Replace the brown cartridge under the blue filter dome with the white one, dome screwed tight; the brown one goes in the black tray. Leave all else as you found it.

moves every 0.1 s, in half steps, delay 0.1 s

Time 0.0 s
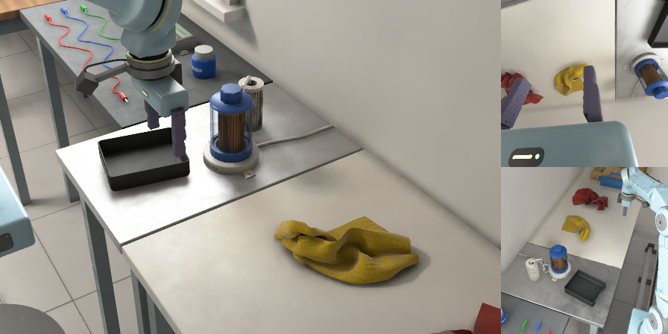C537 R468634455500600500444500583072e392577483

hold
R505502511500510500500
R514506525500528500500
R525510543500550500500
R533514556500566500500
R539516565500576500500
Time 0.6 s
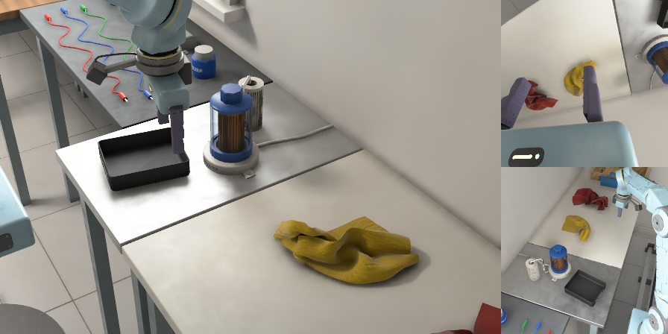C537 R472635461500600500469500595072e394578485

R543518563500582500500
R544518562500584500500
R542518561500586500500
R542516555500584500500
R540518551500588500500
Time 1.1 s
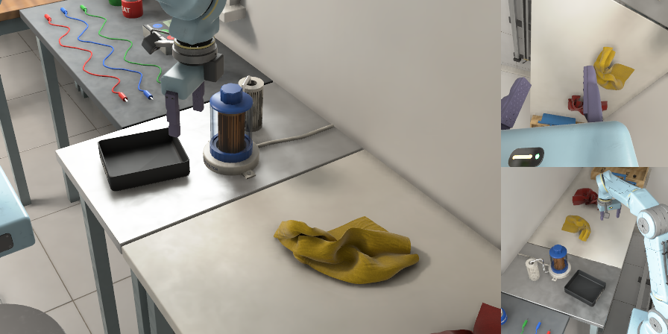C537 R483640478500600500544500590072e402581493

R540520551500594500500
R537520551500596500500
R534520549500594500500
R529520546500594500500
R524520545501596498500
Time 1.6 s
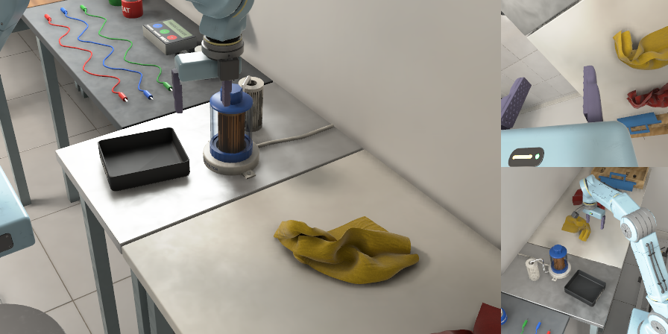C537 R493645492500600499597500523072e412587502

R518520543501594498500
R513520544500596500500
R510520547500594500500
R505520551500596500500
R500518552500594500500
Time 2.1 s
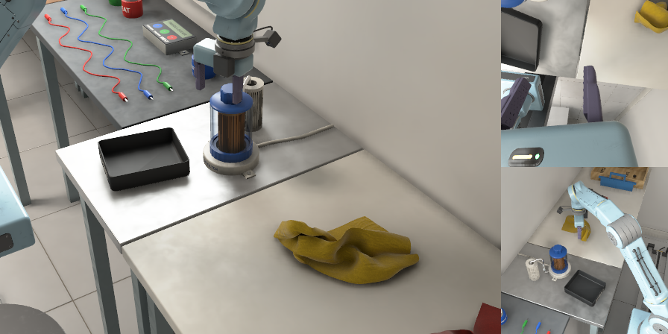C537 R497651505500600500578500438072e417592513

R496520556500594500500e494508545
R495520561500594500500
R493520564500594500500
R494518562498584499500
R494514555500572497500
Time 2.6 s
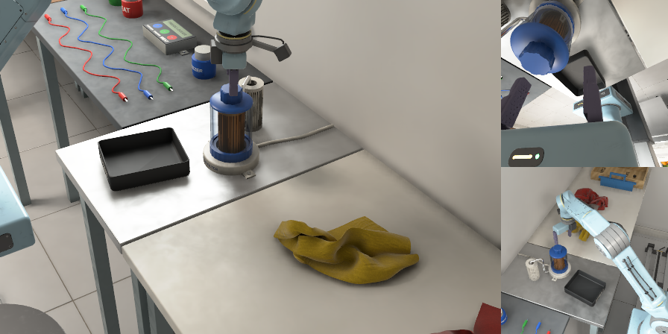C537 R496656521499600500502500400072e416595527

R495510544501556498500
R497506528500534500500
R499504512500514500500
R500502503500504500500
hold
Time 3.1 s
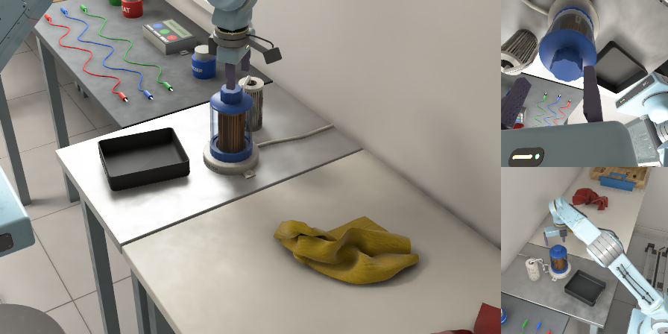C537 R495658530500600500466500406072e414598536

R500500500
R496504502500498500492e497504510
R489516505e494508525
R486530509500500500500e492512534
R490536507e495518534
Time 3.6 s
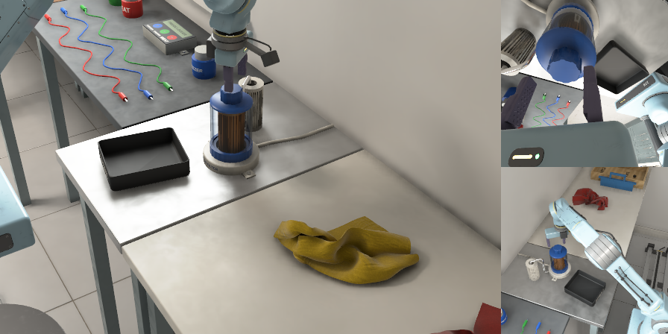C537 R494661530500600500467500406064e414599539

R496538505e502520528
R501532508e505518521
R502520507
hold
R500502500
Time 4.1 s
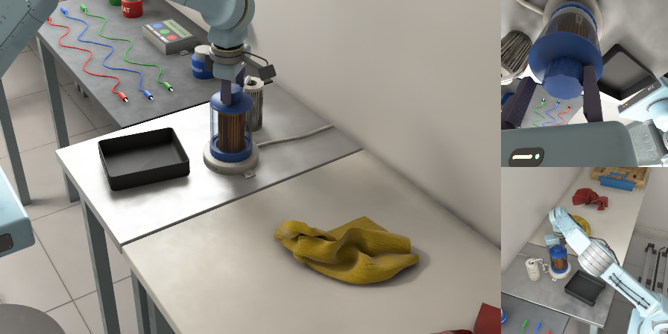C537 R493669532500600500466500406064e414603545

R500500500500500500460
R499500502500500500460
R500500500500500500460
R500500500500500500460
R500500500500500500490
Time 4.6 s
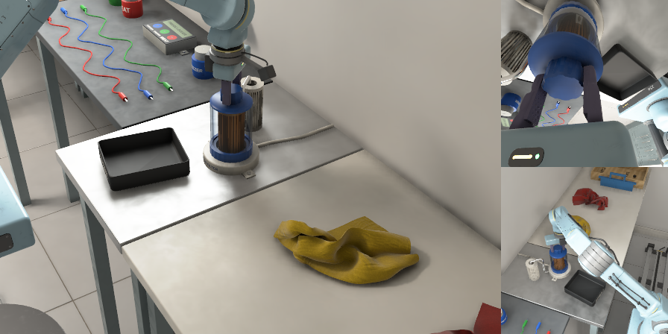C537 R493669532500600500466500406045e414603546

R500500500500500500490
R500500500500500500490
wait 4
R503500500500488500500
R506500499500472500500
R508500499500452500500
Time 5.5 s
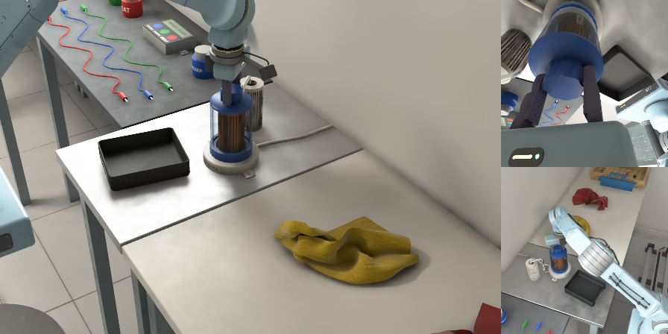C537 R493669532500600500472500404045e414603545

R513500499500434500500
R518498503500412500500
R521498505500392500500
R520498510500384500500
R518496513500384500500
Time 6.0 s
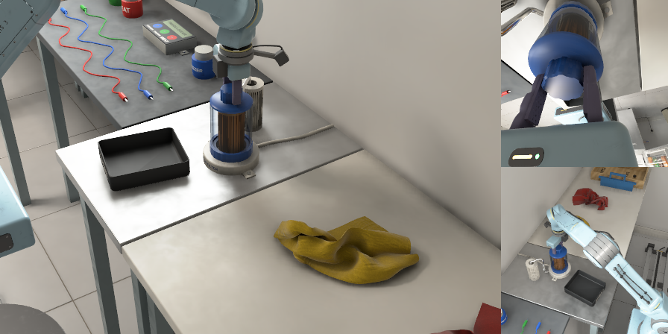C537 R498668533500600500547500412045e417601538

R515496516500384500500
R511494518500386500500
R506494522500384500500
R502492521500382500500
R497492520500384500500
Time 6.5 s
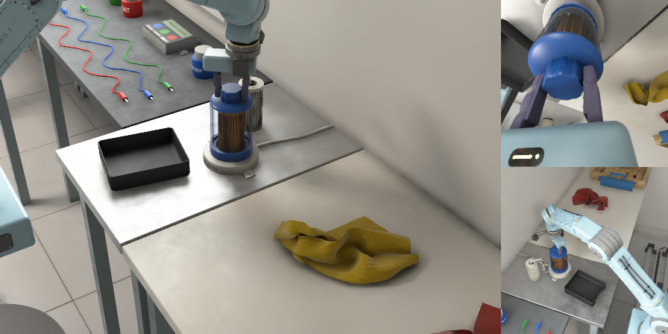C537 R500668538500600500600500502045e421600530

R493492520500384500500
R490492517500384500500
R485492514500386500500
R483492510500382500500
R481494506500384500500
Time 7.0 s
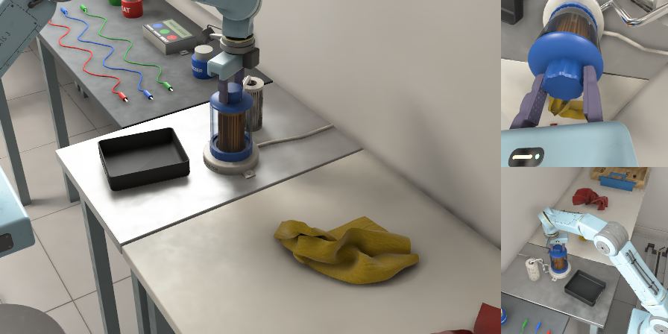C537 R497668543500600500545500589045e420598524

R480494500500382500500
R481494496500386500500
R483494493500386500500
R484494488500386500500
R488494486500392500500
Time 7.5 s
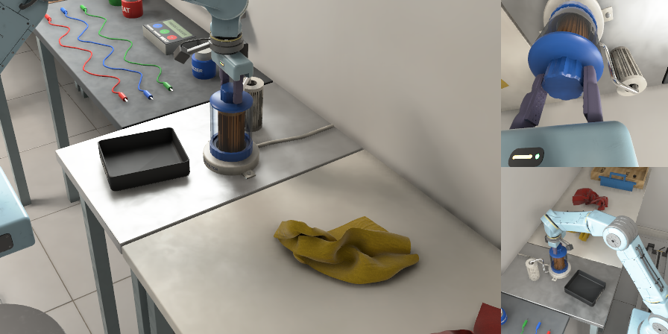C537 R491668542500600500442500582045e418593516

R490494483500392500500
R495494484500394500500
R499494482500394500500
R501494481500394500500
R506494482500398500500
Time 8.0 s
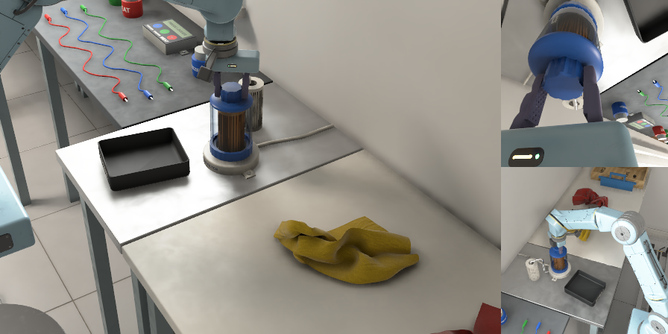C537 R489667537500600500400500494045e418592507

R509494484500400500500
R511494485500400500500
R514494488500398500500
R514494491500406500500
R514494495500420500500
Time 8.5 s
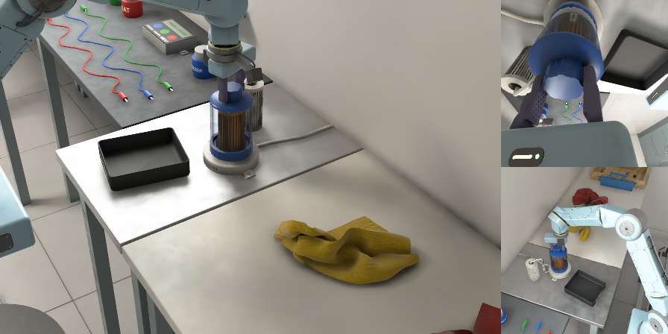C537 R492667533501600500447500415045e420593499

R508494499499450502500
R503494500
hold
R499494502500500500500
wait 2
R499494502500502500516
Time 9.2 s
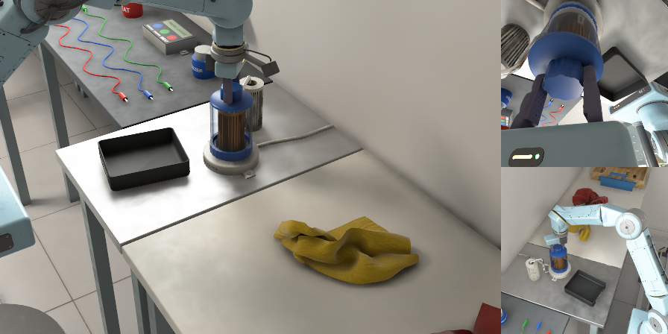C537 R494667532501600500475500403045e422595497

hold
R499496502
hold
R499502502500504503500
R491504499500528503500e497496498
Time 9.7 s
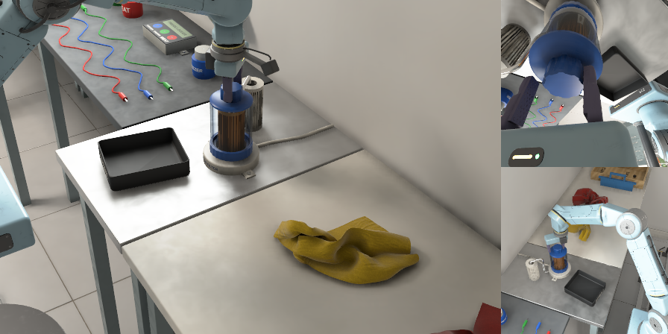C537 R494666532501600500475500403061e422595497

R484506498500560500500e487488501
R479504502500584500500
R480502510500594500500
R484500518500600500500
R487500521500600500500
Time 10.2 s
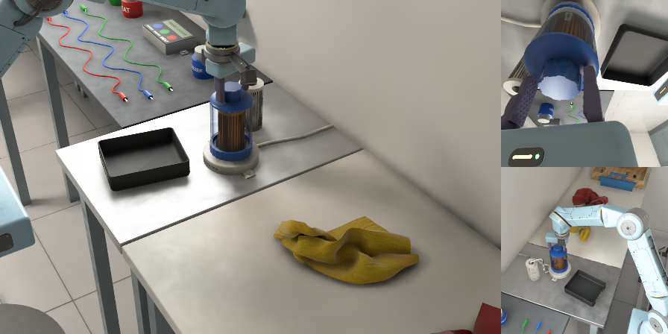C537 R490667533500600500427500432061e419592499

R494500522498600499500
R497500525498602499500
R500502527500604500500
R507500525500604500500
R512500524500606500500
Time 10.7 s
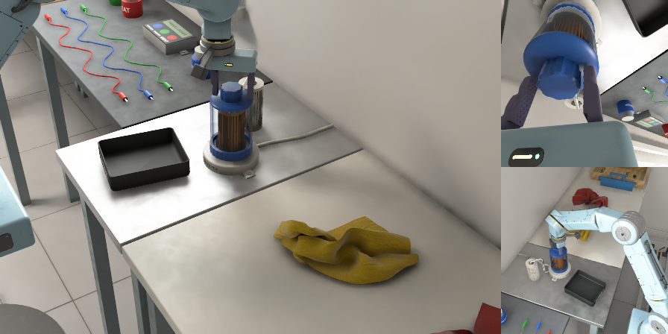C537 R488667539500600500402500521061e416591509

R516500522500608500500
R520500517500606500500
R523500512500608500500
R526502509500610500500
R526500502500608500500
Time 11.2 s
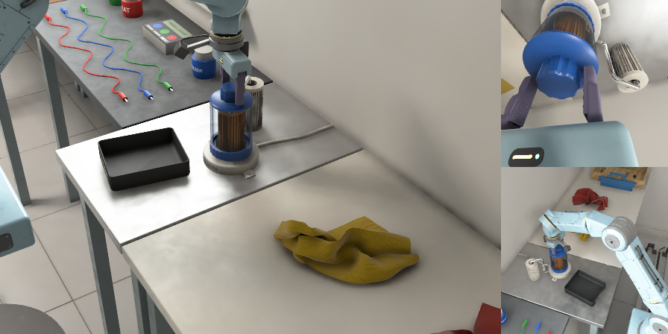C537 R493667544500600500467500594061e418594518

R525500496500610500500
R526500492500608500500
R524500488500610500500
R520500483500608500500
R515500479500608500500
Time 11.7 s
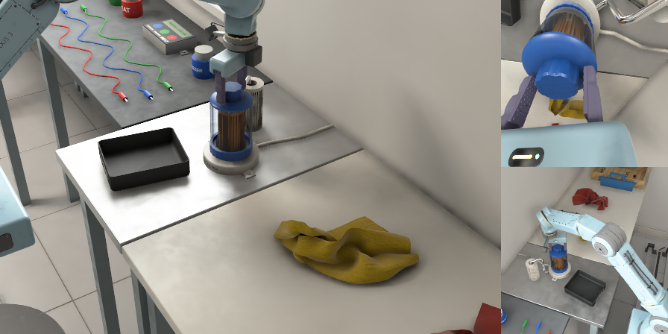C537 R500667543500600500564500577061e422599526

R510502475500608500500
R504500474500608500500
R500500473500610500500
R494500474500610500500e492498511
R489500475500610500500
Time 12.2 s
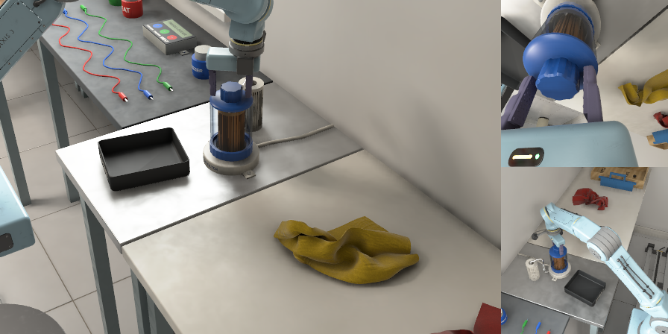C537 R502667537500600500599500484061e422602531

R484498478500608500500
R480500483500608500500
R478500486500608500500
R475500490500608500500
R475500497500604500500
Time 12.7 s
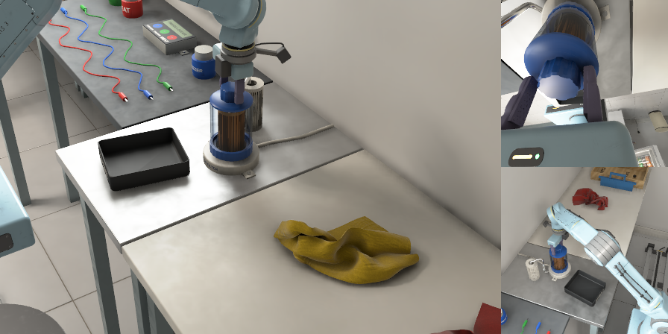C537 R498667531500600500537500407061e418601537

R479500509498592499500
R487500515498570499460
R494500508500534500460
R499500502502508501460
R500500500500500500460
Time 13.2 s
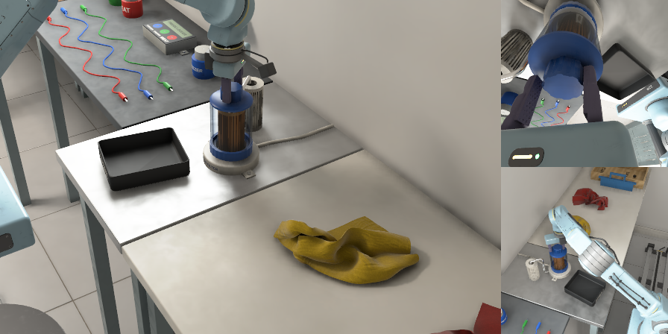C537 R493667532500600500467500406049e414602545

R500500500500500500490
R500500500500500500490
R503500500500488500490
R508500499500458500500
R514500498500428500500
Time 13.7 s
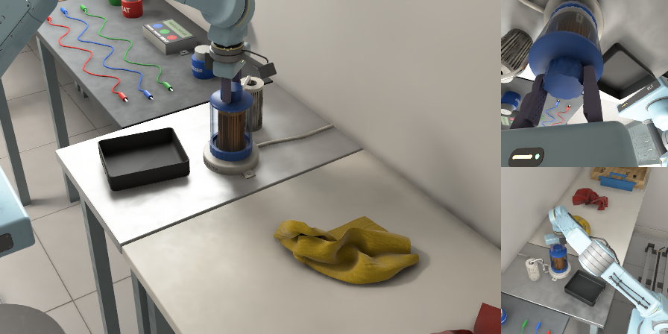C537 R493667532500600500469500405045e414602545

R519500501500406500500
R519500504500394500500
R519498509500390500500
R516498512500392500500
R514496515500390500500
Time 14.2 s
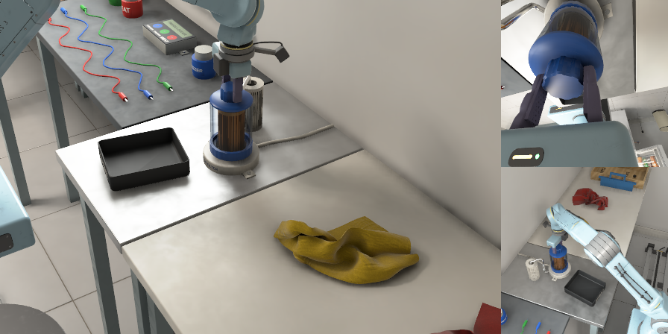C537 R498667533500600500553500415045e418600536

R511496518500392500500
R507494520500390500500
R503494520500390500500
R499492522500392500500
R495492521500390500500
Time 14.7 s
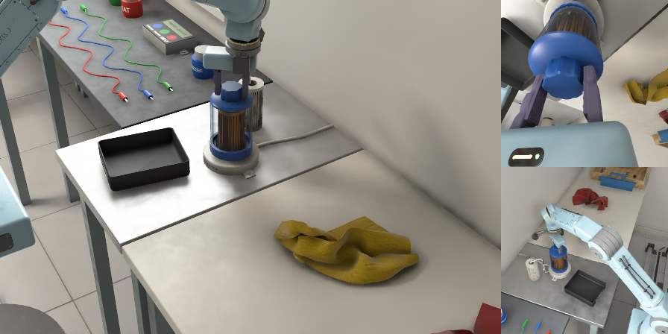C537 R500667538500600500600500501045e421600529

R491492519500390500500
R488492516500390500500
R485492514500390500500
R483492510500390500500
R481492506500390500500
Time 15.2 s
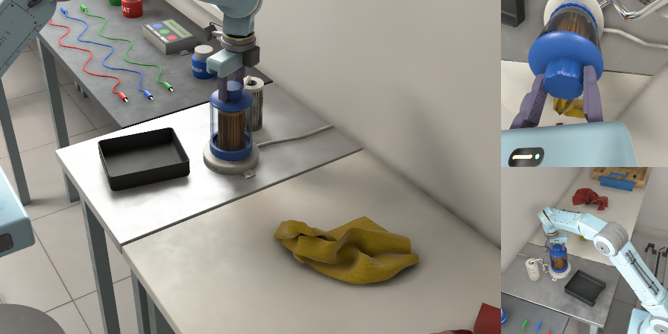C537 R498667542500600500550500586045e420597524

R482492501500390500500
R481492496500392500500
R482492494500388500500
R483492490500390500500
R487492488500392500500
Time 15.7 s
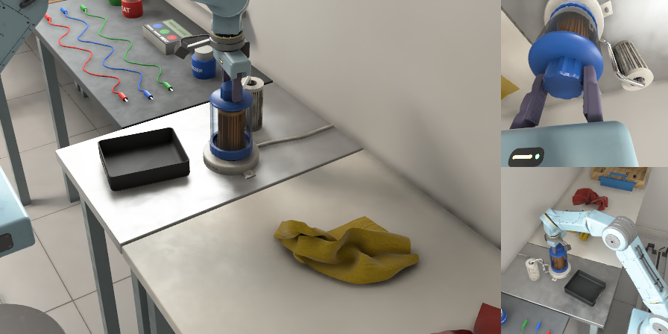C537 R492666542500600500451500587045e418593516

R489492485500392500500
R493492482500394500500
R497492480500394500500
R501492481500394500500
R505492484500398500500
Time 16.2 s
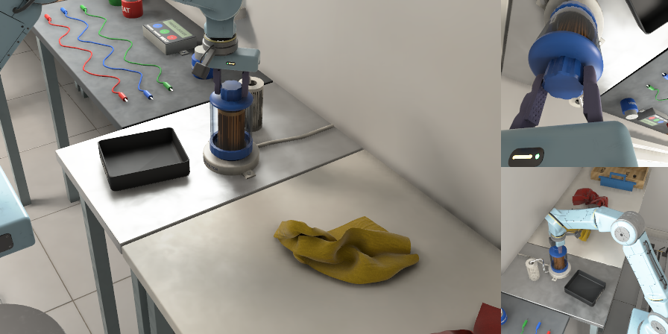C537 R489666538500600500400500505045e417591507

R507492483500396500500
R511492485500398500500
R514492488500400500500e518514469
R514486491500410503500
R514486495500418503500
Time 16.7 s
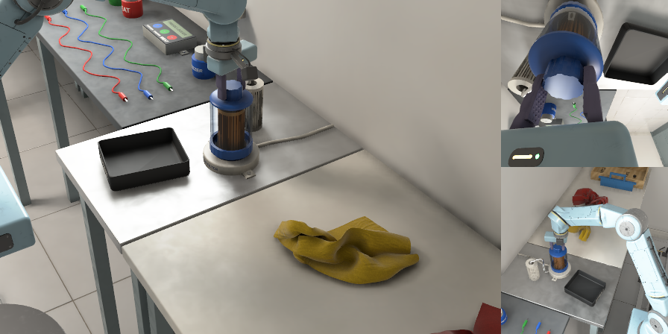C537 R492666533501600500439500421045e420593499

R510486497502448501500
hold
R499488502500498500500
hold
R499494502500500500516
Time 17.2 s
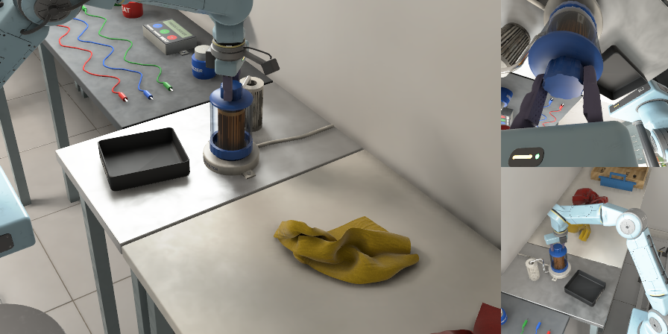C537 R494666532500600500475500403045e422595496

hold
hold
hold
R499502502502504501500
R493504500502528501500
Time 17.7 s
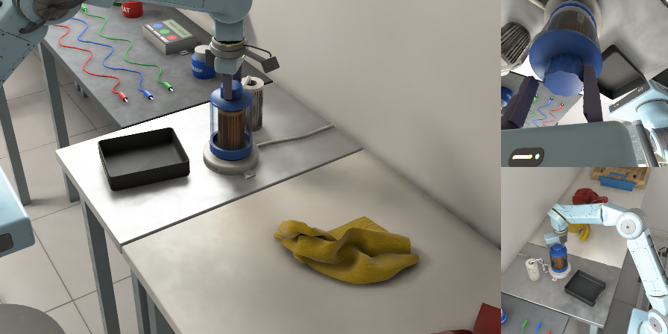C537 R494665532500600500475500403061e422595496

R485508497500558500500
R480508500500580500500
R480504507500594500500
R483502517500598500500
R486500522500598500500
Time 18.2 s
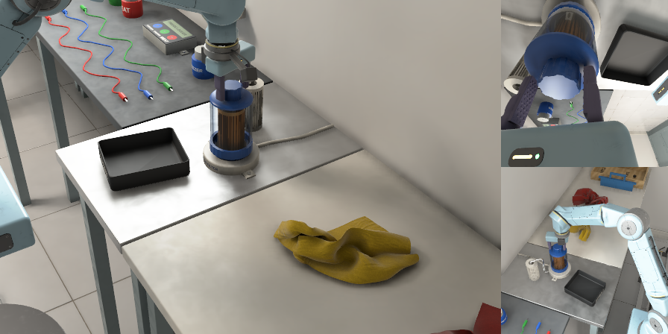C537 R490666533500600500427500432061e419592499

R491500523499598502500
R497500525500604500500
R501500526500606500500
R505500524500604500500
R511500523500604500500
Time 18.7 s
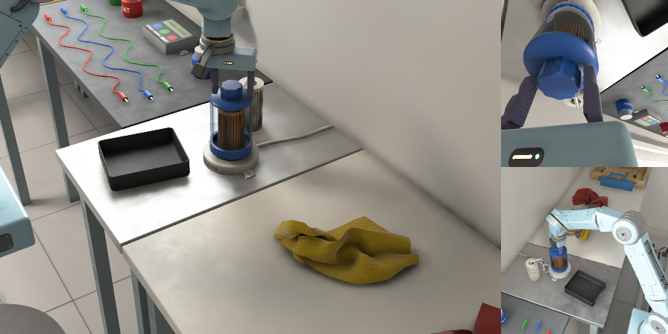C537 R488666539500600500402500521061e416590508

R516500522498608499500
R520500520499608502500
R524502515500608500500
R527500507500610500500
R525500503500610500500
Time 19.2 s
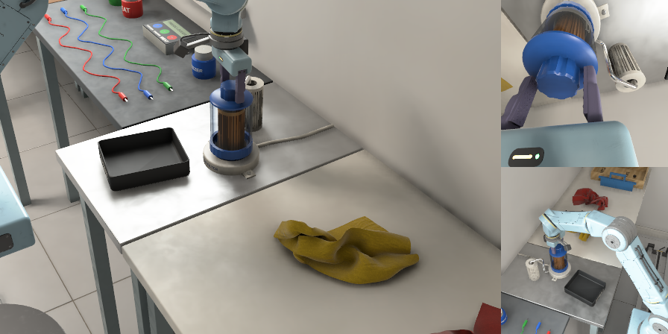C537 R493666544500600500465500594061e418594518

R527500497500608500500
R526500492500610500500
R524500488500608500500
R517500483500606500500
R516500477500608500500e507510510
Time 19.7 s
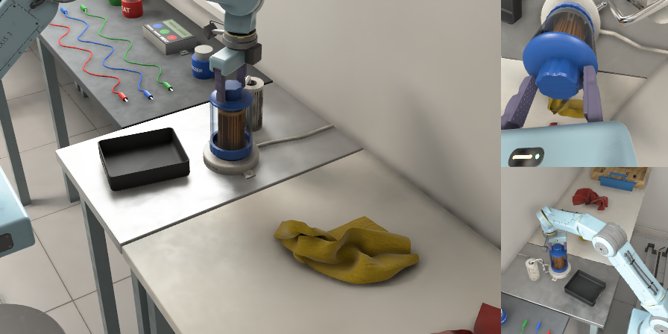C537 R499666543500600500563500578061e421599526

R512500474500610500500e506508509
R507500473500608500500
R500500476500610500500
R494500474500608500500
R489500475500608500500
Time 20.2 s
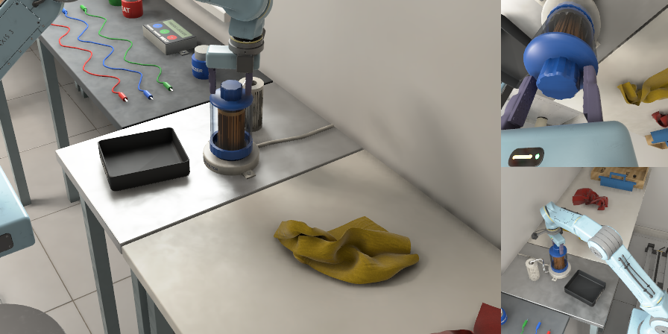C537 R502666537500600500599500485061e422601529

R485500477500610500500
R480500483500610500500
R478500486500608500500
R474500491500610500500
R475502497500604500500
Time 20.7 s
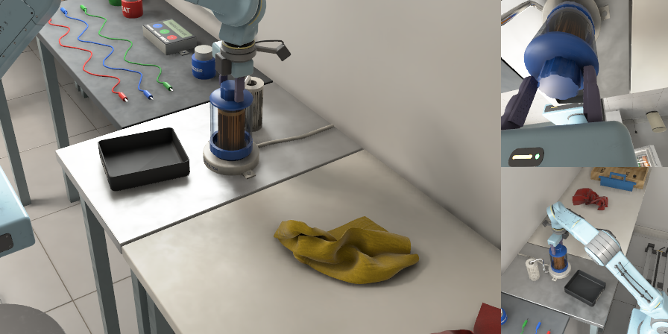C537 R498666531500600500538500408061e418600536

R480500507500592500500
R486500512500572500460
R493500510500538500460
R498500503500510500460
R499500502500500500460
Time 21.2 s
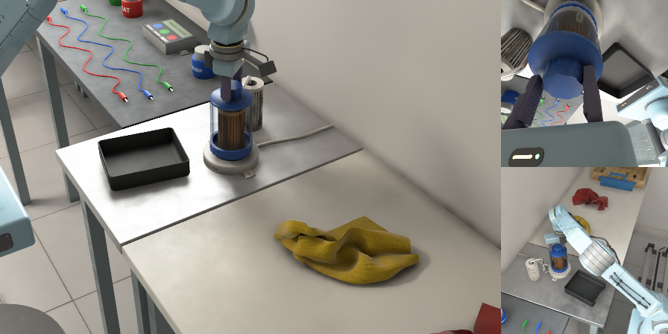C537 R493666532500600500467500406046e414602545

R500500500500500500490
R500500500500500500490
R502500501500490500490
R507500500500460500500
R513500499500430500500
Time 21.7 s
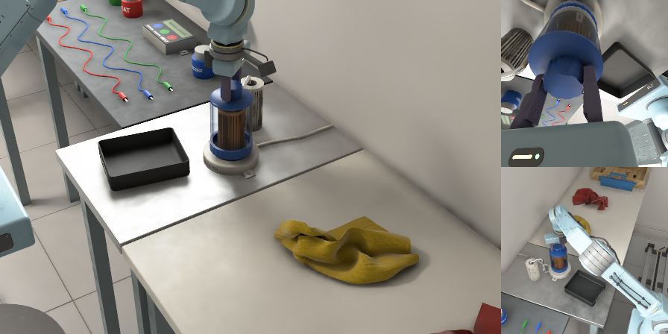C537 R493666532500600500468500405045e414602545

R517500500500408500500
R519498504500394500500
R519498509500390500500
R518496513500390500500
R514496515500392500500
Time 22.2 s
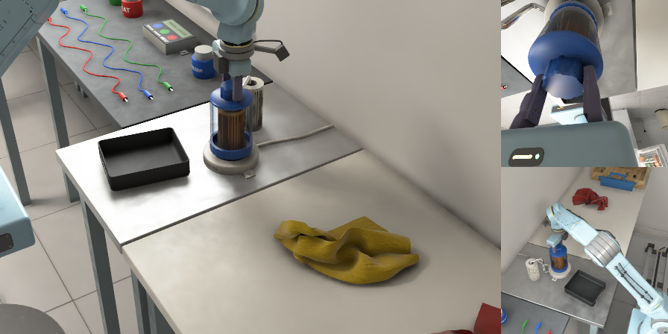C537 R498666533500600500551500414045e418600536

R511494518500390500500
R507494520500390500500
R502492521500392500500
R499492522500390500500
R495492521500390500500
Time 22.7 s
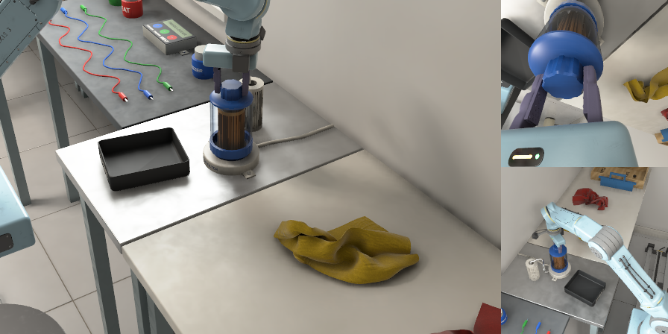C537 R500666537500600500600500499045e421600529

R490492520500392500500
R487492518502390501500
R483492513502392501500
R480492510502392501500
R480492507500392500500
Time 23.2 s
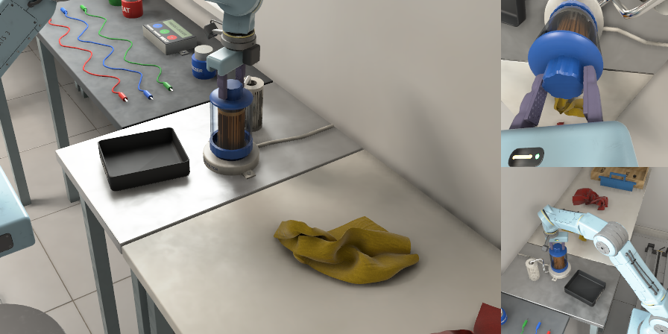C537 R498666542500600500551500586045e420597524

R479492502500392500500
R480492497500392500500
R480492493500392500500
R483492490500392500500
R485492487500394500500
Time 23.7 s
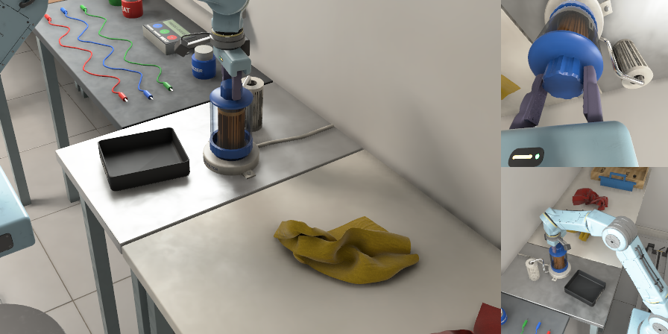C537 R492665542500600500452500588045e417593516

R487492483500392500500
R491492481499396502500
R496484482499396502500
R499484482500396500500
R504484481502394501500e508504461
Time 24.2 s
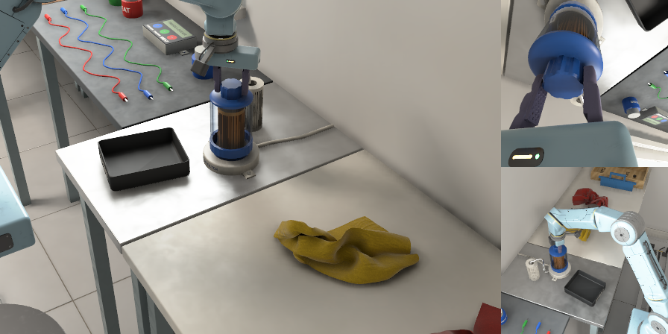C537 R489665538500600499400500508045e417591508

R507484483502396501500
R511486485503400500500
R512482487503400500500
R514482491502408501500
R514484495503418500500
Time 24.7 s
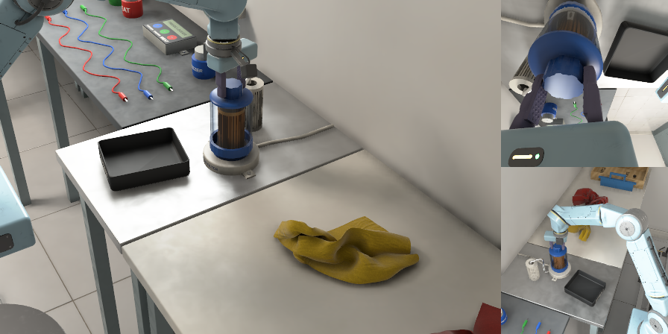C537 R491665533500600499438499421045e420593499

R510484497503446500500
R504494498502478501500
hold
hold
R497478500500506500500
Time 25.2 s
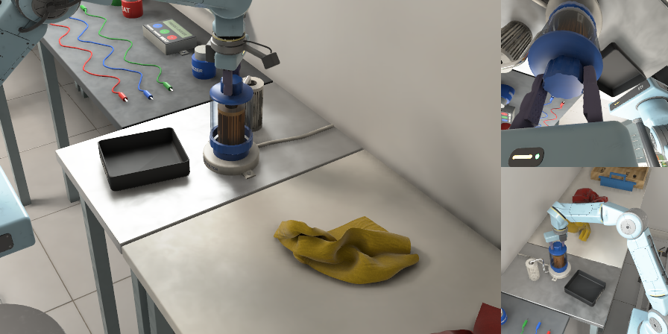C537 R494663532500600500475500403045e422594497

R496452502500514500500
R493426502500524500500
R493414502500532500500
R495406504500532500500
R497406498500532500500
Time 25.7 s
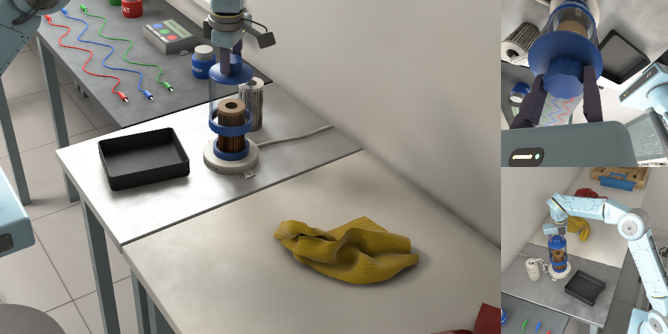C537 R492649532500600500459500409045e418591499

R499432482500528500500
R502460457500524500500
R505484429500520500500
R508500407500520500500
R510510398500522500500
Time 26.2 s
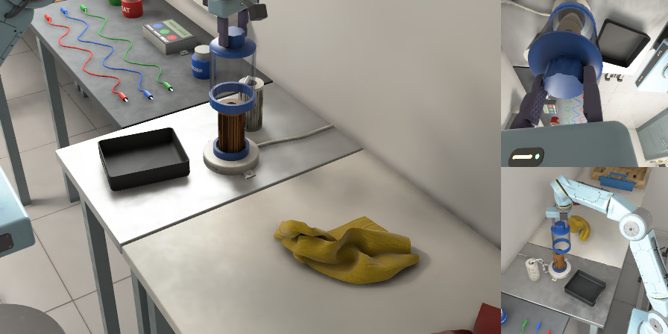C537 R492633524500600500437500422045e415589499

R509512395500522500500
R508510397501522498500
R509516400501520498500
R510538408498518499500
R508562424499516502500
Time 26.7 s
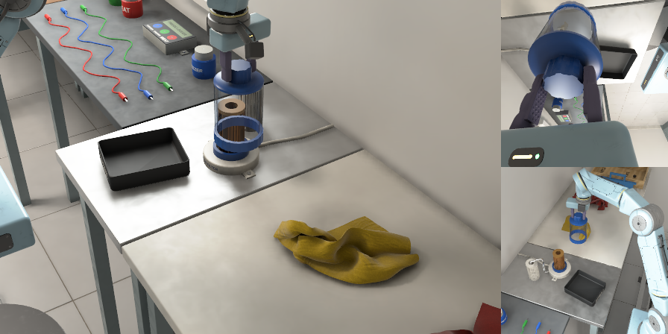C537 R495636496500600501423501436045e414589488

R505584456500510500500e508510466
R501598478
R499600494
R500592500500500500500
R500570500
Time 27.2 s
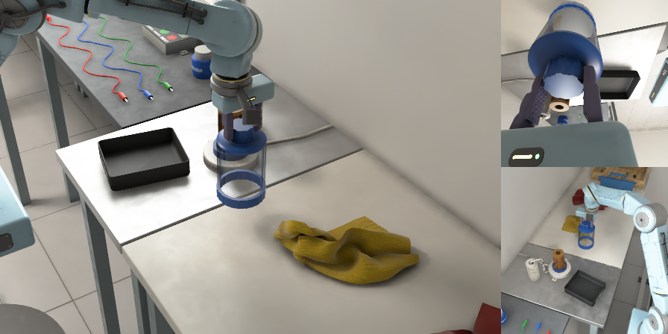C537 R496660484500600500418500443045e416592480

R500550500
R500530500
R498520499
R500512500
R500502500
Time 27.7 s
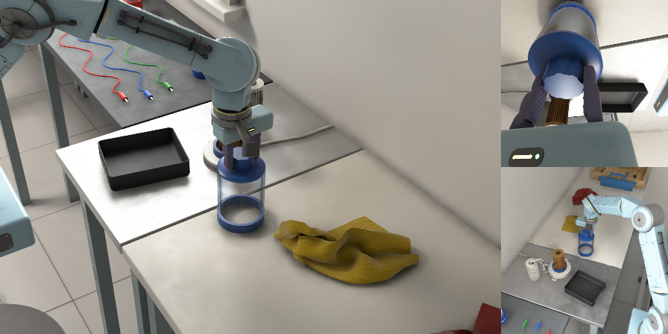C537 R496673484500600500418500443045e419595478

hold
hold
R500502500500500500527
hold
R500502500
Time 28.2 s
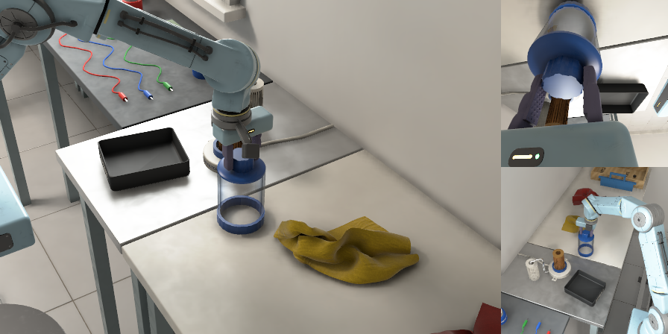C537 R496674484500600500418500443050e419595479

hold
hold
hold
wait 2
R495480496
R491460496
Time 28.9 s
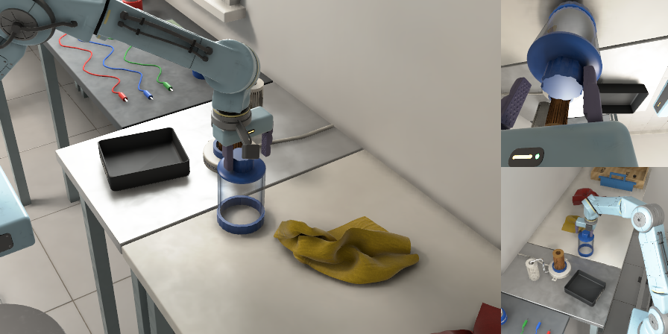C537 R496673484500600500418500443072e420595478

R491446506
R495446524500498500500
R494468552500494500500
R491488577500492500500
R489502596500490500500
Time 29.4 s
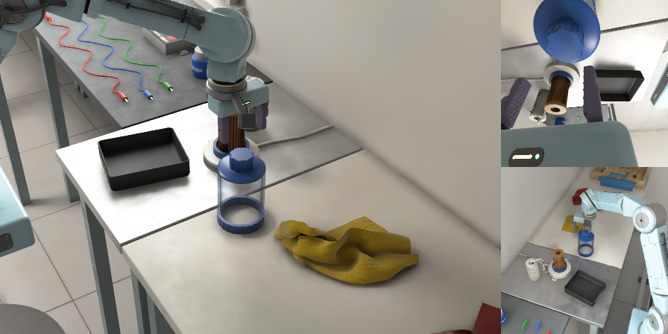C537 R494662492500600500420500441072e415591482

R487508602500488500500
R487508607500488500500
R486508604500488500500
R487508602502488501500
R491510587502490501500
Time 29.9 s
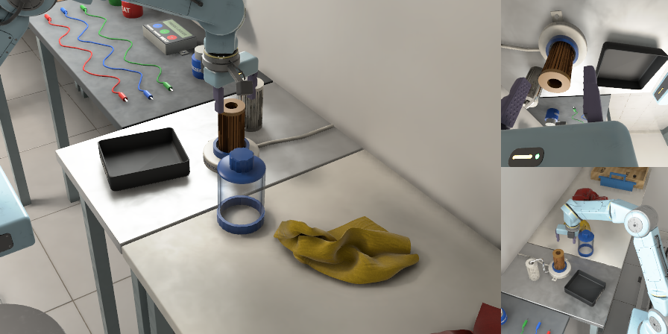C537 R490664520500600500427500432072e416590493

R492524561500494500500
R495540534500496500500
R498552513
R500556503
R502550504
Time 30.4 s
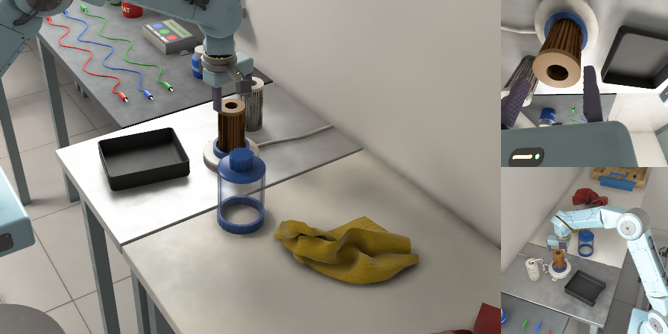C537 R489673532500600500430500429072e420592499

R505536506
R505518504
hold
hold
R500498500500500500481
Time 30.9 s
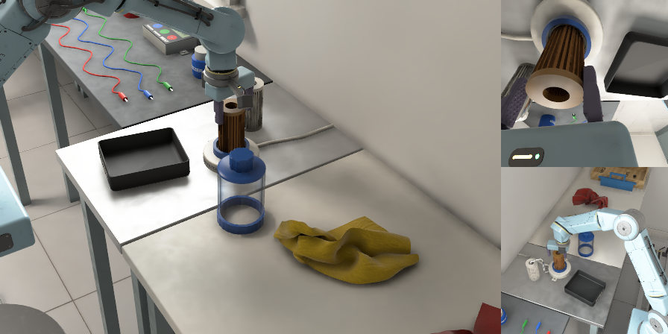C537 R490680532500600500430500429072e423596499

hold
hold
hold
R500500500500500500493
hold
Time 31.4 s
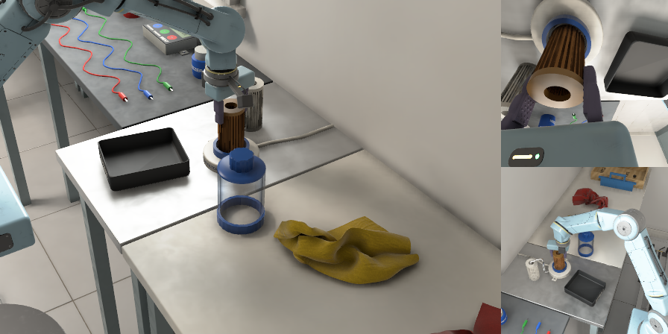C537 R490680532500600500430500429056e423595499

hold
hold
R500478500
R499454502
R490440500
R478444496
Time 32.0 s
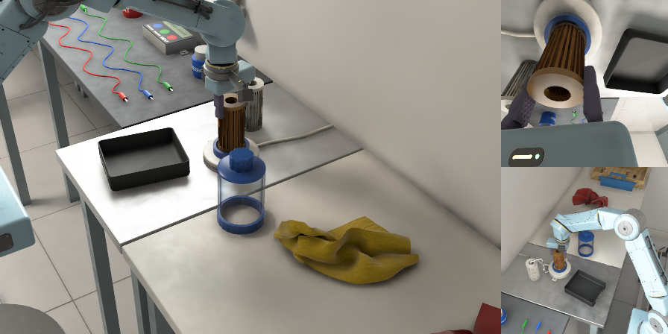C537 R490675532500600500430500429056e421594499

R453464490
R428490487
R409504483
R399508483
R395510481
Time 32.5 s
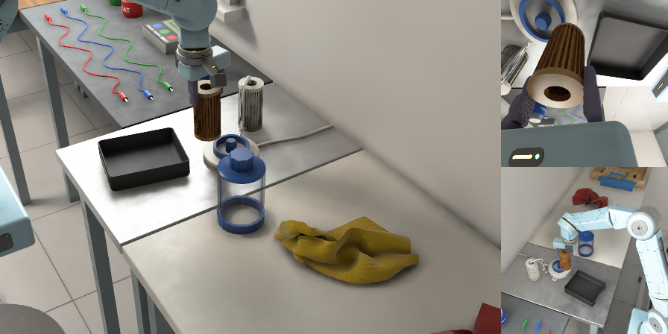C537 R475668530500600500430500429056e407584497

R395512481
R401510483
R415510485
R440514491
R466516495
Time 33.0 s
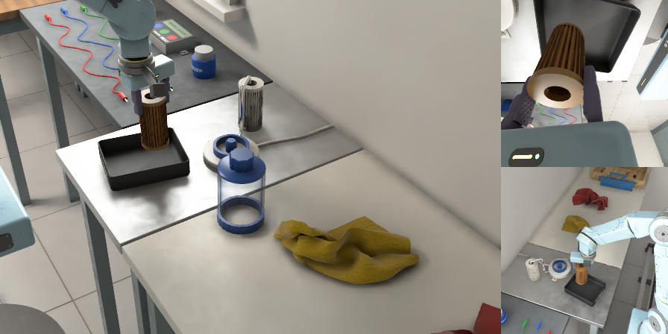C537 R448671525500600500430500429056e386574497

R487510498
hold
hold
hold
R502520501
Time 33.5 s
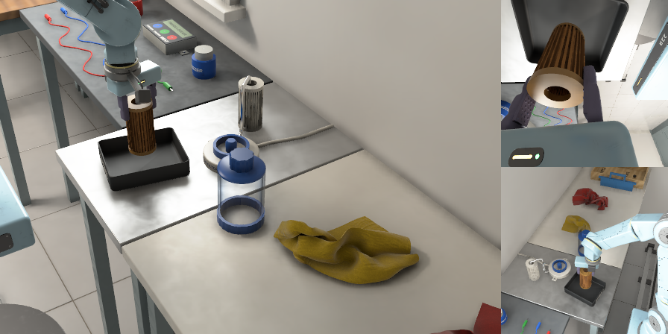C537 R443673524500600500430500429056e384573497

R502538501
R500544500
R500538500
R501530498
R500522500
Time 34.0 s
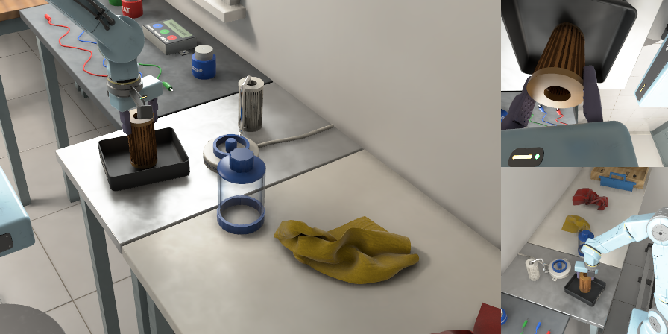C537 R443683524500600500430500429056e390575497

hold
R500504500500500500504
hold
hold
hold
hold
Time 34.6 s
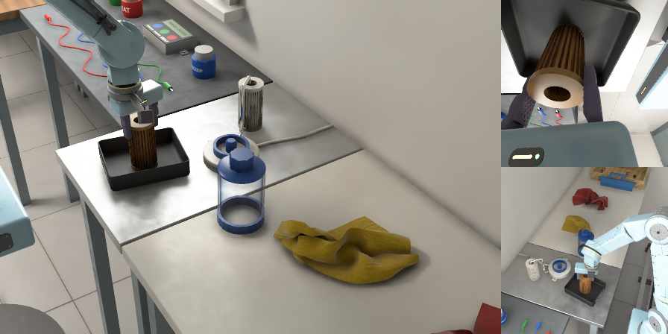C537 R443685524500600500430500429056e392576497

R500504500500500500516
hold
hold
hold
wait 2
R495480496
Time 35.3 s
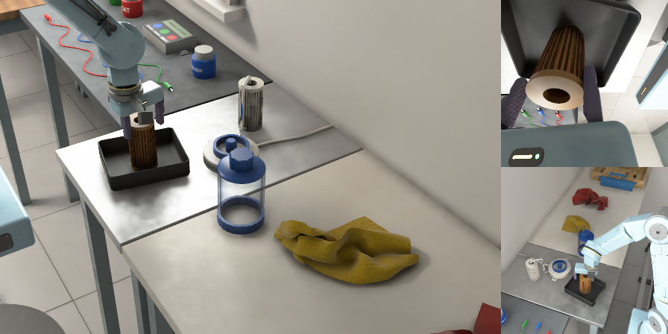C537 R443685524500600500430500429072e392576497

R495458494
R501436498500502500500
R515428506500504500500
R540446519500508500500
R565470533498512499500e547516497
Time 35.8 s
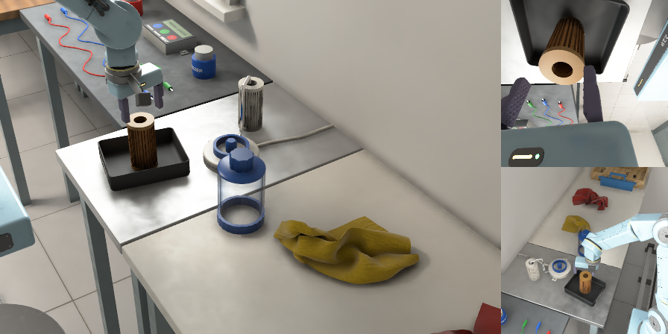C537 R444673524500600500429500430072e384573497

R587490544494516495500
R595496547487518491500
R598500556482520487500
R594502558481520486500
R587500564481518486500
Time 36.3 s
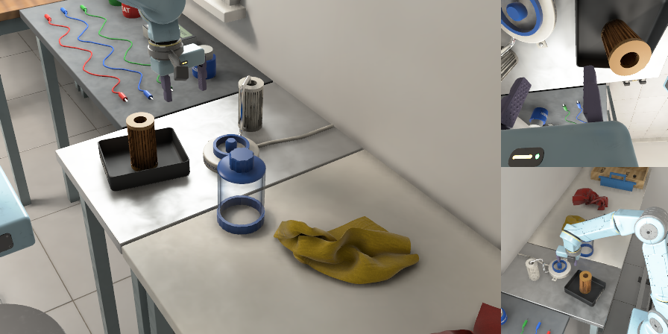C537 R467668536506599491419499442072e401580502

R584500571479518487500
R581500579478518486500
R576500580478518486500
R568498577477518488500
R558502567477514491500
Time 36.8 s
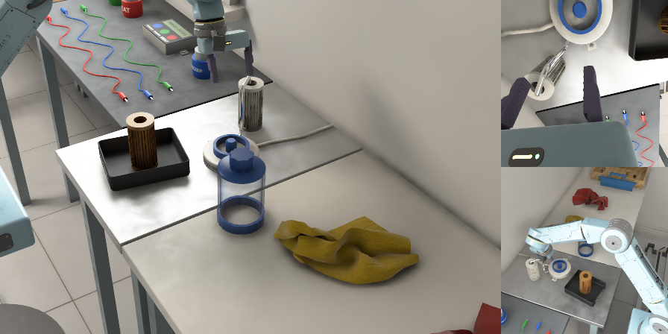C537 R489668555514595471410500457072e419596523

R541508549477510491500
R521514525480506490500
R509508509488502493500
R503504502
hold
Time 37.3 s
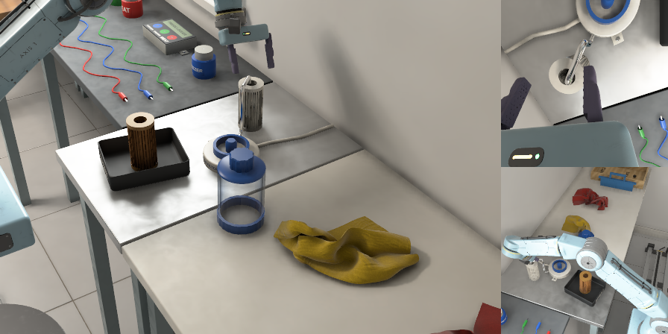C537 R498670566517587453406500466072e425611541

hold
R500522500
R498542499
R498556499
R500554500
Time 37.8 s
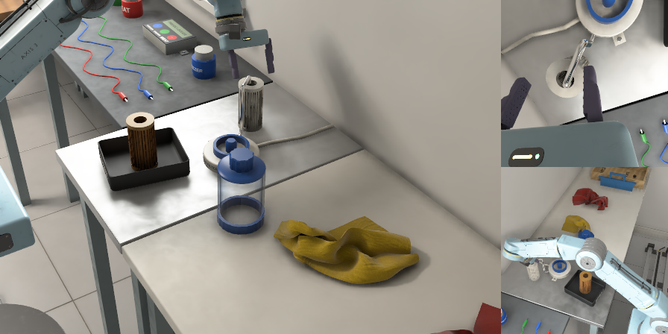C537 R498674566518587453406500465072e426612541

R504544501
R508532503
R506518502
hold
hold
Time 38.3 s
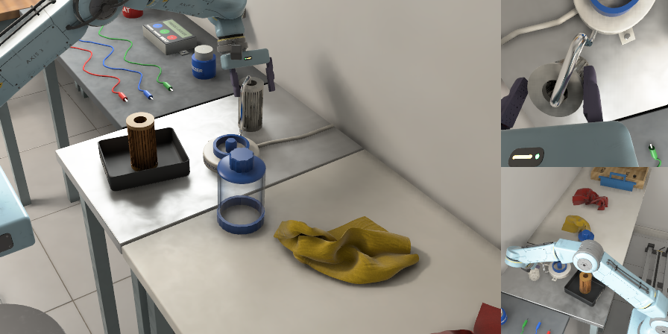C537 R499685566517587453406500465072e429616542

R500498500500500500480
R500500500
hold
hold
hold
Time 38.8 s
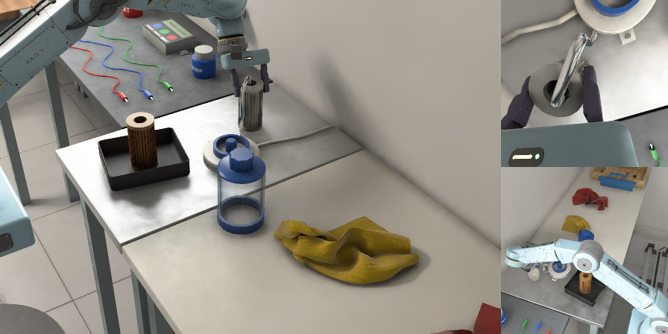C537 R499685566518587453406500465057e429616542

hold
R500500500500500500492
hold
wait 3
R500498500
R500494503505500504500
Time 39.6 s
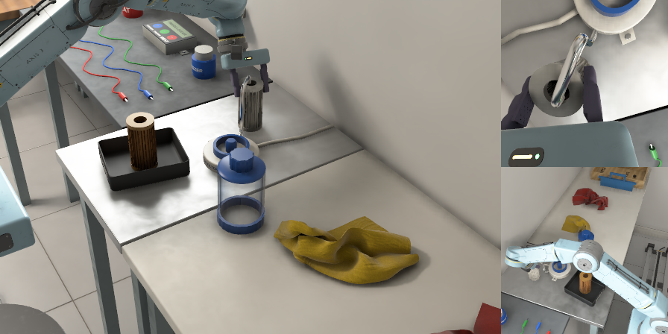C537 R499685566518587453406500465057e429616542

R497494510518500506500
R495498516532500511500
R494500518539500514500
R496500519543500516500
R495502516543500516500e523496438
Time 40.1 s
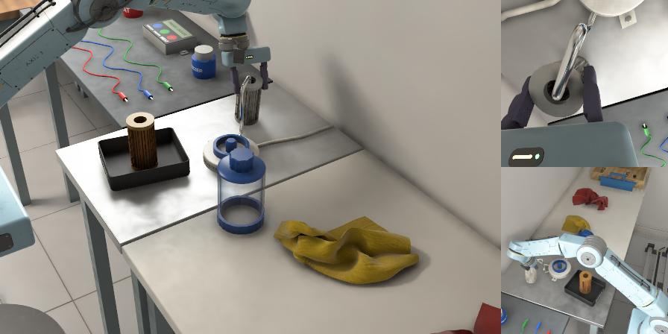C537 R498684569511595472406500465057e431614535

R497506515544502515500
R495510514544502515500
R493512517539500514500
R490508527526500509500
R486504539509500504500
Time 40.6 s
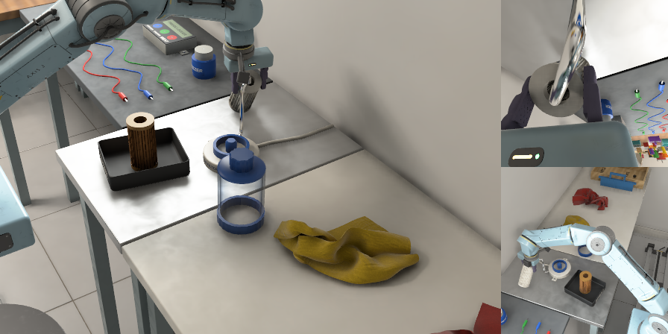C537 R497686574497599510406500465057e437614519

R484498543500500500500
R488496533491500496500
R493490517477500491500
R498484506465500487500
R502480497459500485500
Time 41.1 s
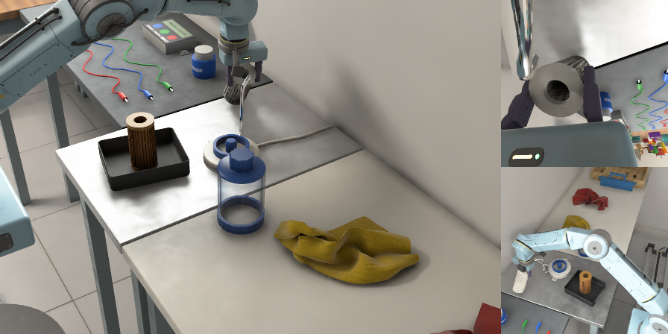C537 R494686582498600506406500465057e435615527

R504478495457500484500
R502478494459500485500
R502476494457500484500
R501478496461498486500
R501480496465500490500
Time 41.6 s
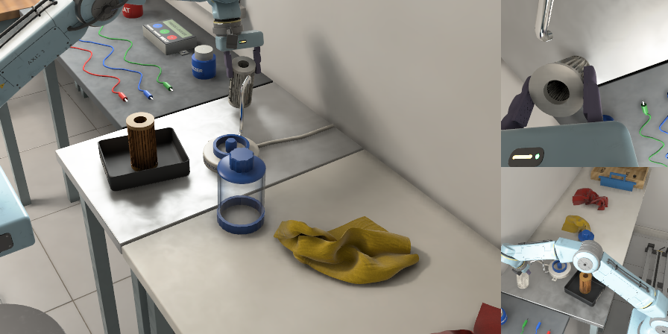C537 R494680581512594468406501466057e428617544

R502488497479500492500
hold
hold
hold
R496478499
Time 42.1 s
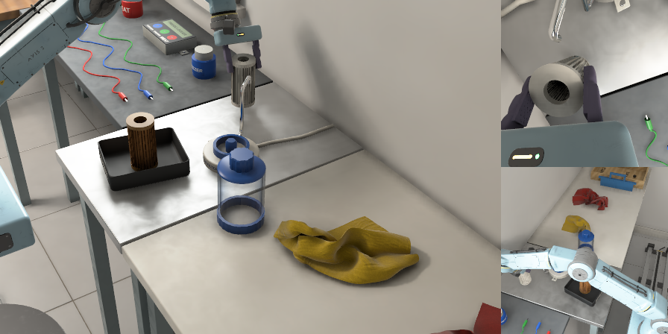C537 R495677580518587453406501465057e426619550

R492458494
R476452482500500500500
R459462468
R441474455
R434490447e461424445
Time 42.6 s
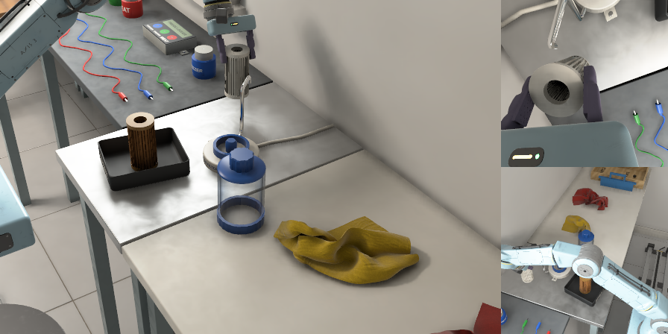C537 R490669576518587453406500465057e421610546

R433498436
R439500424
R464500414
R497500409
R529500410
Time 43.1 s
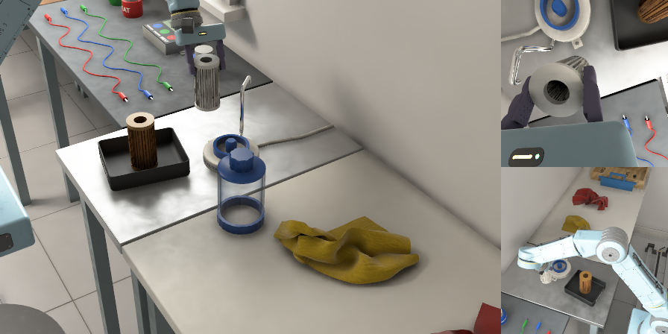C537 R474668558518587453406501465057e410592531

R550498415
R558498424
R555500434
R540506455
R522516474
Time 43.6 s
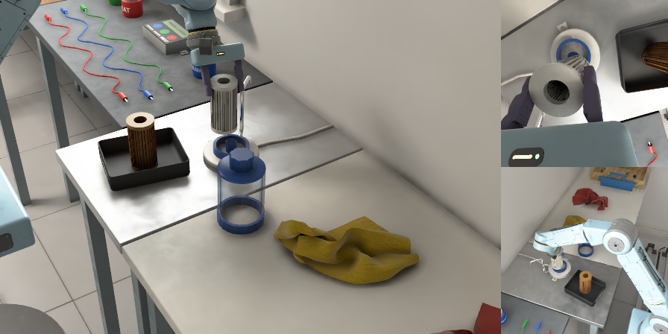C537 R486668536517587453406500465057e413591521

R510514490
R504506495
hold
hold
R502506501
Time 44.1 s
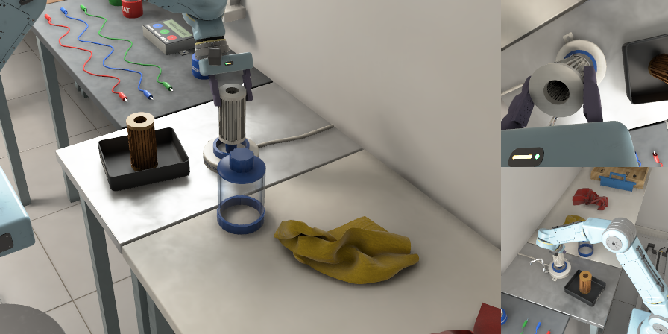C537 R490670532518587453406500465057e416592520

R502516501
R502522501
R500520500
R500524500
R502528501
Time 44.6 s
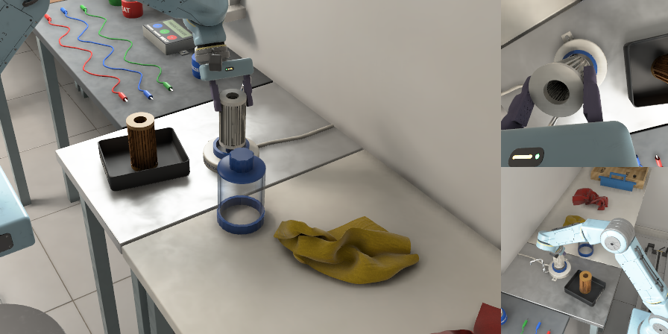C537 R490674532517587453406500465057e417593520

R502524501
R502518501
hold
hold
R503502500500500500515
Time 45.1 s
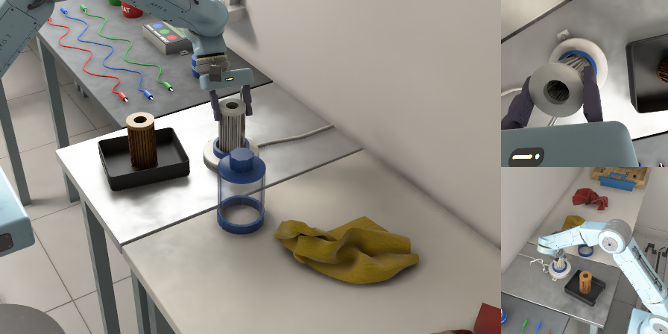C537 R490679532517586453406500465057e419595521

hold
hold
R500502500501500498500
hold
hold
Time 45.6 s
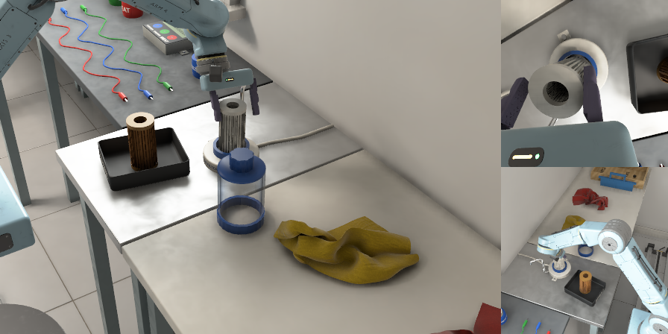C537 R490680532517586453406500465072e419595521

R496482499
R491462496
R493436492504500501500e476476478
R499424487508498503500
R506434465514494505500
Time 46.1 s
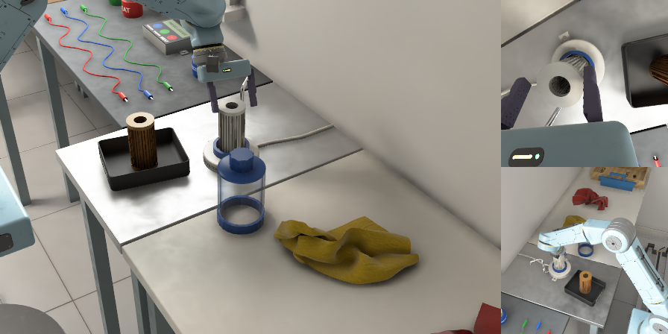C537 R489672532517587454406500465072e416592519

R508452441517492507500
R513476418520490510500
R517494409520486510500
R517502401520486510500
R516502403520486510500
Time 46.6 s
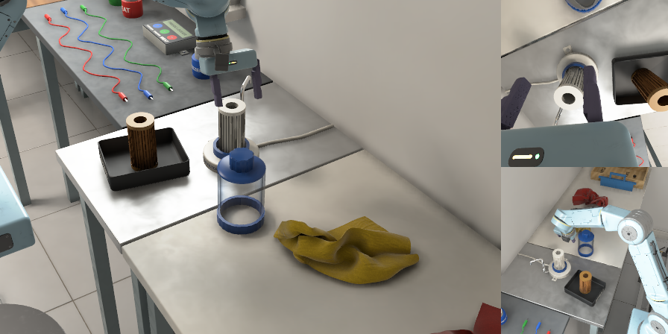C537 R492661514514594470410500457072e411587504

R516500400520486510500
R518502404517488510500
R515504412517488510500
R513508425519490511500
R507516453519492511500
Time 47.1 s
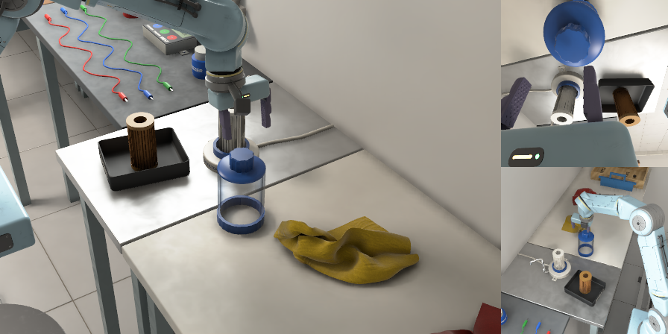C537 R496662488508599488416500446072e414589487

R503526480516496512500
R499518494510498507500
R501506498503500502500
R500500500
hold
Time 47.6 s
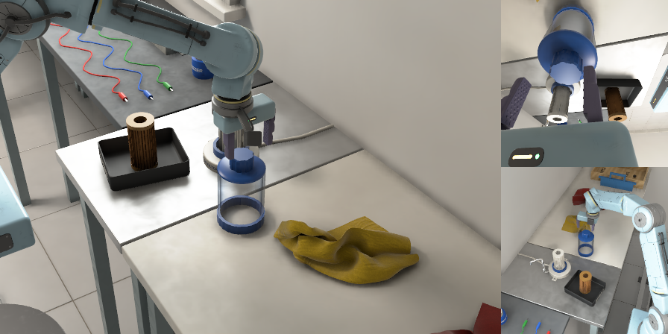C537 R497665482500600500418500443072e418594479

R499500502500500500493
R494508508
R492518514
R493526512
R500532507
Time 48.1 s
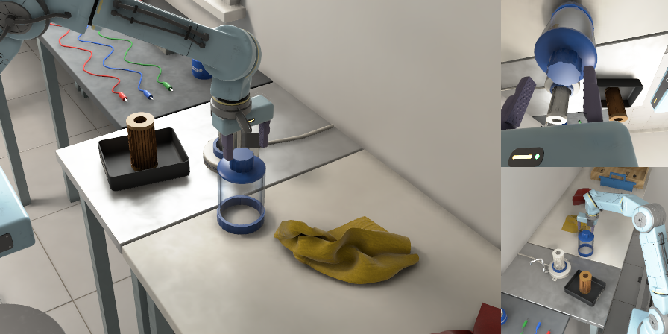C537 R496667483500600500418500443065e418593480

R504530505
R505522504
R503510502
hold
hold
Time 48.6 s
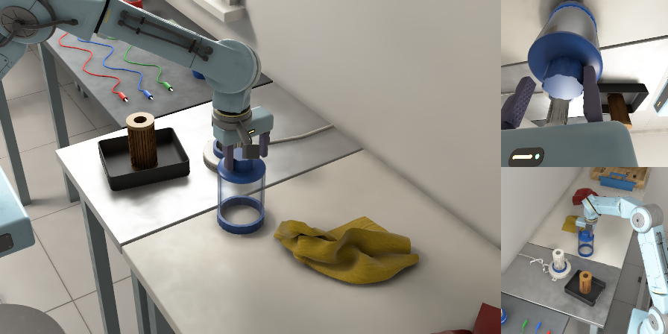C537 R497674485500600500418500443065e420595480

R500500500500500500460
R500500500500500500460
R500500500500500500460
R502500501500500500460
R500500500500500500490
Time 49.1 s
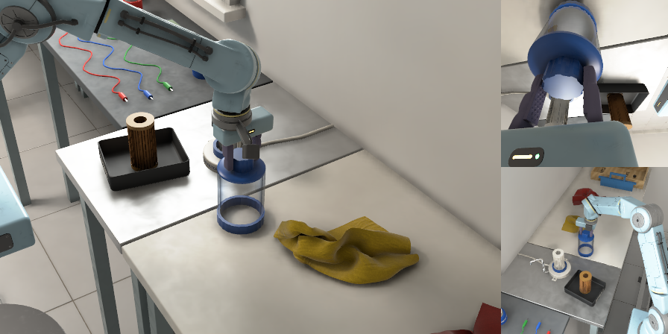C537 R496674485500600500418500443045e420595480

R500500500500500500490
R500500500500500500490
hold
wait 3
R501478498
R501452498
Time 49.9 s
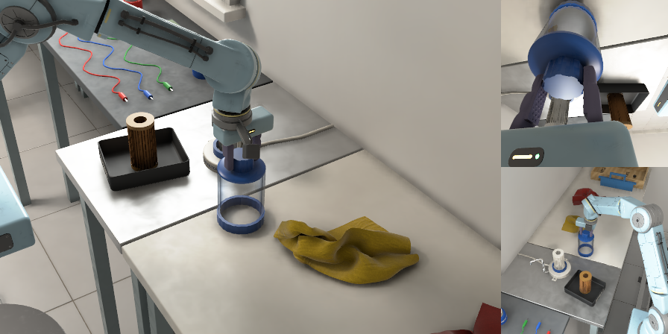C537 R497674485500600500418500443045e420595480

R500424500
R499406502
R499396502
R500396503
R500406520500494500500
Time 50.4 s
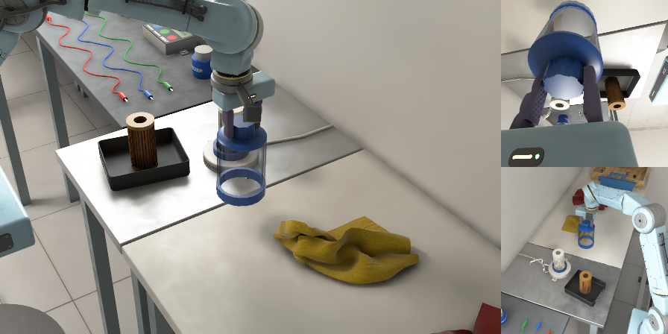C537 R496653485500600500418500443045e415591482

R498418540500486500500
R495442565500478500500
R493468584500472500500
R494486597500468500500
R493496601500468500500
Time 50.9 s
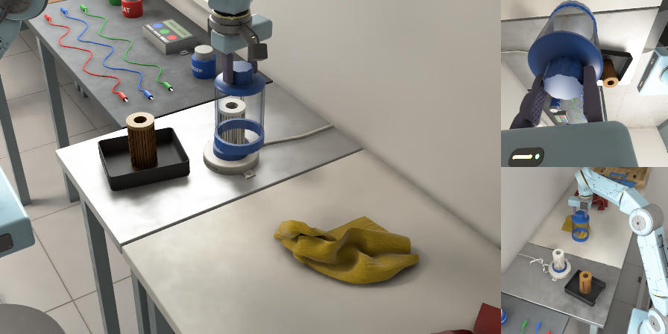C537 R495634498500600500428500431045e414589489

R493500599500468500500
R493500599500466500500
R493498591501470498500
R495500578501474498500
R497508552500482500500e511508513
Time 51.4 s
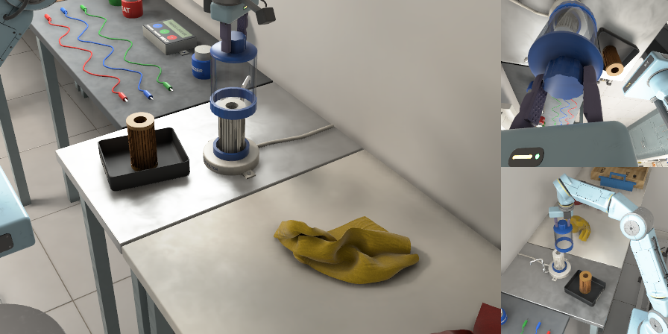C537 R493634525500600500452500412045e416590499

R499514529502492501500
R499510512
hold
R500498500500498500500
hold
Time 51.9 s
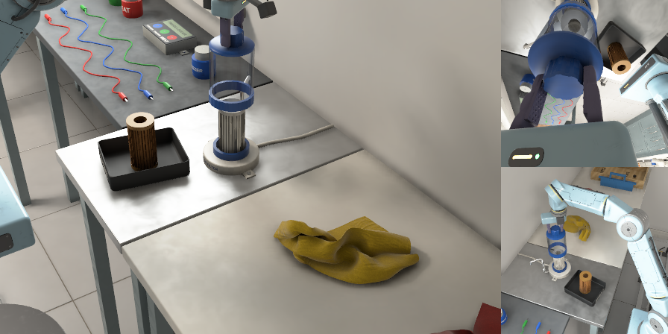C537 R493636533500600500459500409045e417591501

hold
R498522499
R500548497
R500574497
R500590500
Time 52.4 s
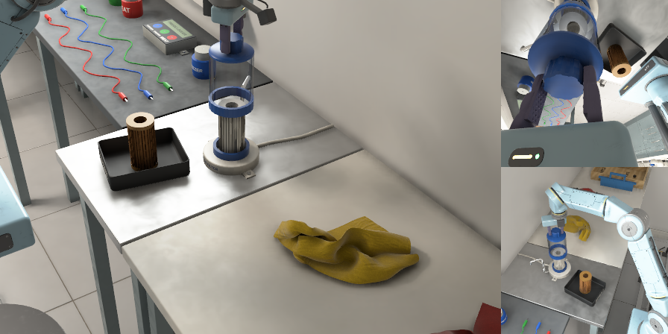C537 R493641532500600500460500408045e418591500

R500586500
R498572499
R498550499
R500532500501502498500
R499518502501510498500
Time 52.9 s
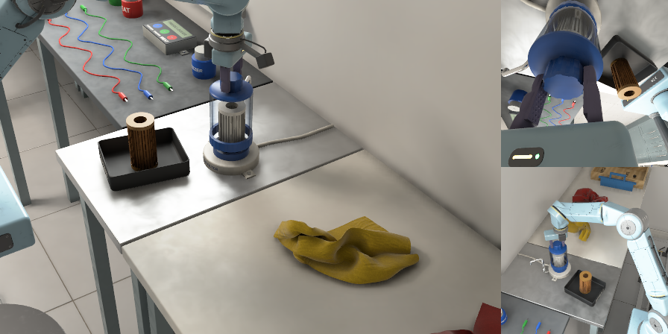C537 R493662532500600500460500408045e421593498

R497512500500520500500
R495506504500526500500
R496502502500528500500
R497502500500518500500
R500502500
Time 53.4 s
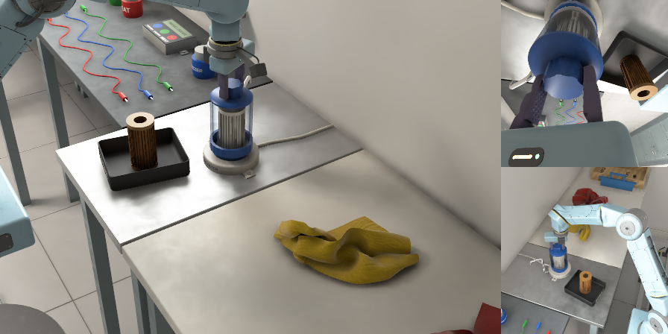C537 R492665533500600500444500417045e420593499

hold
hold
R496502505500532500500
R490502510500568500500
R491502516500588500500
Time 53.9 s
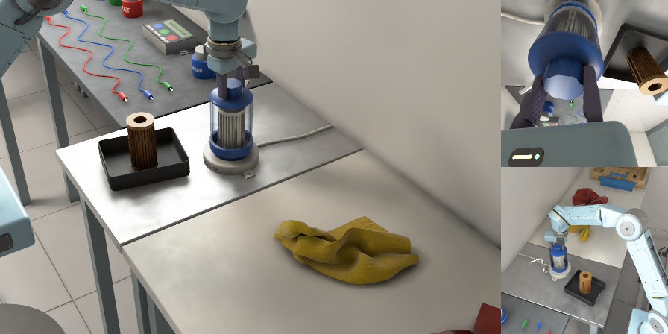C537 R491665533500600501429500430045e420593500

R493502517500596500500
R496502519500602500500
R499502522499604502500
R503502520499606502500
R507502520499606502500
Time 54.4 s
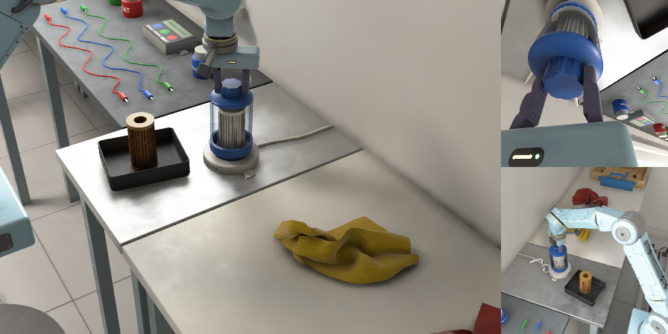C537 R489665538500600501401500515045e417591507

R511502518499606502500
R515502516499608502500
R518502513499612502500
R520502510499612502500
R522502504500610500500
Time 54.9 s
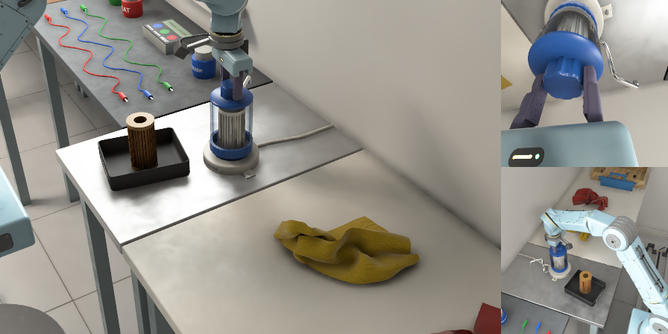C537 R493666543501600500463500593045e417593517

R523502499500608500500
R522502496500610500500
R521502491500612500500
R519502487500612500500
R516502485500612500500e509514514
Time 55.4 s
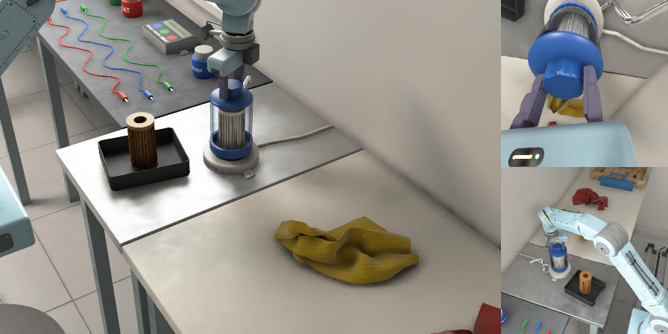C537 R498666542500600500562500579045e420597525

R511502481500610500500
R508502479500608500500
R504502478500610500500
R499502477500612500500
R495502479500610500500
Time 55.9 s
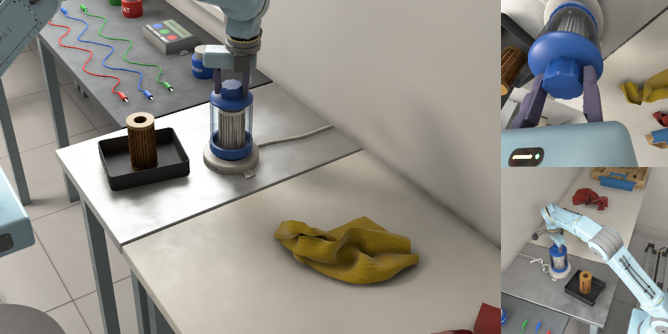C537 R500666537500600500599500486045e421600530

R490502480500610500500
R486502485500610500500
R482502487500610500500
R481502491500610500500
R479502495500610500500
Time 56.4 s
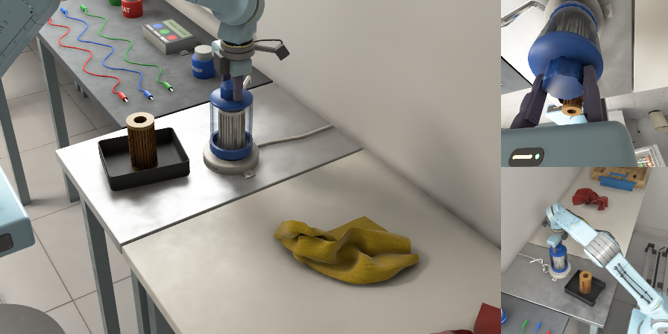C537 R497666532500600500537500407045e417601537

R481502499500602500500
R483502503500586500500
R488502503500560500500
R496502502500526500500
hold
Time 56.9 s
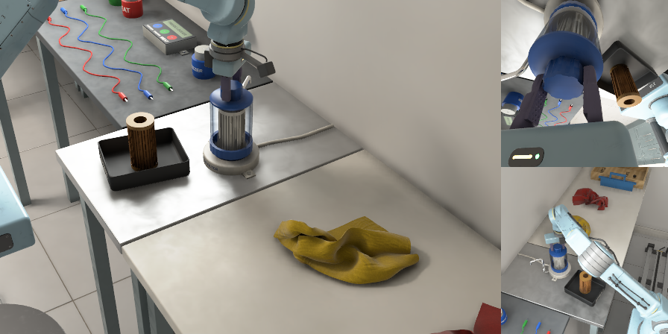C537 R493666532500600500462500407045e414603546

hold
R500502500500498500516
hold
hold
hold
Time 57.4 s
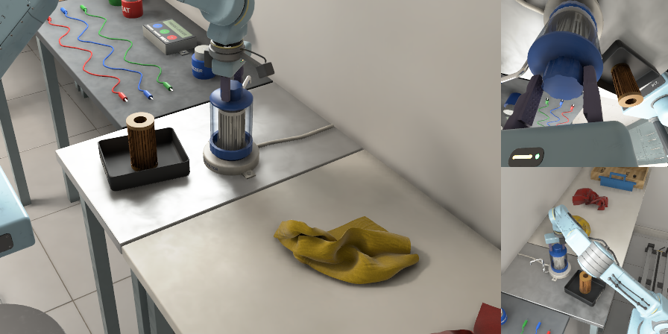C537 R493667532500600500462500407057e414603546

hold
hold
R501500498500494500500
R506500492500464500500
R512498487500434500500
R521498491500410500500
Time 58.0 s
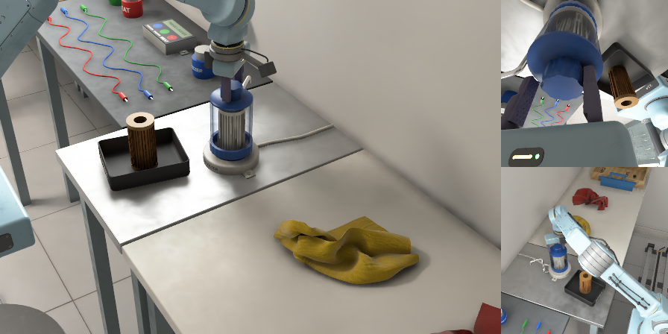C537 R493667532500600500474500404061e414602545

R526500502500396500500
R526500509500392500500
R523498512500390500500
R521500518500388500500
R516500522500388500500
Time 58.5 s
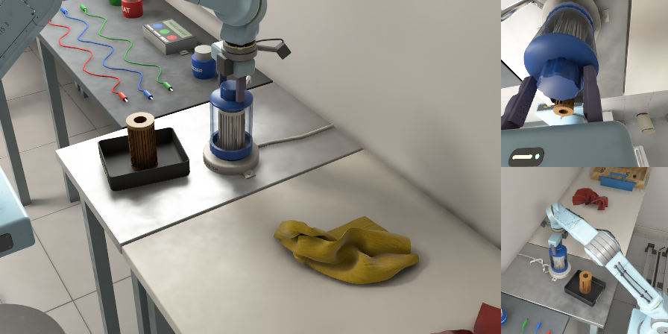C537 R499666532500600500563500422061e419601535

R510500524502390501500
R506500526502390501500
R503502527500390500500
R496500526500390500500
R490500525500390500500
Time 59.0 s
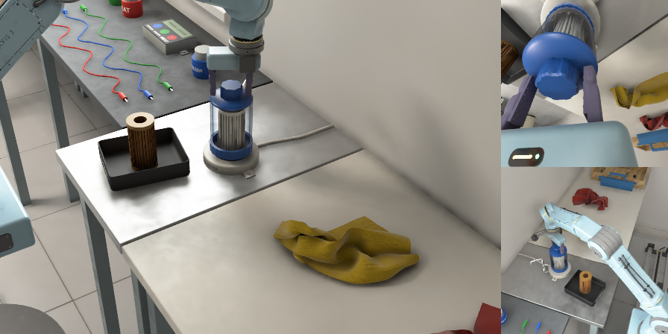C537 R502666539500600500599500517061e422601528

R485500521500392500500
R480500517500392500500
R475500514500390500500
R474498508500388500500
R472500504500388500500
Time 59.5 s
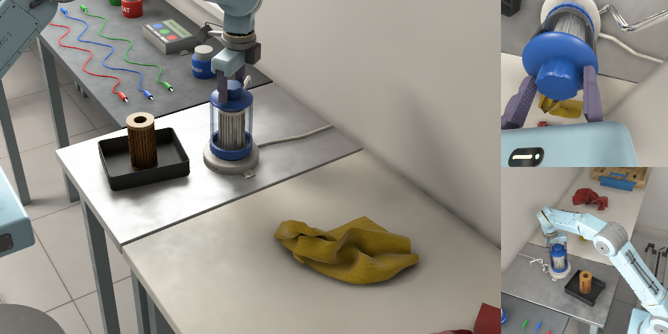C537 R497666544500600500535500594061e420597523

R472500497500390500500
R473500493500388500500
R478500486500390500500
R481500481500390500500
R484500478500392500500
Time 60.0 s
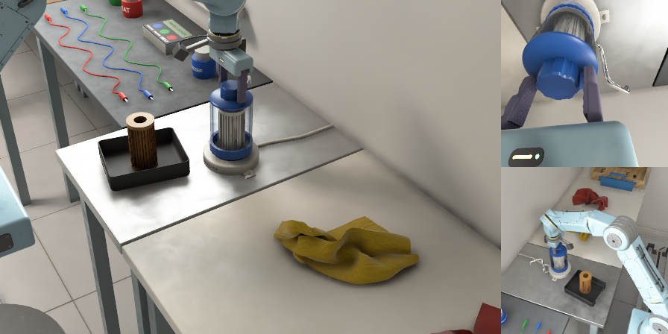C537 R490666543500600500436500577061e417592515

R488500476500392500500
R493500475500396500500
R499500474500400500500
R503500475500398500500
R509500477500398500500
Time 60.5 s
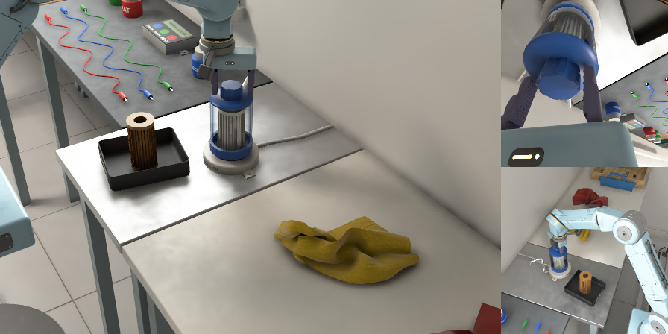C537 R488666537500600500401500488061e416590506

R513500479500400500500
R517500480499398502500
R519500487499404502500
R521500498502414501500
R518500503502436501460
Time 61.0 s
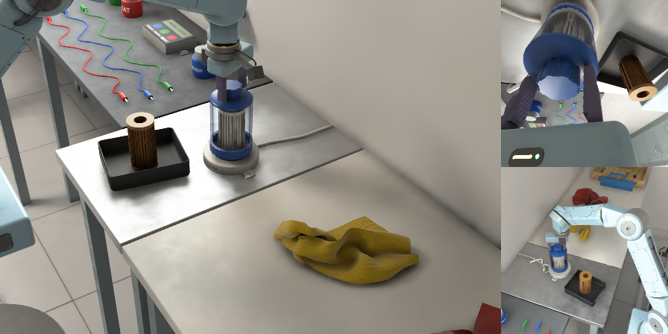C537 R492666532500600499452500412061e420593498

R509500504500468500460
R500500503500492500460
R499500502500500500460
R499500502500500500490
R500500500500500500490
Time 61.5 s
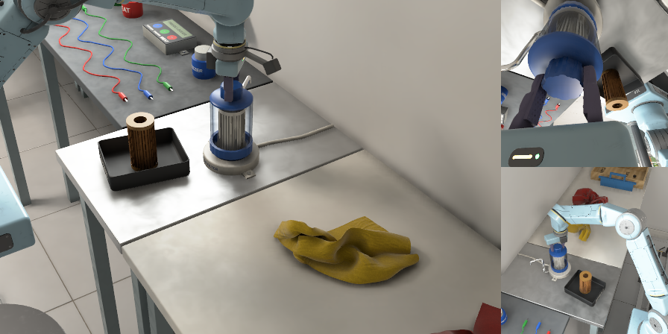C537 R494666532500600500480500402045e423595497

R496500502500516500490
R492500504500546500500e493494502
R487502508500572500500
R485502511500592500500
R487502515500598500500
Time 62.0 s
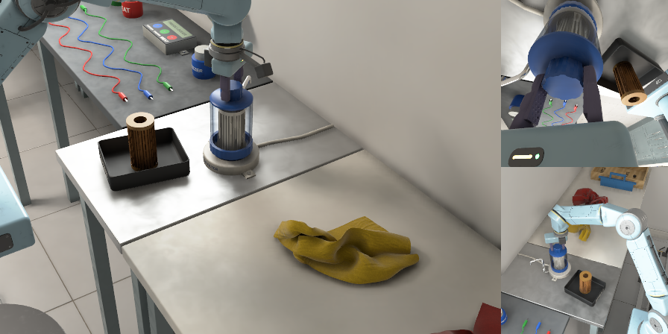C537 R492666532500600500450500413045e421594498

R490502517498602499500
R493502520498600499500
R497502520498602499500
R499502522498606499500
R505502521498604499500
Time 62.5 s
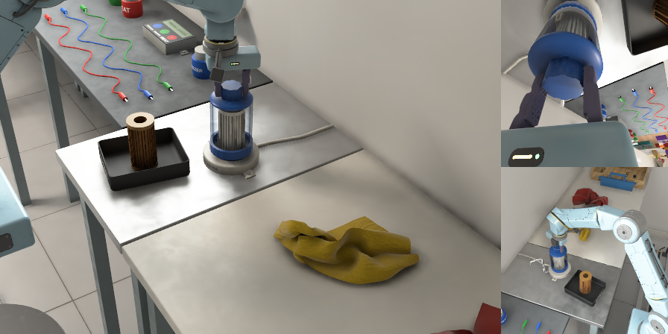C537 R489666537500600501400500491045e418591506

R507502520498604499500
R513502519498608499500
R517502517497610500500
R521502513497610500500
R523502509498612499500
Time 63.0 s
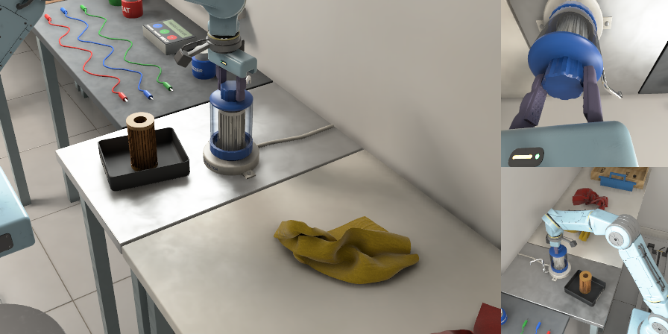C537 R491667542500600501438500579045e418593515

R524502505498610499500
R524502500498612499500
R524502495498608499500
R521502491498608499500
R519502487500612500500
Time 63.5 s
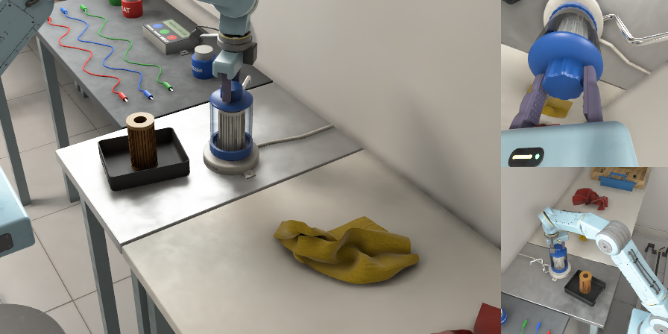C537 R497667543500600501538499593045e420597523

R516502482499612502500
R513502479499612502500
R508502479499610502500
R502502477499610502500e499504514
R498502479499610502500e497502515
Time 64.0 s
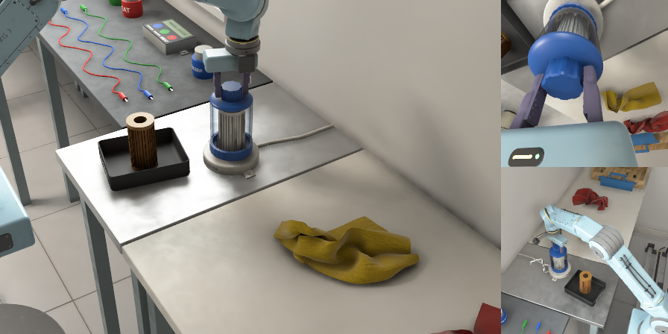C537 R500667538500600500599500513045e421600529

R493502480500610500500e492504521
R489502482500610500500e488504526
R485502484500608500500
R482502487500610500500
R479502492500610500500
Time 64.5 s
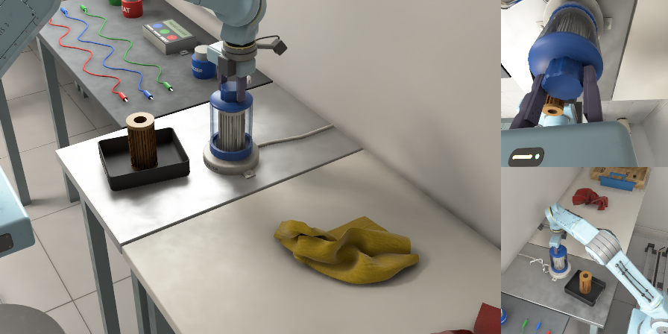C537 R498667533501600500561500420045e418600535

R478502496502610501500
R480502500502600501500
R483502503502584501500
R489502505500554500500e493514530
R496502502500518500500e498508516
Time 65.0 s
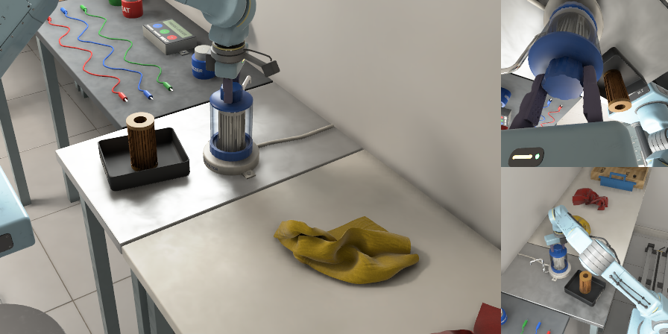C537 R493667532500600500470500405045e414603545

hold
hold
R499500502500500500516
hold
hold
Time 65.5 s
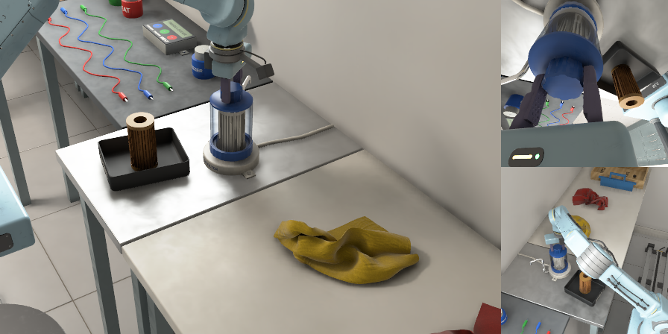C537 R493668532500600500461500408046e414604547

hold
R502500501500496500500
R506500495500472500500
R511502488500442500500
R518502489502414501500
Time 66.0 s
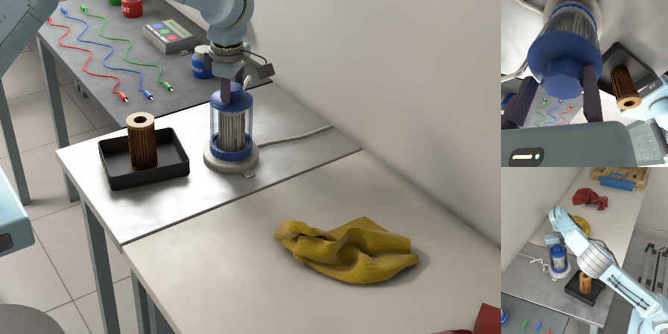C537 R493668532500600499469500405061e414603546

R525498496500398500500
R526498504500390500500
R523500512500388500500
R523500516500388500500
R517500520500390500500
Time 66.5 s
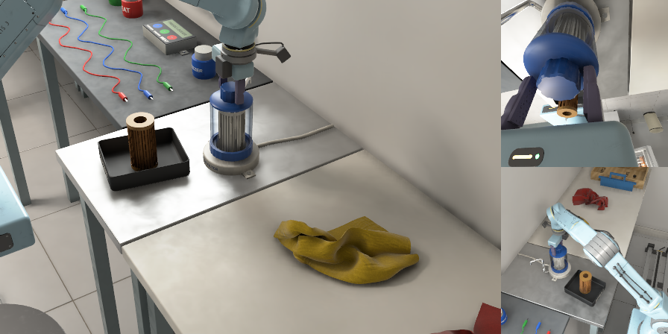C537 R499668532500600500559500419061e419601536

R512500524500388500500
R508500526500388500500
R503500527500392500500
R497500528500388500500
R490500525499388502500
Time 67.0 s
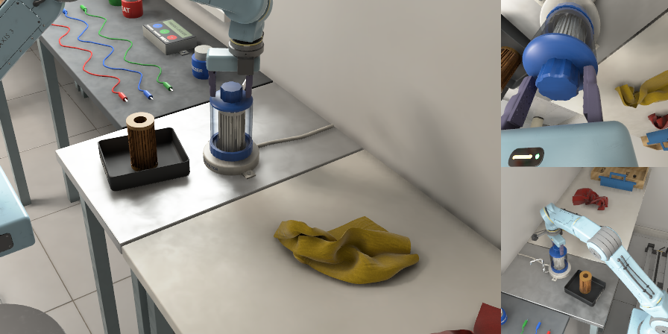C537 R502668538500600500600500510061e422601529

R486500522499388502500
R480500520500388500500
R477500515500390500500
R475500511500388500500
R475500504500390500500
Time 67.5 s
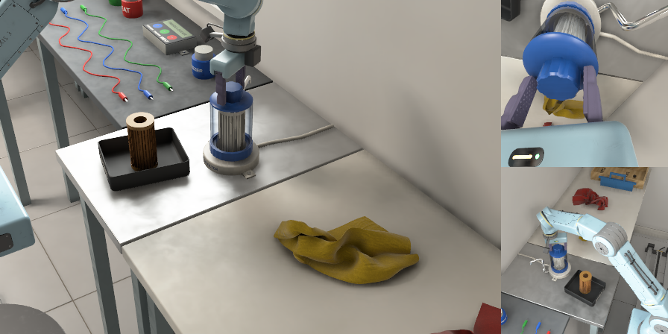C537 R498667544500600500540500592061e421598524

R474500498500392500500
R474500496500390500500
R474500488499388502500
R479500482499390502500
R484500478500392500500
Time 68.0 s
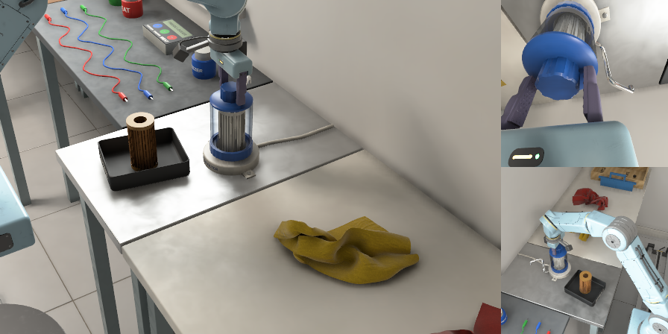C537 R491667543500600500441500580061e417593516

R488500476502392501500
R492500477502396501500
R498500476500400500500
R502500474500400500500
R508500476500400500500
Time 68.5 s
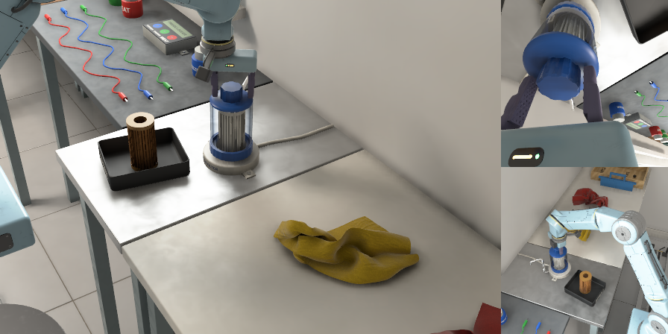C537 R488667537500600500400500493061e417590507

R513500479500402500500
R516500482500402500500
R519500484502402501500
R520500493502408501500
R519500504500426500460
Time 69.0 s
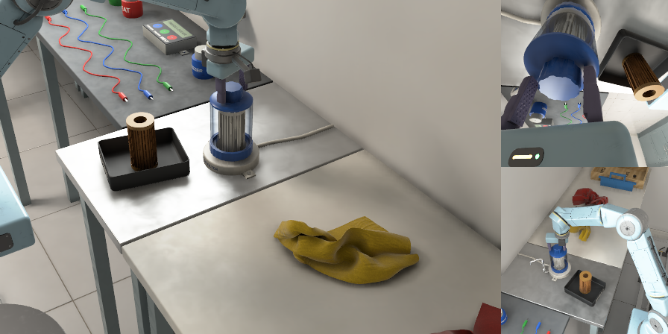C537 R491667532500600500447500415061e420593499

R511500505500456500460
R503500502500486500460
R502500501500500500460
R502500501500502500490
R502500501500502500490
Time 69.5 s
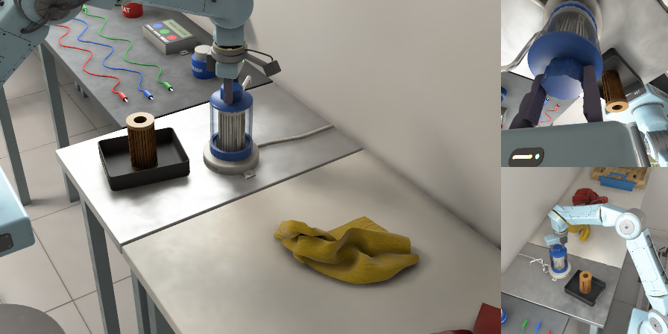C537 R494667532500600500480500402045e423595497

R499500502500508500490
R495502504500536500500
R488502506500568500500
R486502509500590500500
R485502514500600500500
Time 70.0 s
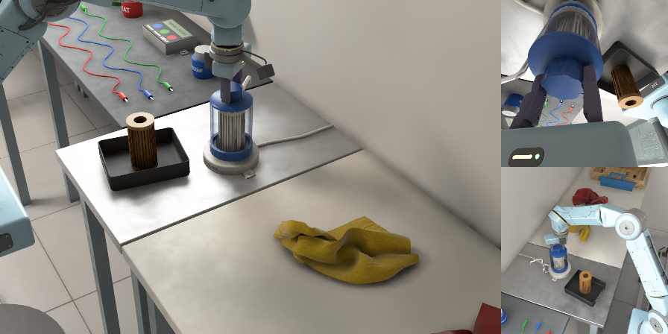C537 R492667532500600500455500411045e421594499

R488502516500604500500
R491502519498604499500
R495502521498606499500e493498527
R499502522498604499500e497500528
R505502521498604499500
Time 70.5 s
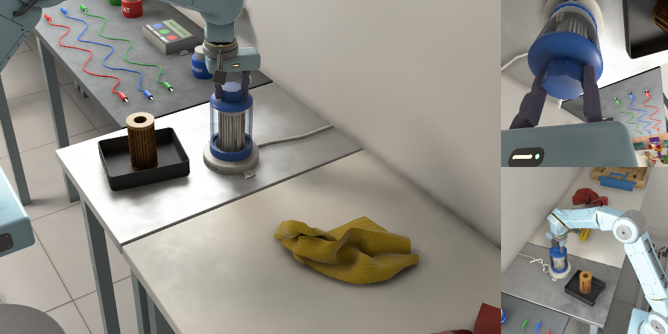C537 R489667537500600500401500485045e418591506

R507502520498608499500
R511502518500610500500
R515502516500608500500
R518502513499608502500
R520502510499610502500
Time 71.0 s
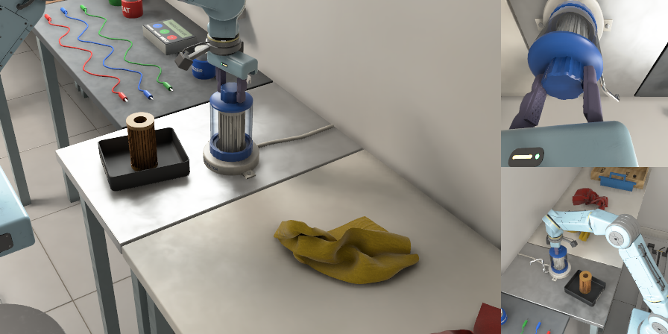C537 R491668542500600500434500575045e418593515

R522502506499612502500
R524502500500616500500
R524502495500616500500
R521502491500612500500
R519502487500614500500
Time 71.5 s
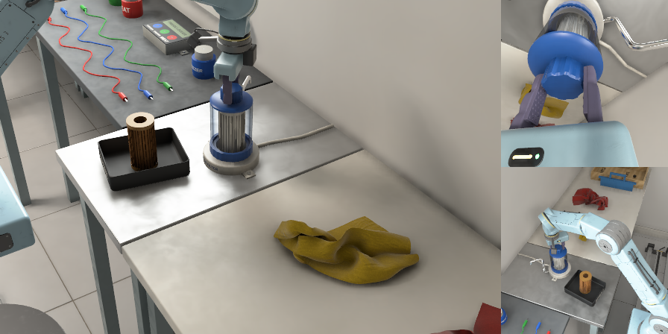C537 R497668543500600500533500594045e420597523

R516502485500614500500
R511502481500614500500
R508502479500612500500
R504502478500614500500
R498502479500612500500
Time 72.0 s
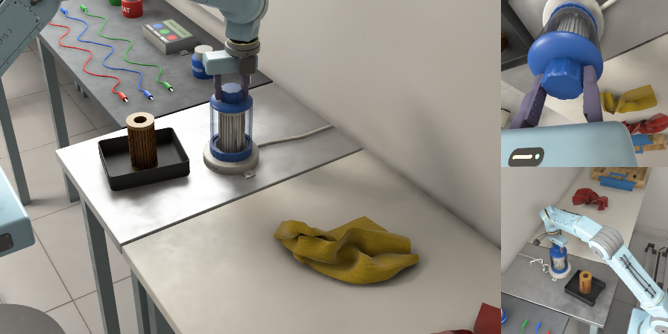C537 R500668539500600500599500516045e421600529

R494502478500614500500
R489502482500612500500
R485502484500614500500
R482502487500612500500
R481502491500608500500
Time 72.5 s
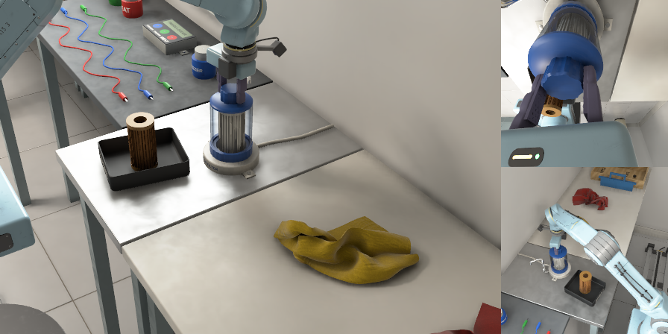C537 R498668533500600500562500422045e418601537

R482502497500592500500
R486502499500580500500
R487502501500566500500
R490502503500552500500
R492502504500542500500
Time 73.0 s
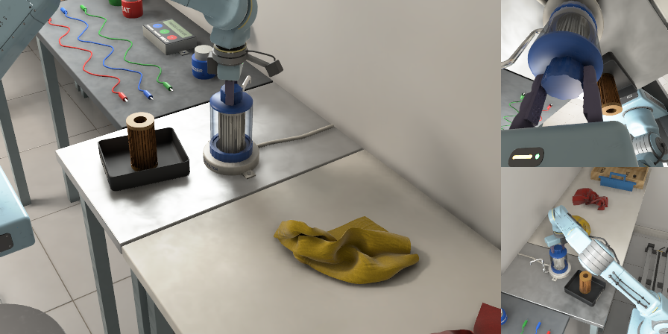C537 R494669532500600500484500401045e415603545

R493502502500536500500
R496502502500520500500
hold
hold
R499502502500502500527
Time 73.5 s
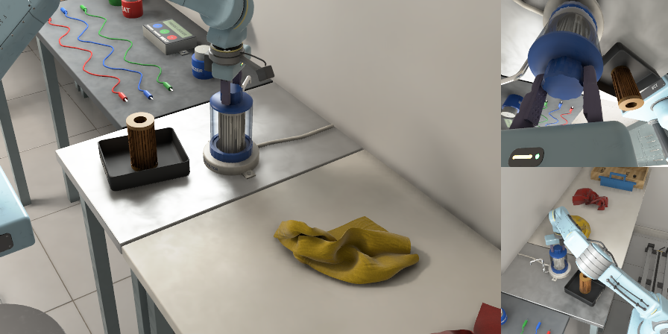C537 R493669532500600500463500407045e414604548

hold
hold
R502500501
hold
hold
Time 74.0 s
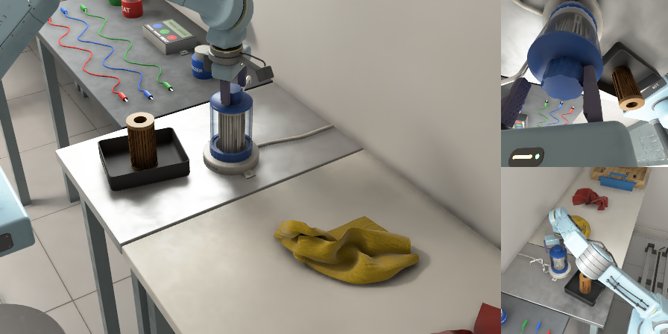C537 R493669532500600500462500407072e414604548

R501494498
R498478493
R494458491
R493438492500498500500
R486428492500492500500
R468426486500480500500
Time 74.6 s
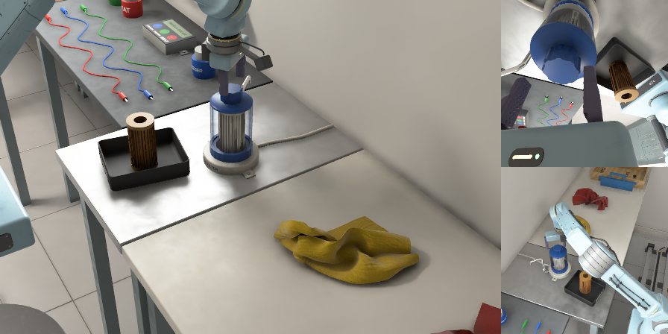C537 R492661531500600500463500407072e412601546

R450436481500468500500
R438448477500460500500
R432458475500456503500e433440453
R435464477499458502500
R444470482500464500500
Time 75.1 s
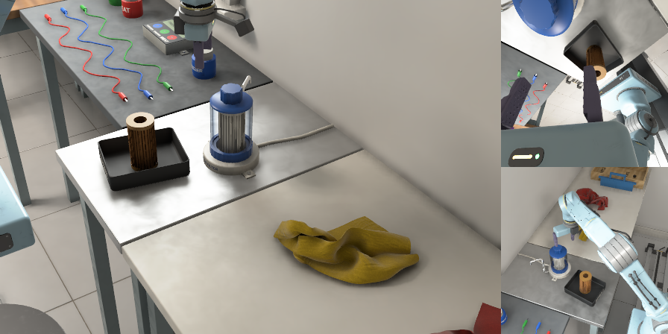C537 R478644526500600500492500400072e398586536

R459478488500474500500
R476486492499484502500
hold
R497500500
hold
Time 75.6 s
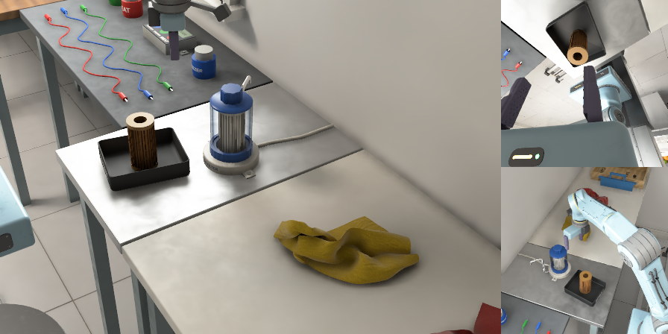C537 R469639523500600500513500401072e388579529

hold
hold
hold
hold
hold
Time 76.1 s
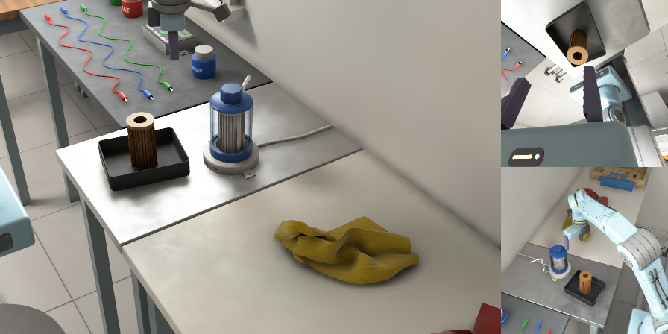C537 R468639523500600500513500401072e388579529

hold
hold
hold
hold
hold
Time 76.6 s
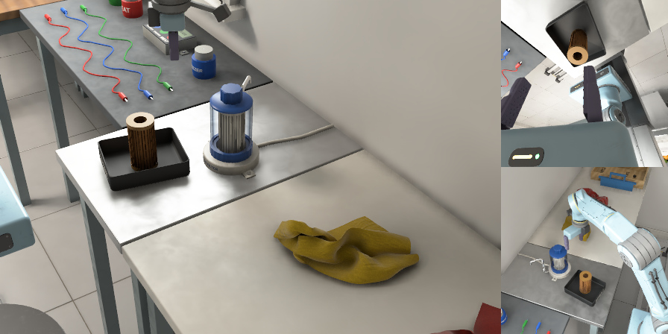C537 R469639523500600500513500401072e388579529

done
